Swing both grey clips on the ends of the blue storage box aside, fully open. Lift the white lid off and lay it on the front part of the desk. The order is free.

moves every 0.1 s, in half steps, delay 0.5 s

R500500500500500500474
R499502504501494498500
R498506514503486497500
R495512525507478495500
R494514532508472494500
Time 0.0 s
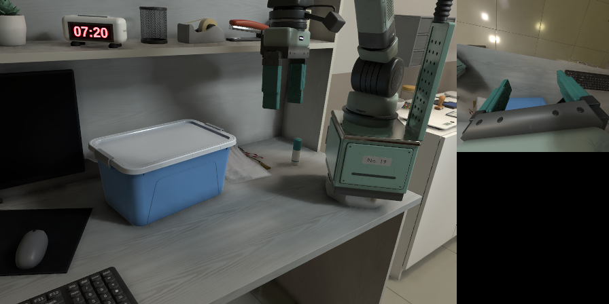C523 R529543413503599487444491418094e579468481

R493516536509468492500
R495516537509466492500
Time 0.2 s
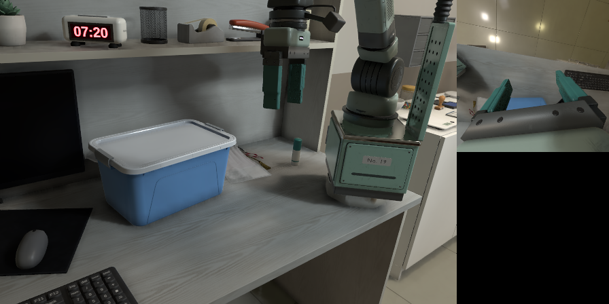C523 R529543413503599487445491417076e579468481

R493516536509466492500
R493516536509464492500
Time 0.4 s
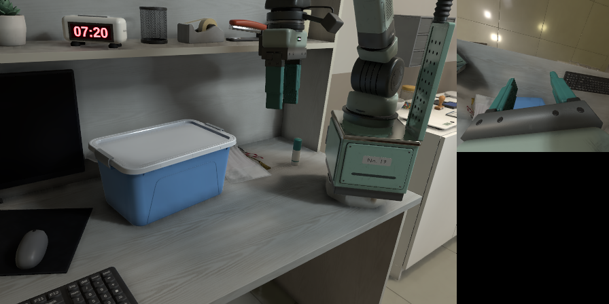C523 R528545417507599491454495411068e578469482

R492516538509466492500
R492516538511466491500
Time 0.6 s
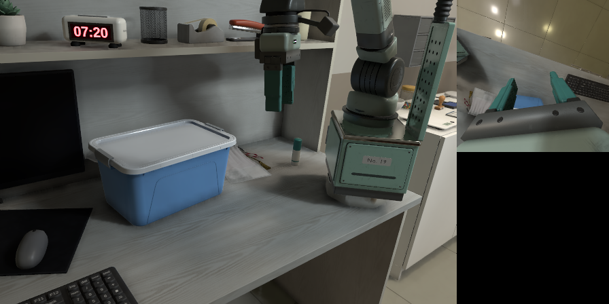C523 R527546420509599494462498407068e576470482

R491516539511466491500
R492516538509466492500
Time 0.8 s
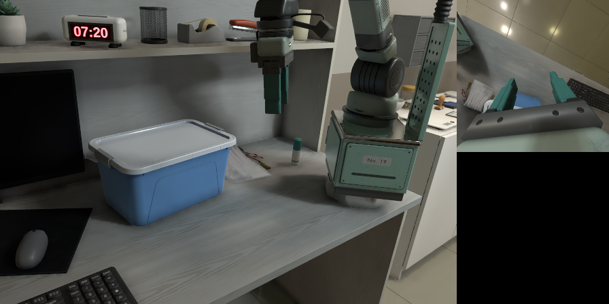C523 R527548424513599499474502403068e574471482

R492516538509464492500
R492516538509464492500
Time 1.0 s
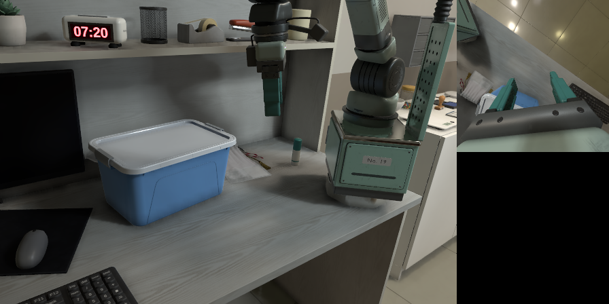C523 R526550427515599504487506401068e572471482

R492516538509466492500
R491516539509466492500
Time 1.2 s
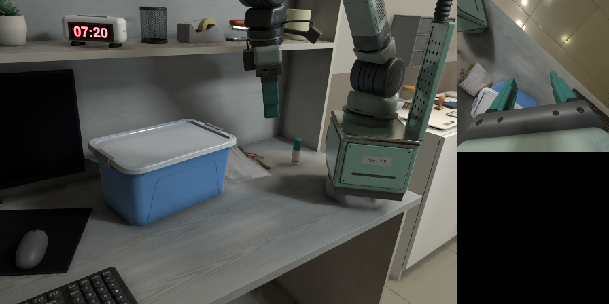C523 R525551432518598509500510400068e570473482

R491516539511466491500
R490514536509466492500
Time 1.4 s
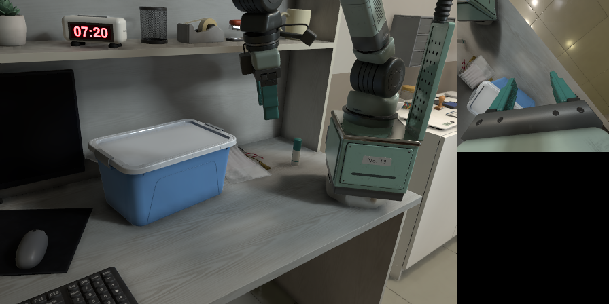C523 R524553436519597515513513402068e568474483

R491514539509464492500
R491516539509466492500
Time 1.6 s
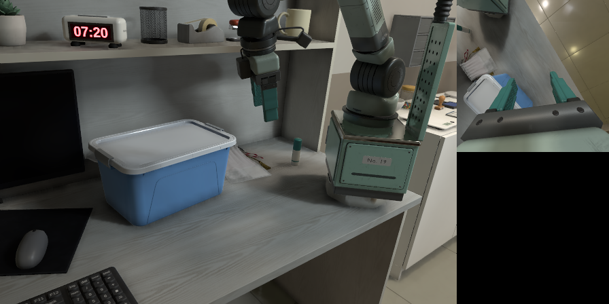C523 R523555440520596521526515405068e567474483

R489516538509466492500
R488514537509466492500
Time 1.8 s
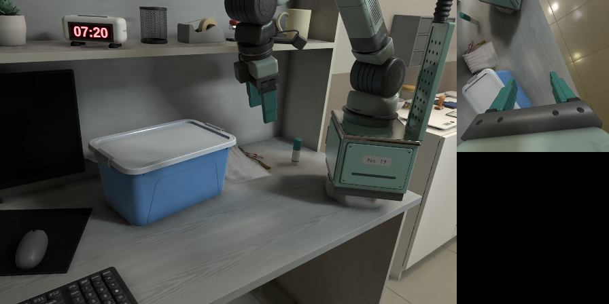C523 R522556444520594526538517409068e566475483

R489514538509464492500
R489516538509464492500
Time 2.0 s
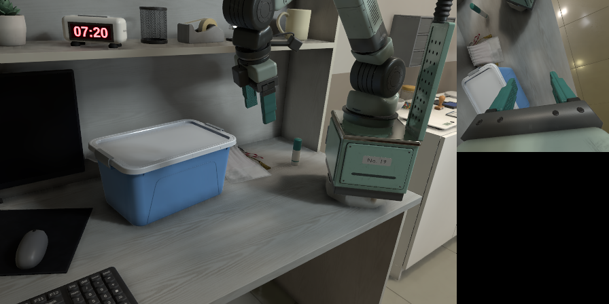C523 R521558448519593532550519416068e565476483

R488514537509466492500
R488514537511466493500
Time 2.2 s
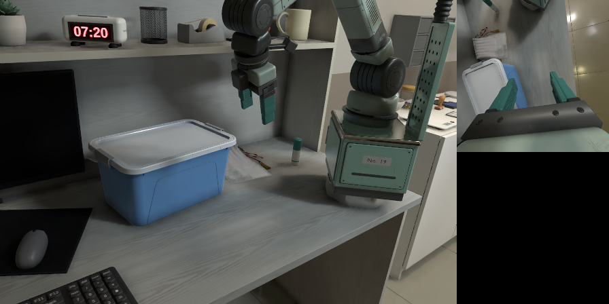C523 R520560452517591537561520423068e564476484

R489514538511464493500
R489514535509466492500
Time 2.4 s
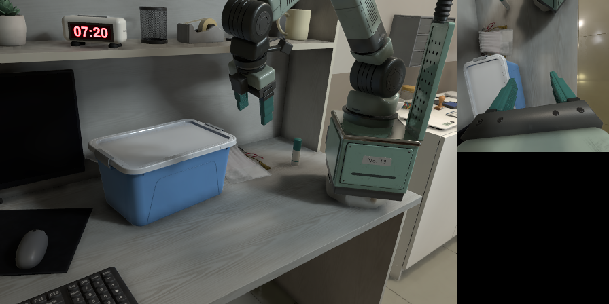C523 R519561456515589542571520433068e563476484

R488514537509466492500
R488516537509466492500
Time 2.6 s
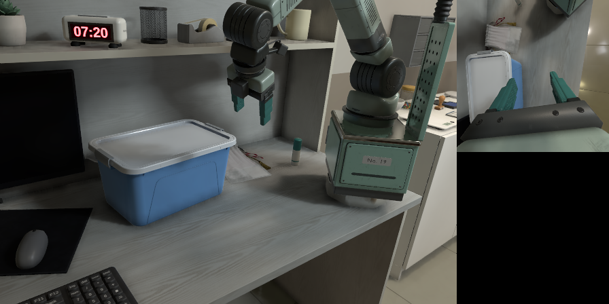C523 R517563461511587548582520446068e563476484

R488516537509466492500
R486516535509466492500
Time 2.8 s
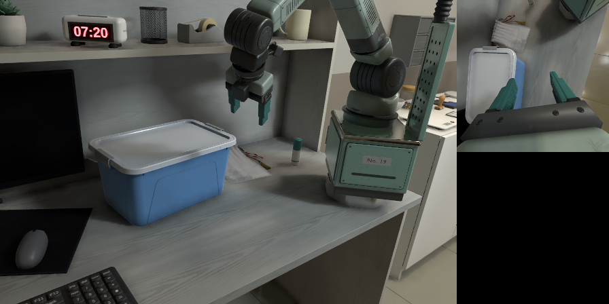C523 R517564464507585552587520455068e563476485

R487514534509464492500
R487514534509464492500
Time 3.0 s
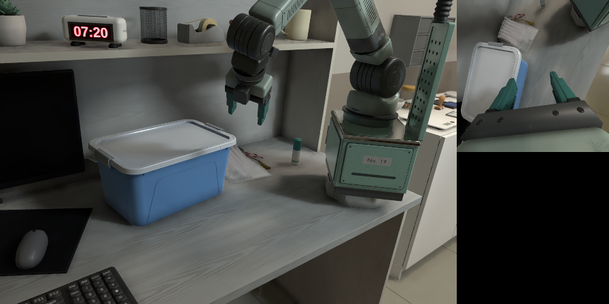C523 R515566468503583555593518467068e563476486

R486514535509466492500
R486514535509466492500
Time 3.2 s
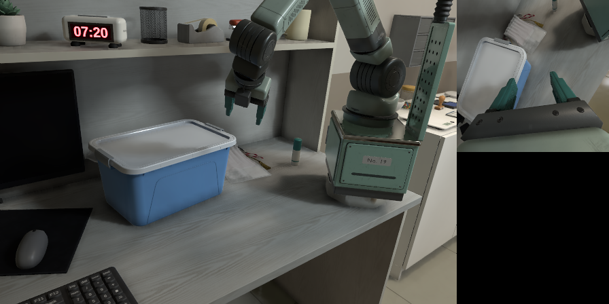C523 R514568472499581558596516479068e563476487

R487514534509466492500
R487516534509464492500
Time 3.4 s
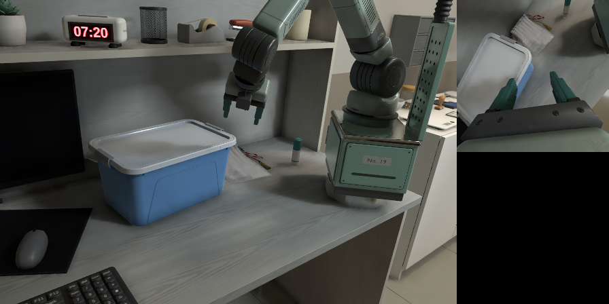C523 R512570476492579561599513496068e563475487

R487516534509464492500
R487516534509466492500
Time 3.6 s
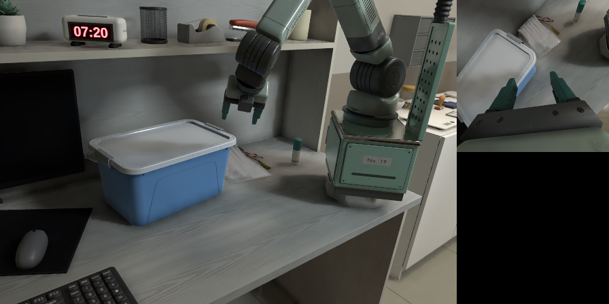C523 R511571479488578562599511506068e563474488

R487516534509466492500
R486514532509466492500
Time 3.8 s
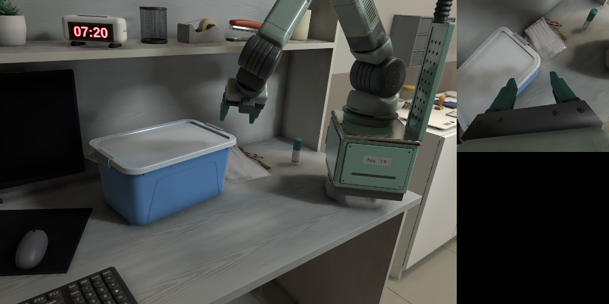C523 R510572483482576562598507519068e563474490

R486514532509466492500
R486516532509466492500
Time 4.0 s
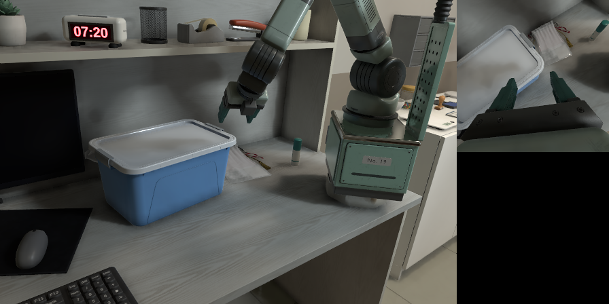C523 R509574486476575562595504532068e564473491

R488516529506466492500
R488514529506468492500
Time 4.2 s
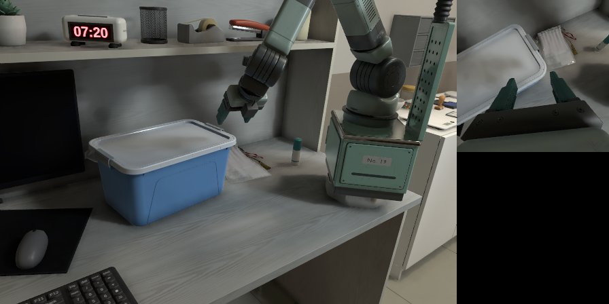C523 R507576490471573562590499544068e564473492

R492512525508474494500
R493508518505480497500
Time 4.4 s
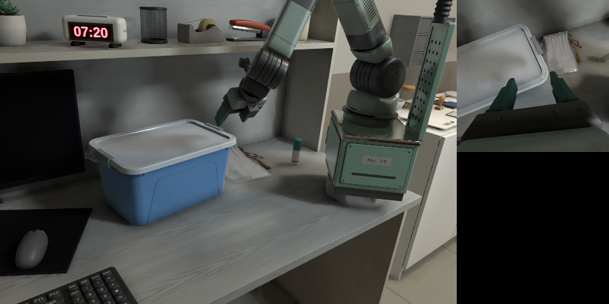C523 R506577494465572560584495554068e564472493

R495506509503488497500
hold
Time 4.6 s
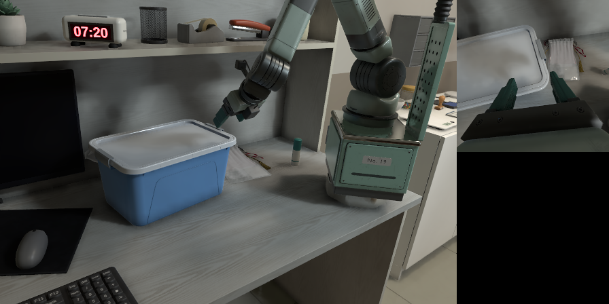C523 R504579498459571556574490567068e564471495

R500500500
hold
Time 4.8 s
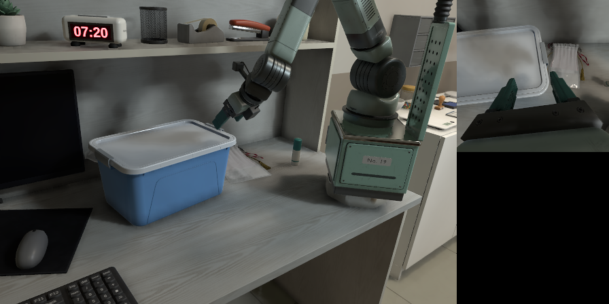C523 R503580500456571555569487571068e564471496

hold
R489506507498500499500
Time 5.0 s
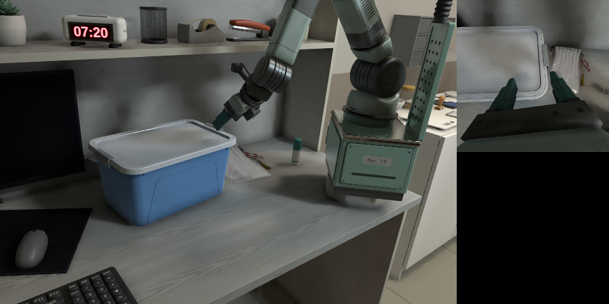C523 R503581501454571554565486575068e564471497

R472514518495498496500
R458520528494498492500
R449524530492498491500
R449526533492498491500
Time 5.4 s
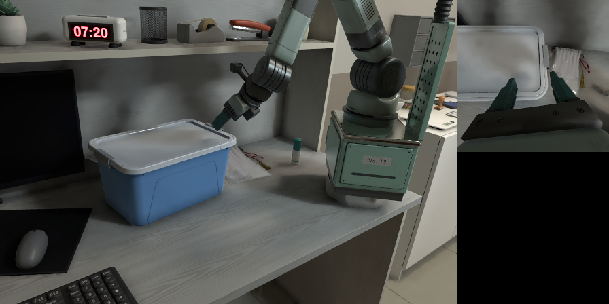C523 R503581501454571554565485575068e564471497

R456526531492498494500
R465524526495498496500
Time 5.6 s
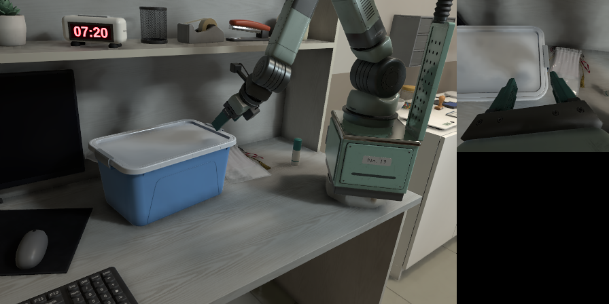C523 R501582502455572553564485575068e562472498

R472522524
R482520519
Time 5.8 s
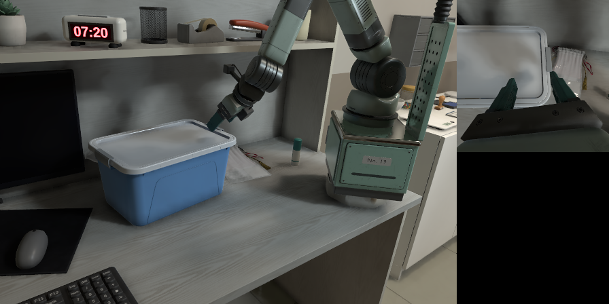C523 R496584505457575551563485576068e559474501

R493520512
R499518504
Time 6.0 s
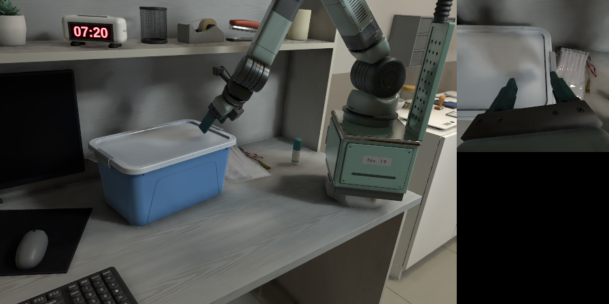C523 R491587509459577548562485577068e556476503

R500518503500500500507
R505520504
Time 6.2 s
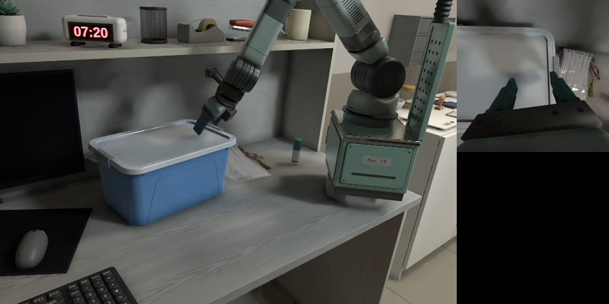C523 R487590511459578547562486577068e553478504

R506520508501500496515
R508520506501500496500
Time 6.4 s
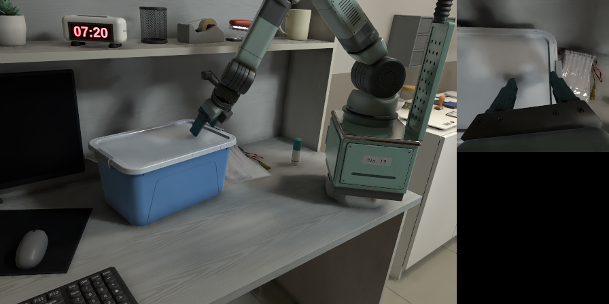C523 R486592513459578547562486577068e552479504

R508520506501500496509
R509518508
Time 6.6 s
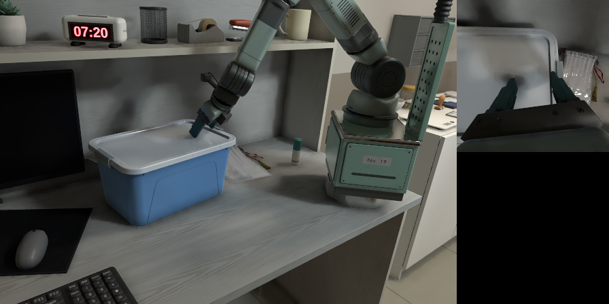C523 R486592513459578547562487577067e552479504

R509518508
R509518508
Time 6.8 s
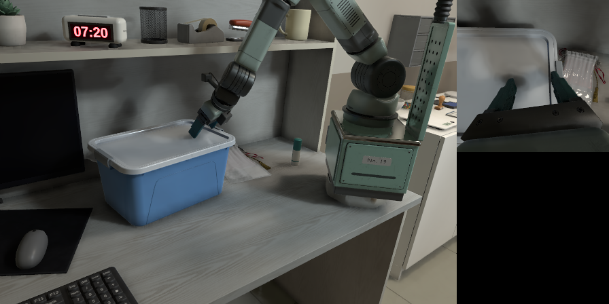C523 R486592514458578546562487577080e552479505

hold
hold
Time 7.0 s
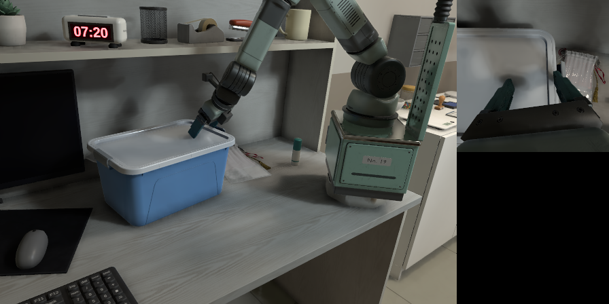C523 R486592515458578546562488577088e552478505

hold
hold
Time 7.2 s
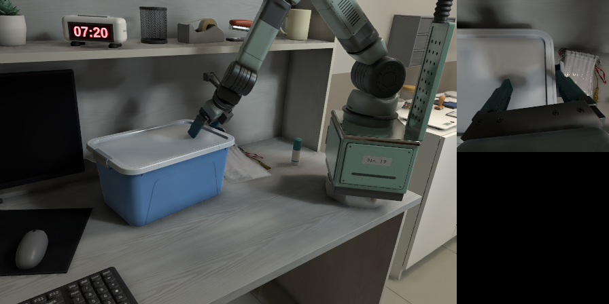C523 R486592515457578545562489577089e553478505

hold
hold
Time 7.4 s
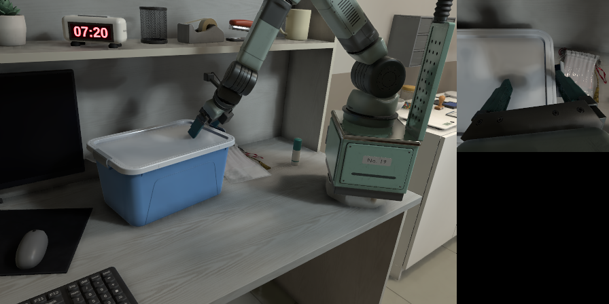C523 R486592515457578545562489578090e553478505

hold
R505508504503506497500
R500500503500512500500
R499492507497516503500
R501488508494518508500
R504490511492518509500
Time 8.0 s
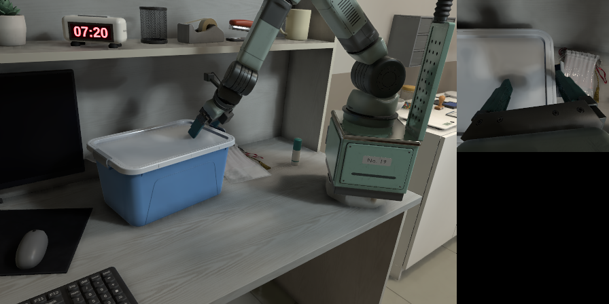C523 R486592515457578545562490578090e553478505

R506496515492520509500
R506500518491518511500
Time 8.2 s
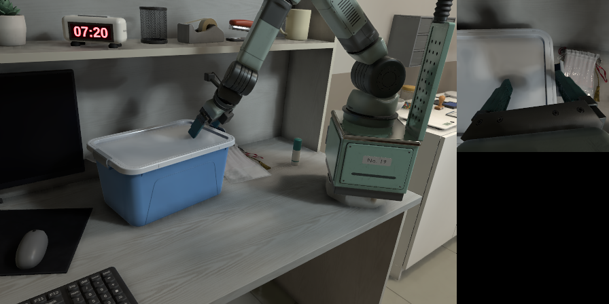C523 R487592515458578546565491575089e553478505

R506502518491518511500
R506504515489518509500
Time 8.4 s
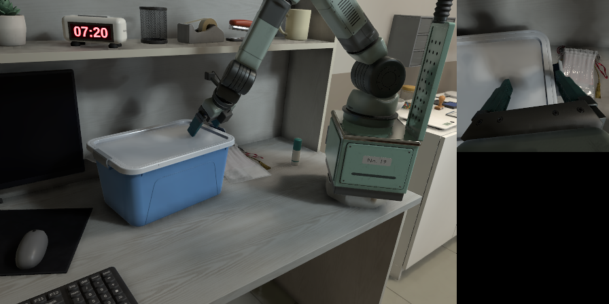C523 R486591516459578546570495571089e553477505

R503504513489518509500
R503504513491518511500
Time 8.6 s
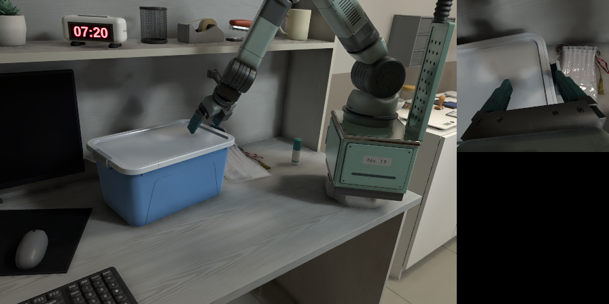C523 R487591518459578547575499566089e554477506

R501504511491518511500
R501504511491516511500
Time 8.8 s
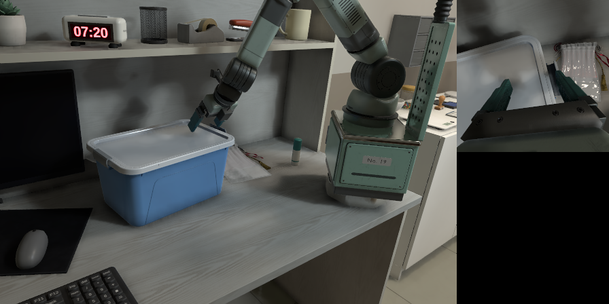C523 R488591519459578547579505561089e554477506

R501504511491518511500
R502504510492516509500
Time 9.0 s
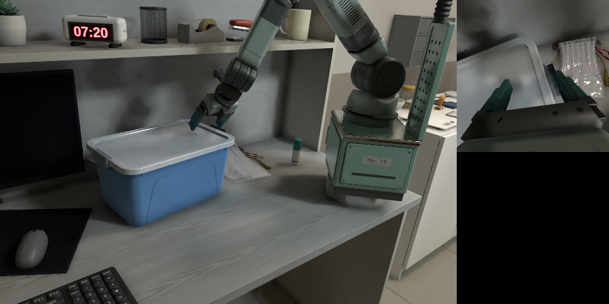C523 R488591521460579547584511553089e554477507

R501504508494514508500
R500502506496508505500
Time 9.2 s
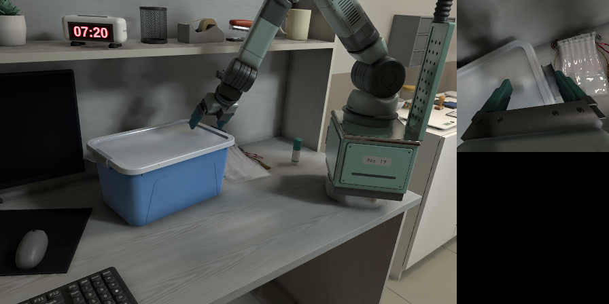C523 R488592522460579547586515549089e554477507

R499496502
R500480497503494497500
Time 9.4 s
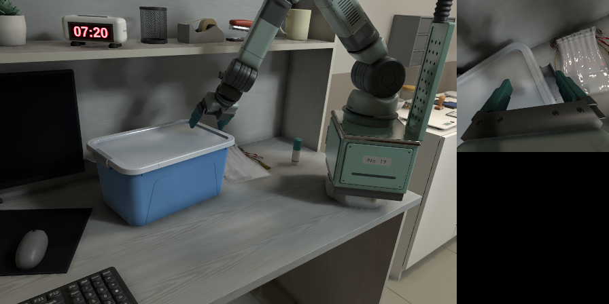C523 R488592523459579547588520543089e554477507

R496464489506488492478
R489462473508484494500
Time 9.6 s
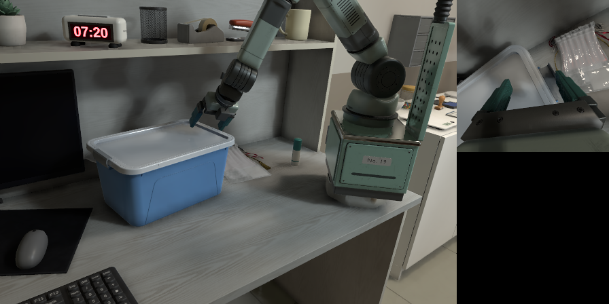C523 R488593524460579547590524537089e553477507

R476468454507480495500
R461482431507476498500
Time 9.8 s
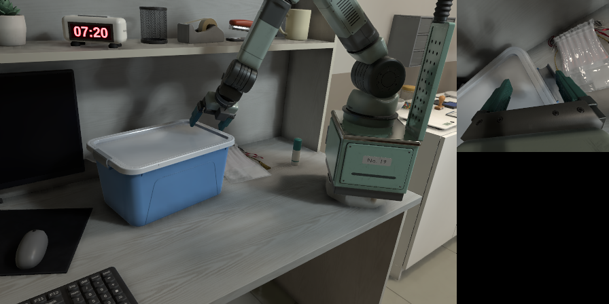C523 R488592524460579547590524537089e554477507

R452496418506476502500
R442502410505476504500
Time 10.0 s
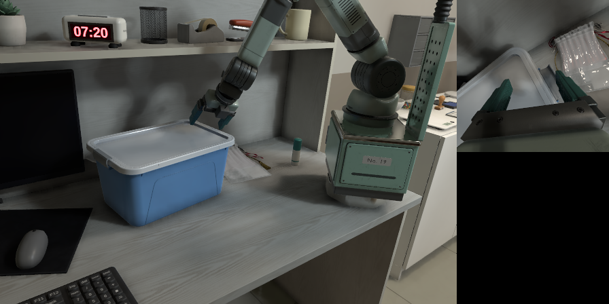C523 R488588523459579547588521542087e556475508

R437502410505476504500
R432502417505474504500
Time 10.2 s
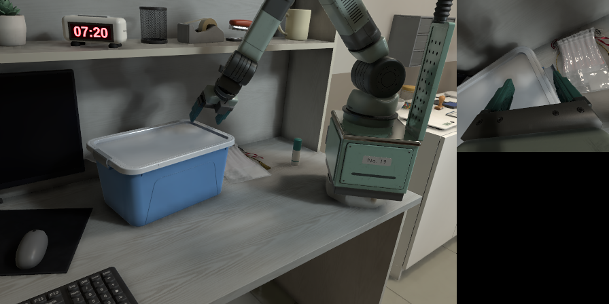C523 R486585519458578546586519547068e557474507

R427502418505472504500
R422502425505474504500
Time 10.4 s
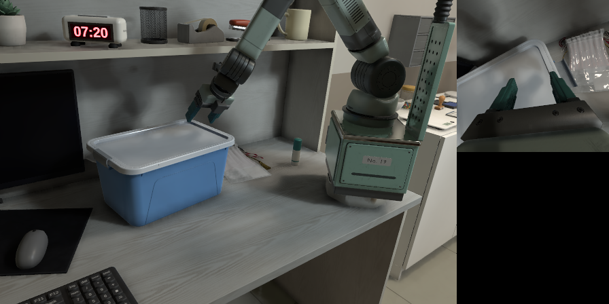C523 R481585510453577544581518555067e555476504

R417502428506472505500
R413502435506472505500
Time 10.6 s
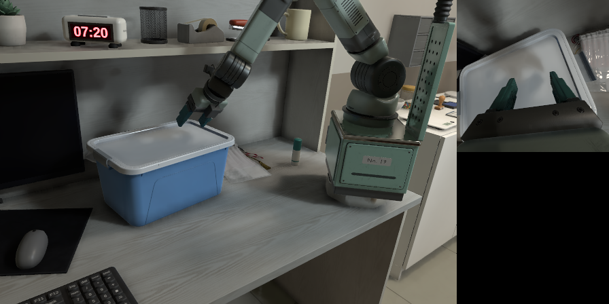C523 R474585501449576541576518562067e553479501

R409500440505472504500
R413500451503474505500
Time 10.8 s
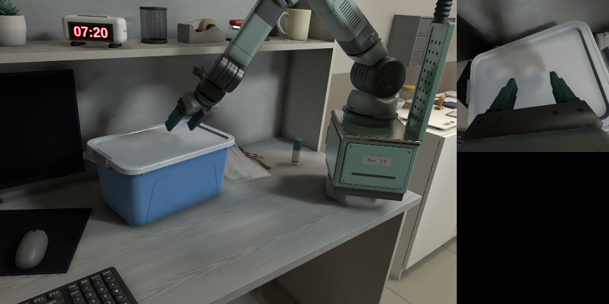C523 R464585490443574536568517572067e549483498

R418500460503476505500
R435500469503480503500
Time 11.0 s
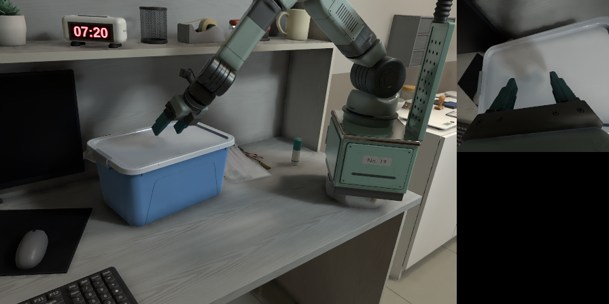C523 R455585483439572532560516578067e546488496

R453500479503486503500
R475500489500492503500
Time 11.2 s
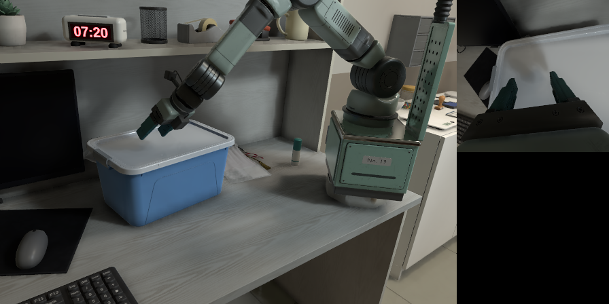C523 R448585478436572528554516583067e542494494

hold
hold
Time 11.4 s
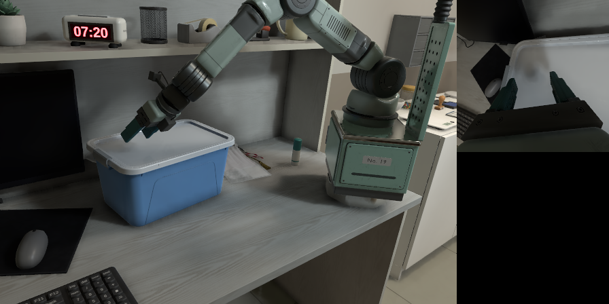C523 R438586473432570522544515588067e538499494

hold
R498512506
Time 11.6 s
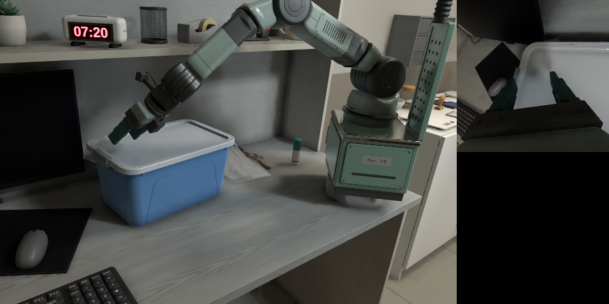C523 R434585471431570521541514590067e536503494

R495524509
R495530509
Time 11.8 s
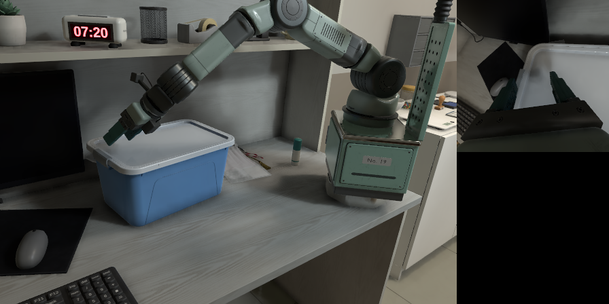C523 R433586471430569519540515590067e535504494

R495528506e491518505
R497524503
R497520503
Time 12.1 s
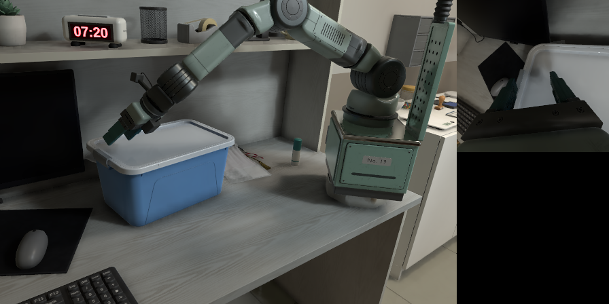C523 R433586471430569519540515590067e535504494

R500520500
R500526500
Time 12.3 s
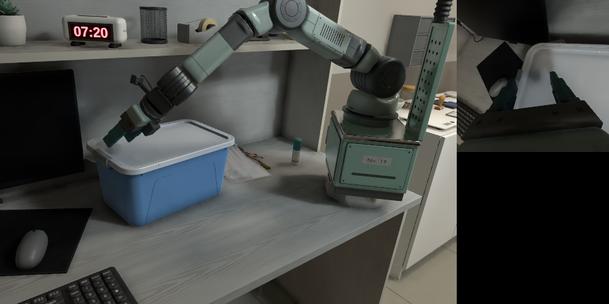C523 R433589472430569519540515590067e534506494

R501532498
R501538498497500497508
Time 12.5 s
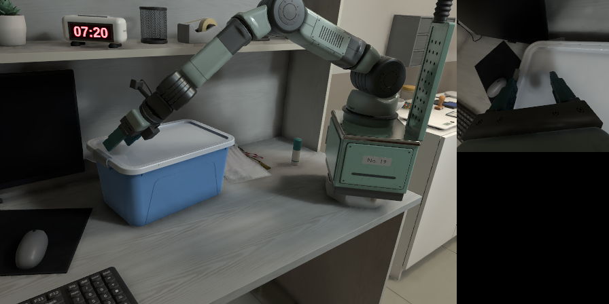C523 R432592473430569519540515590067e533508494

R503538497
R502538494494500495514
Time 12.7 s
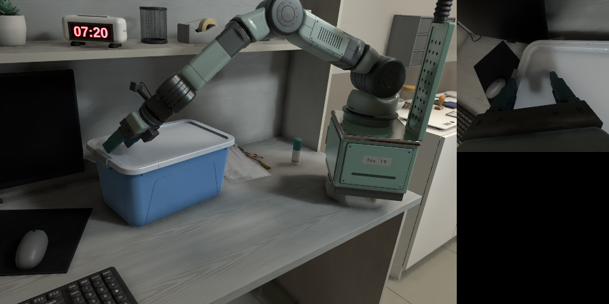C523 R432592473430568520540515590067e533508494

R500538487
R502538488493500496508
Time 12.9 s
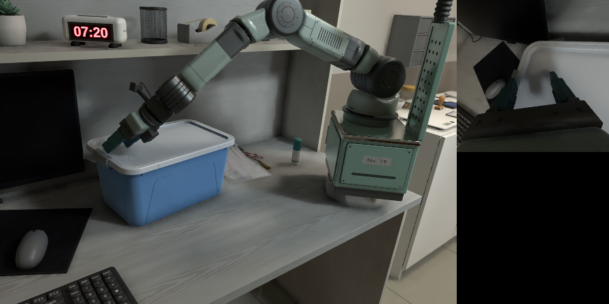C523 R431592473429568520540514591067e533509493

R501536490
R501536490
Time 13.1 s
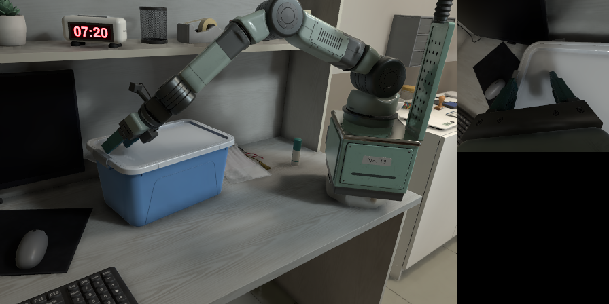C523 R431592473429567521540513591073e533509493

hold
hold
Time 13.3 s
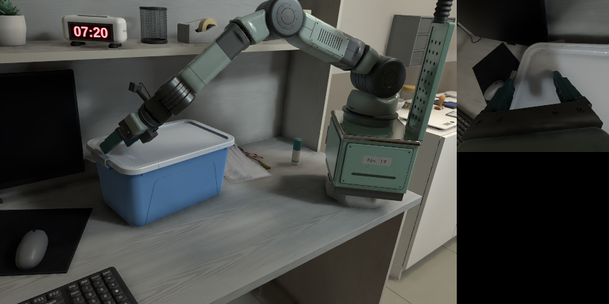C523 R431592472429567521539513591082e533510493

hold
R498520499495494496500
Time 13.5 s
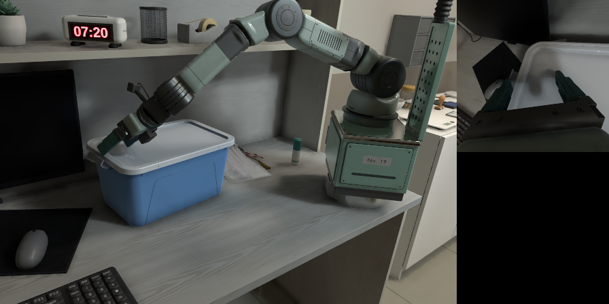C523 R431592471429567522539512591089e533510492

R493506502501488493500
R484496500505486494500
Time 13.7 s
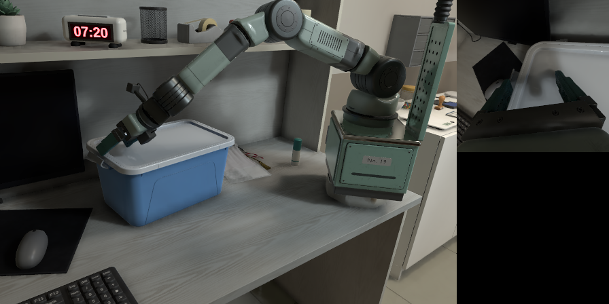C523 R430592471429567522539512591089e533511492

R481488497509486495500
R482488490511484496500
R481494489514484496500
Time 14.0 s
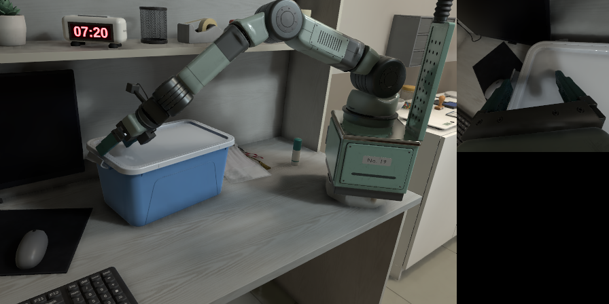C523 R430592471429567522539511591089e533511492

R482502490514484496500
R485504490514484496500
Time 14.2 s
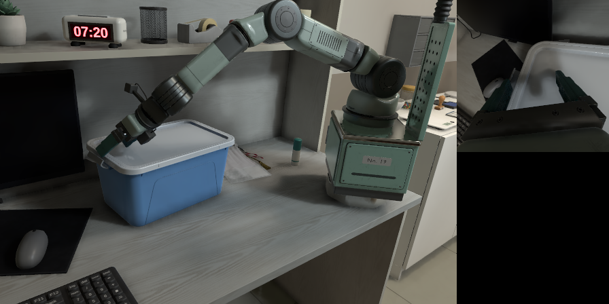C523 R429592471430569520535508593090e532512494

R485504493515484497500
R488504493517484496500
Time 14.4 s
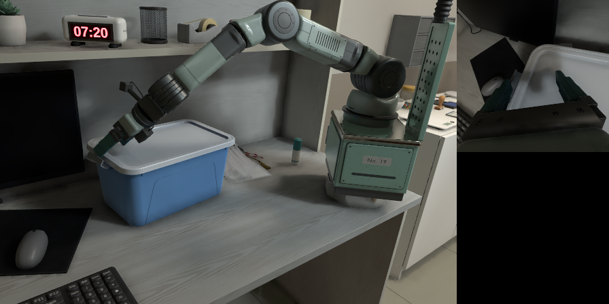C523 R427591470430569520530503595090e531513494

R490504494517486496500
R490506494515486497500
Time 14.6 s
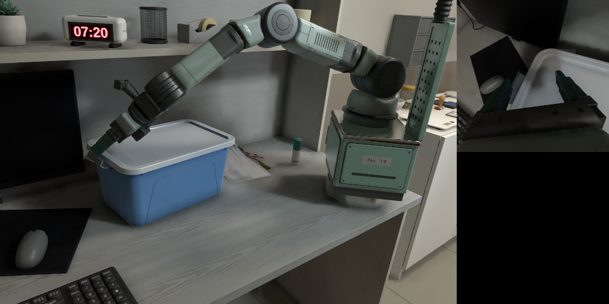C523 R425591469431569519524497597090e530516494

R491504495513486497500
R493504496511486496500
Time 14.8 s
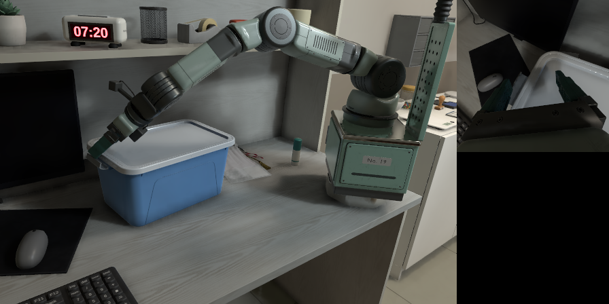C523 R424591468430569519518492598090e530518494

R494502498507492498500
R498496499
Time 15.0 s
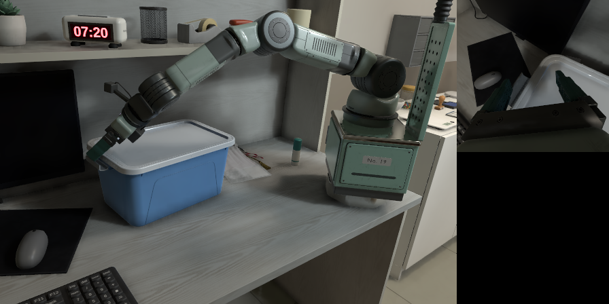C523 R422592468431569519511484598090e529520493

R504476501496506502500
R512456502490508502462
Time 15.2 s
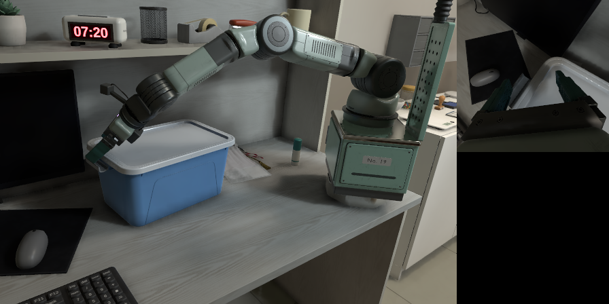C523 R421592467430569519507480598090e529522493

R534456494492498501500
R558472483494484498500
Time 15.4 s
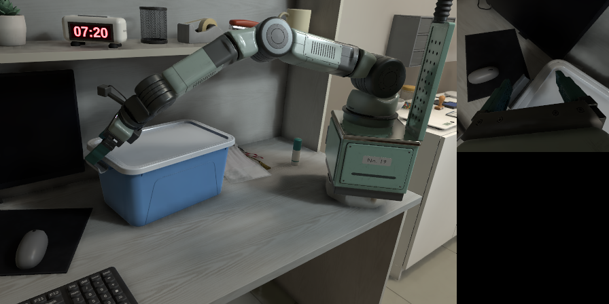C523 R421592467430569519502476597090e528523493

R573488478498472493500
R583496476502466491500e532422530
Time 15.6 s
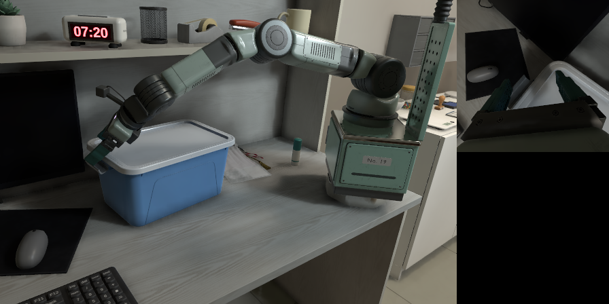C523 R421592467430569519503476597090e529522493

R586502475504464493500e532432527
R589504478502464491500
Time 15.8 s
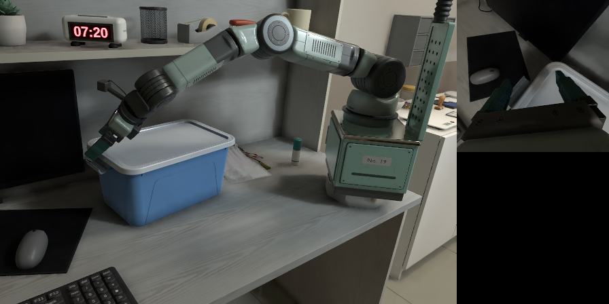C523 R422586467430569518505480598090e531514494

R587502489502464491500
R585504501502464491500
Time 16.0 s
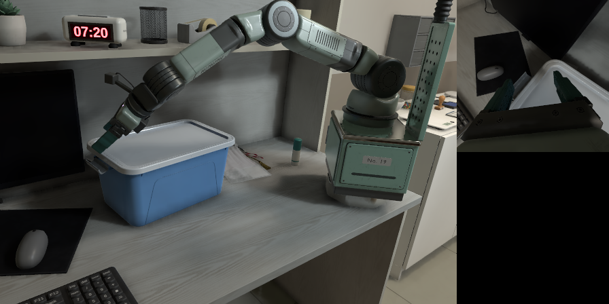C523 R429584464430570512498481598067e534505497

R588506516504464493500
R589508528504464493500
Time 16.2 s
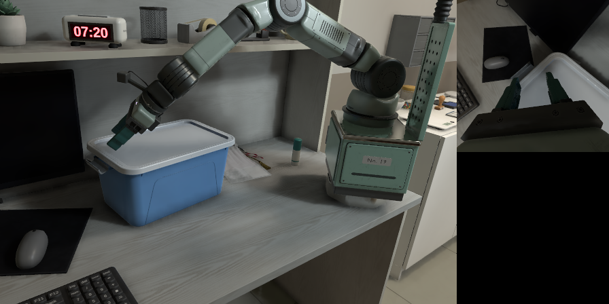C523 R438584462431572503484480597052e538497499

R583508535502466491500
R577508539502468491500
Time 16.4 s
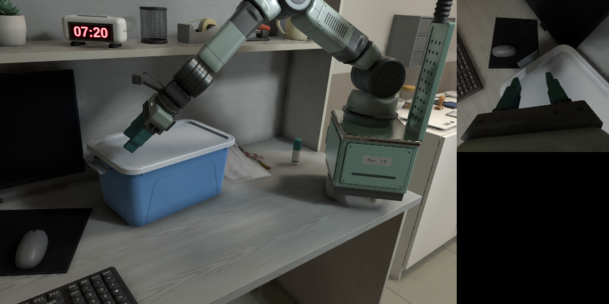C523 R450584460433574493468480593052e542491502

R561508533502474494500
R542506522500482497500
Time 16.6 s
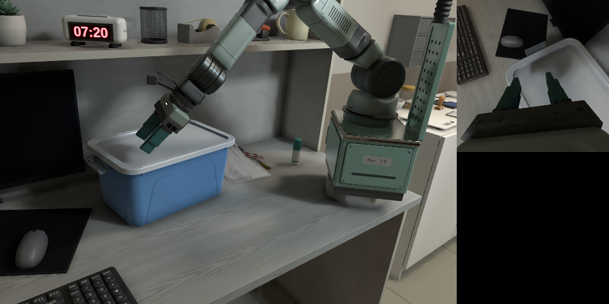C523 R459585461437576485456480587052e546485505

R522504511
hold
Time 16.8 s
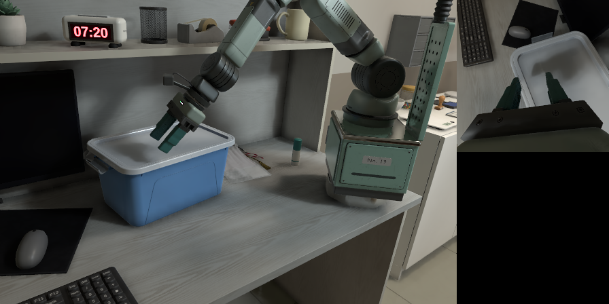C523 R466585464440577480447480583052e549481511

R500500500501500498500
hold
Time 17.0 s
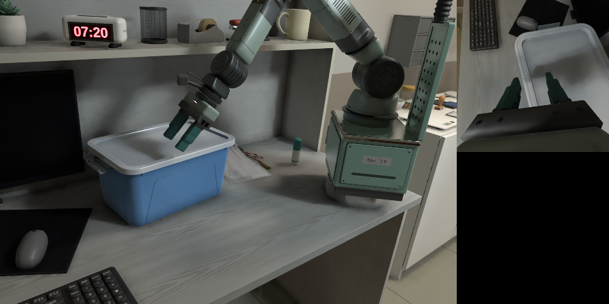C523 R474586468444579474438481576052e550479518

hold
R499518502
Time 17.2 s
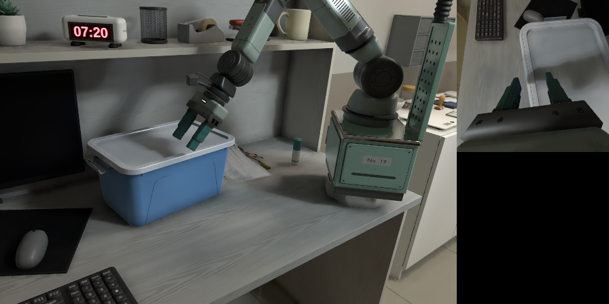C523 R478586470446579471433482572052e550479522

R500534500498498499500
R500538500
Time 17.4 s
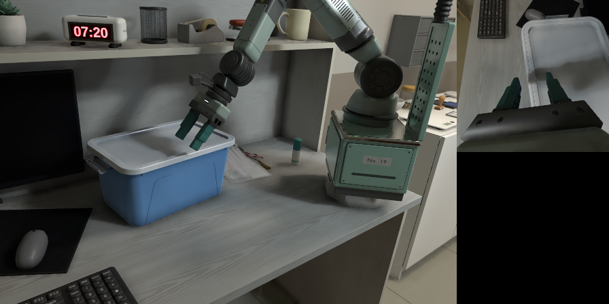C523 R478587470447579471433482572052e551479521

R500528500
R499516502
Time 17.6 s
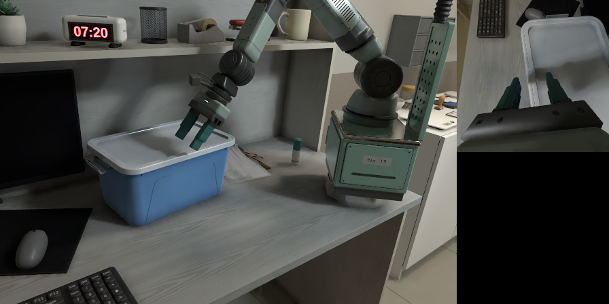C523 R478586470447580471433482572052e551478521

hold
hold
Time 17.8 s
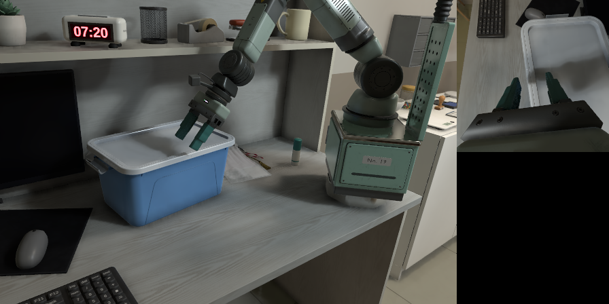C523 R478589470447580471433482572052e548482523

R500500500500500500460
R500500500500500500460
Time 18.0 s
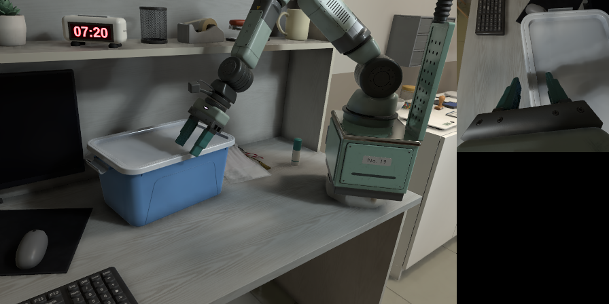C523 R478593470448580470433483572052e546484525

R500500500500500500460
R500500500500500500464
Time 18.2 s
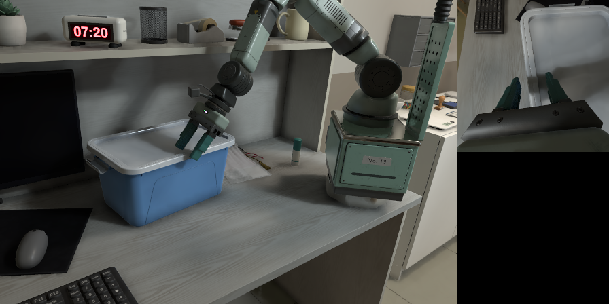C523 R478594470448580470433483572052e545485526

hold
hold
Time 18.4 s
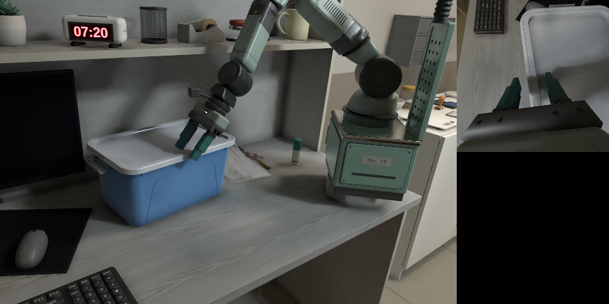C523 R478594470448580470433483572052e545485526

hold
R500490500
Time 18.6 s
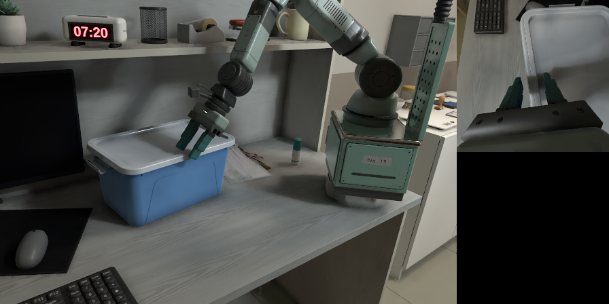C523 R478594470448580470433483572029e545485526

R500478500
R500466500
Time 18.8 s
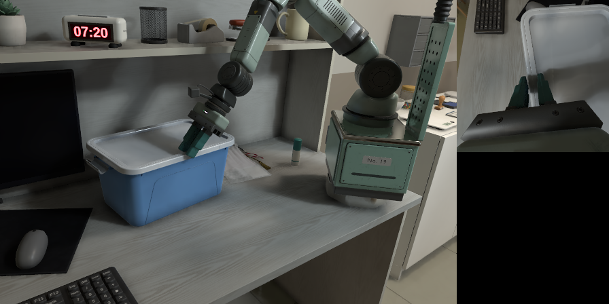C523 R478594470448580470433483572021e545485526

R500460500
R500464500502500501500
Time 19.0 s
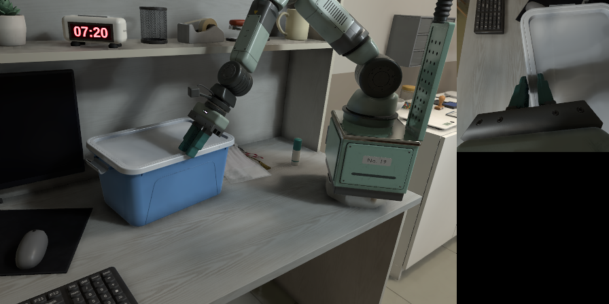C523 R478594470448580470433483572021e545485526

R500472500
R500484500
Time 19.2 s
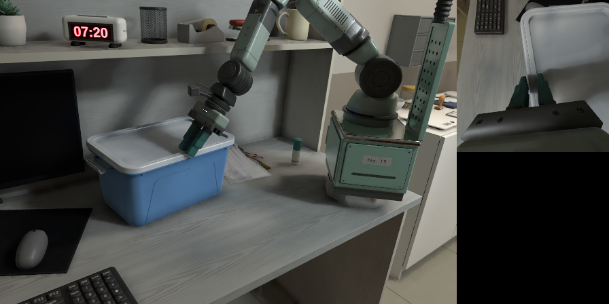C523 R478592470448580470433483572021e547483525

hold
hold
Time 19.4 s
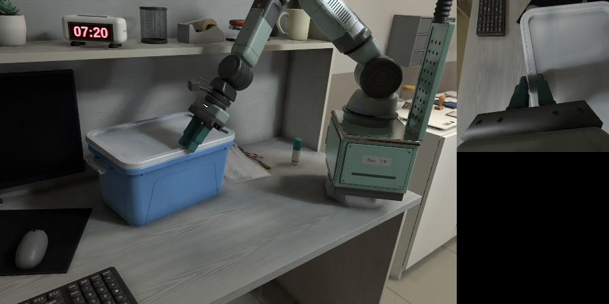C523 R478587470448580470433483572021e550480522

hold
R520498483500502500500
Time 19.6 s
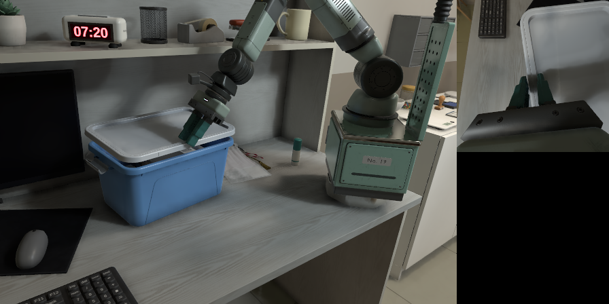C523 R478584470448580470433482572021e553477519

R541498464500504500500
R560496444500504500500
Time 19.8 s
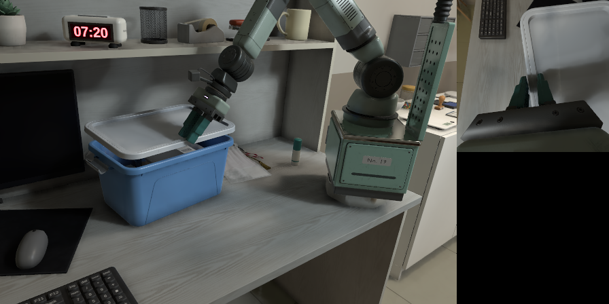C523 R478584470448580470433482572021e553476519

R571496434500504500500
R579496428498506499500
R580496426498506499500
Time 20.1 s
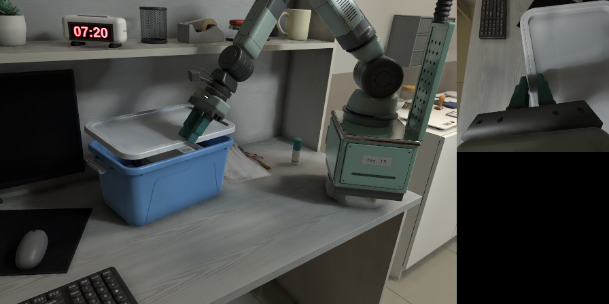C523 R479584469448580471433483572021e553476519

R583496423498506499500
R581496425498506499500
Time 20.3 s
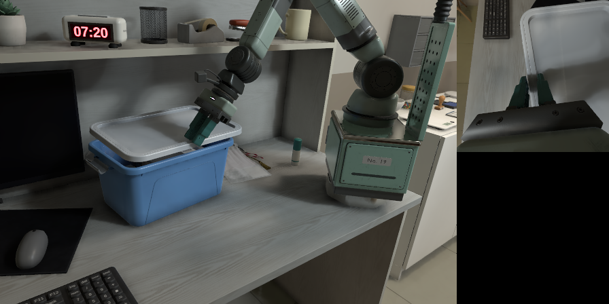C523 R485583463447580471434483573021e555475517

R580496426498506499500
R581498425500506500500e510504451
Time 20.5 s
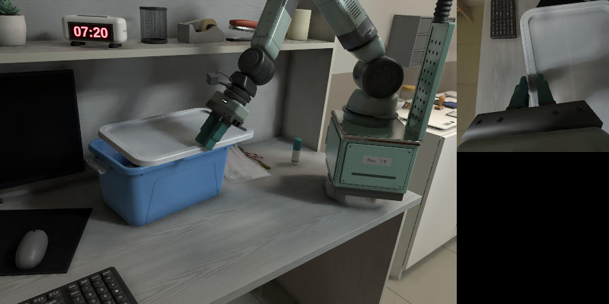C523 R493583455447580472436483575021e556474514

R583504426500506500500
R578516435498506499500
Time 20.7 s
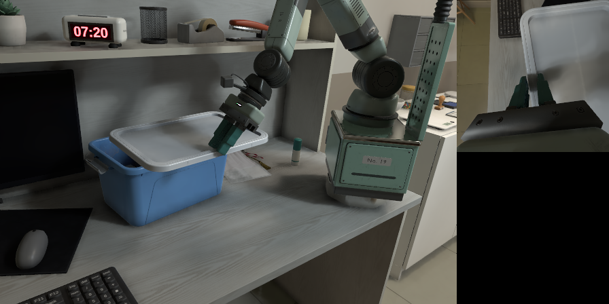C523 R502583447446580473438484577021e558473509

R570540451
R558566471500502500500
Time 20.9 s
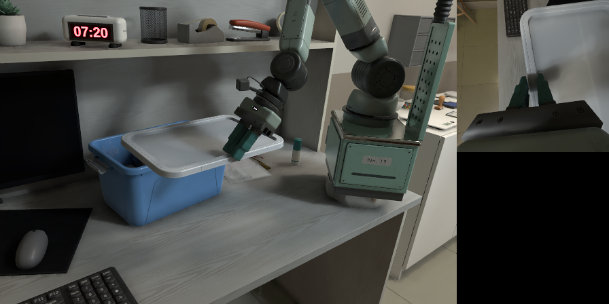C523 R511582439446580474440485578021e560472504

R545586493
R529594509
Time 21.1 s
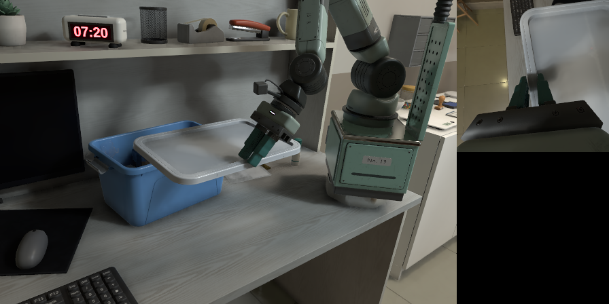C523 R520583431446580475442485580021e560473498

R523598516
R520600520
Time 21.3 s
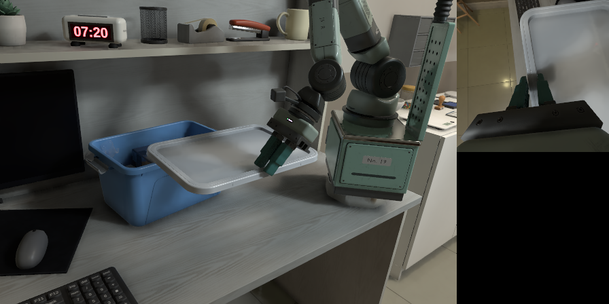C523 R527586426446580475443486581021e559476492

R519596518e452590470
R519594518
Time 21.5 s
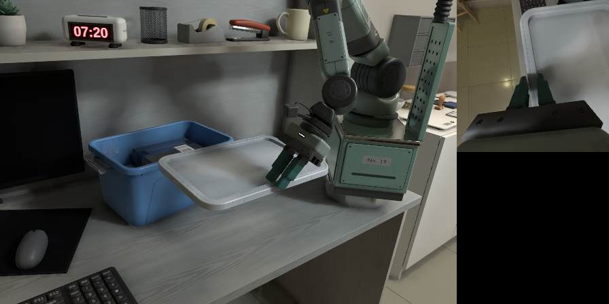C523 R533597425445580476443486581021e555482486

R514588517
R508578515
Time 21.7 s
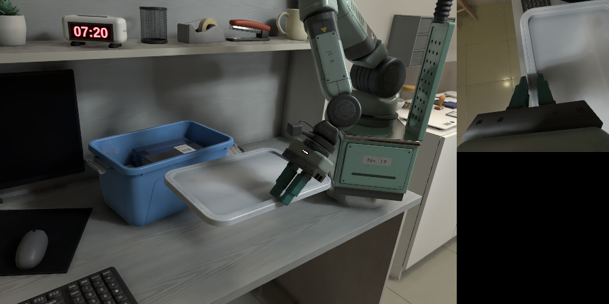C523 R535606426445580476443486581021e549491482

R501562514
R497544510
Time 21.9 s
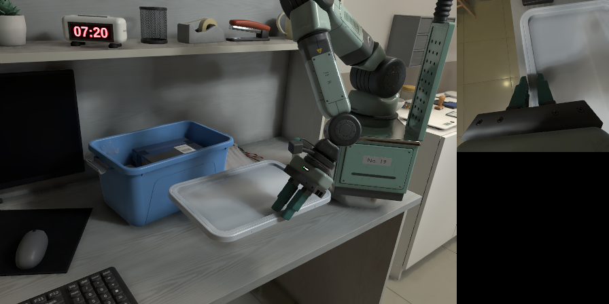C523 R537616428445580476443486581021e544500479

R496530505
R499520502
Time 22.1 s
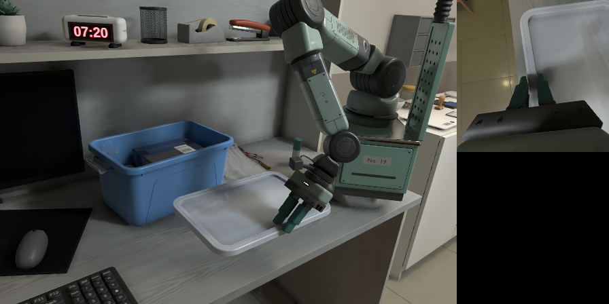C523 R538626430445580476443486581021e540510476

R502510501
R502506501501500498500
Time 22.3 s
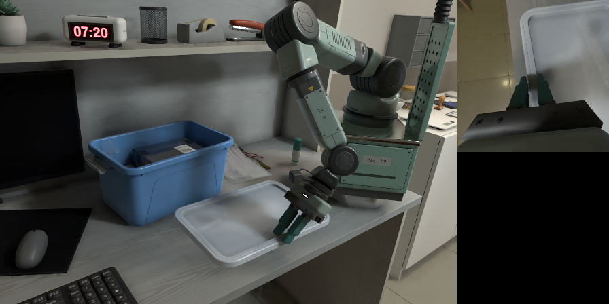C523 R539634431445580476443486581021e538517474

hold
hold
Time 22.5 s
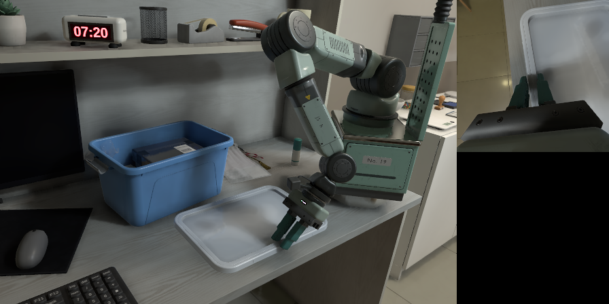C523 R538636432445580476443486581021e537520474

R502506501501500498525
R502504501
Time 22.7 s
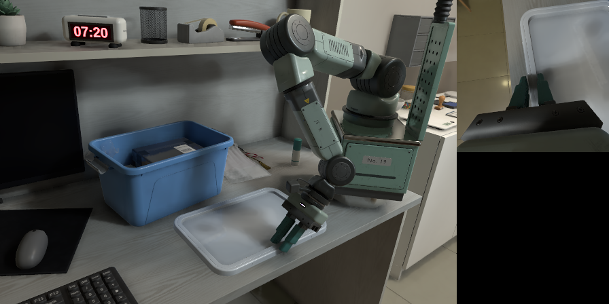C523 R538637432445580475443486581021e537521473

R502502501
hold
R500498500
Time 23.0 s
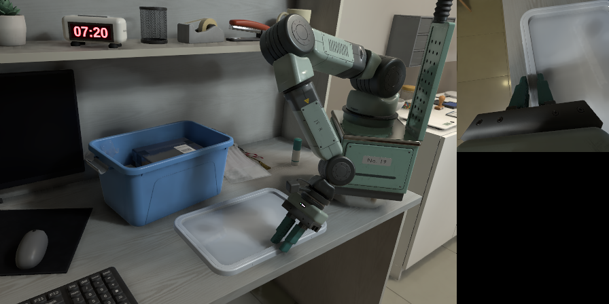C523 R538637432445580475443486581021e537520474

R500496500
R500480500
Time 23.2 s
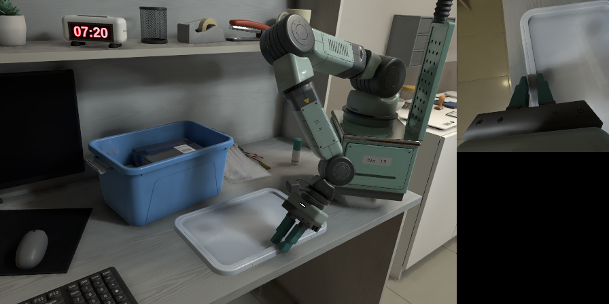C523 R538637432446580475443487581028e537521474

R500462500500500500524
R501440498
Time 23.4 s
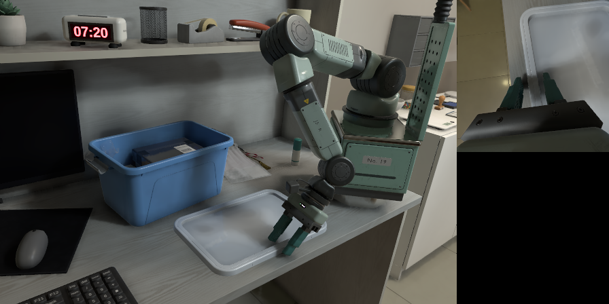C523 R538637432446580476443487581046e537520474

R504424495e520428520
R505414494e528418523
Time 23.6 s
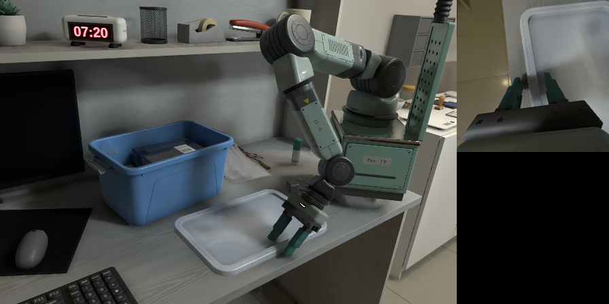C523 R538637432446580476443486581046e537520474

R506418492e535420521
R505428491e534432518
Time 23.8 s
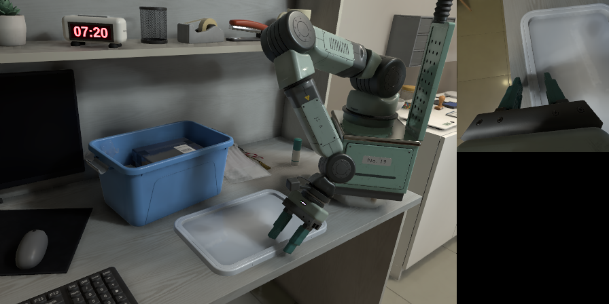C523 R538633432446581476443486581046e538516474

R504452495
R500474497
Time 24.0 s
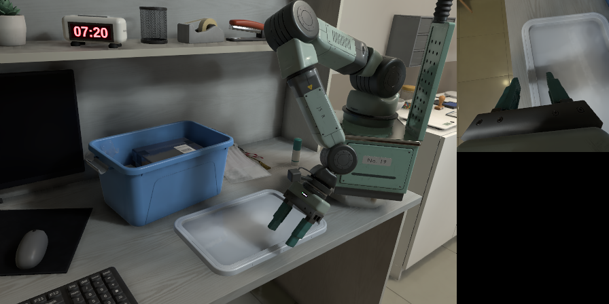C523 R539625431446580476443487581068e540508477

hold
R500500500
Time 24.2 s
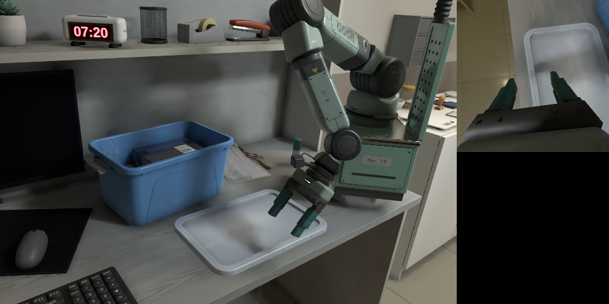C523 R540614430446580475443486581070e544500479

hold
hold
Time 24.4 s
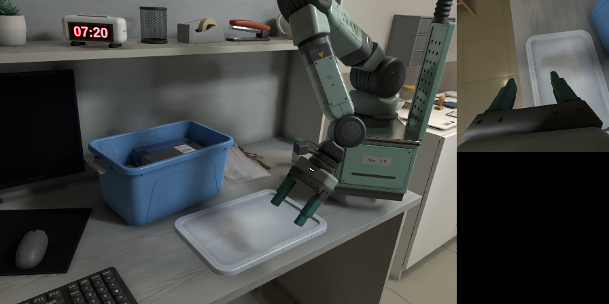C523 R540610430446580476443486581070e547495481

hold
hold
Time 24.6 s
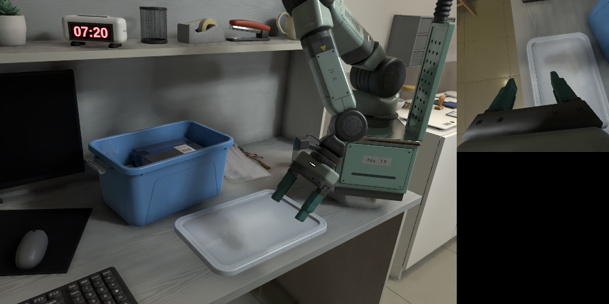C523 R540609430446580476443486581070e547493481

hold
hold
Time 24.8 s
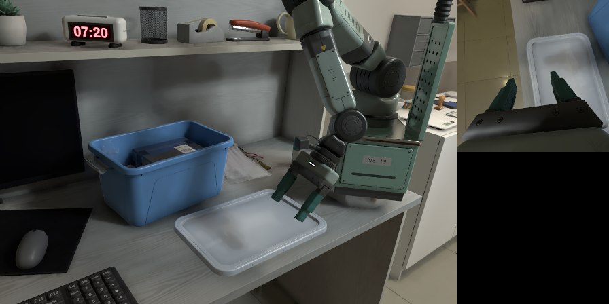C523 R540609430446580476443486581070e548493481

hold
hold
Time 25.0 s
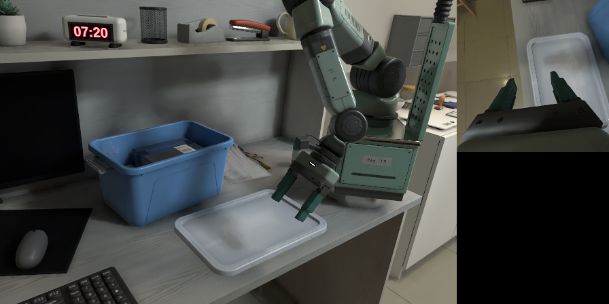C523 R540609430446580476443486581070e547493481

hold
hold
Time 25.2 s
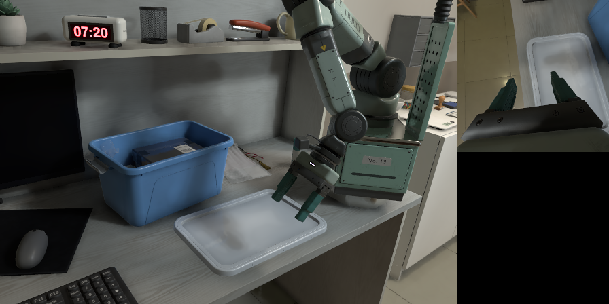C523 R540609430446580476443486581070e547493481

hold
hold
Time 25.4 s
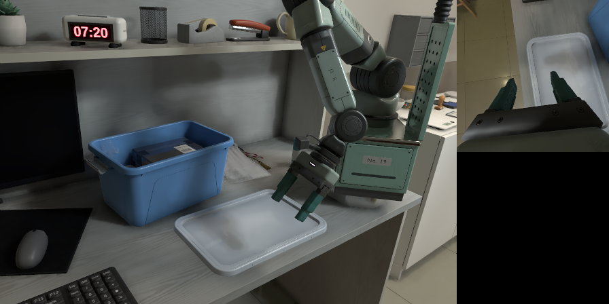C523 R540609430446580476443486581070e547493481

done
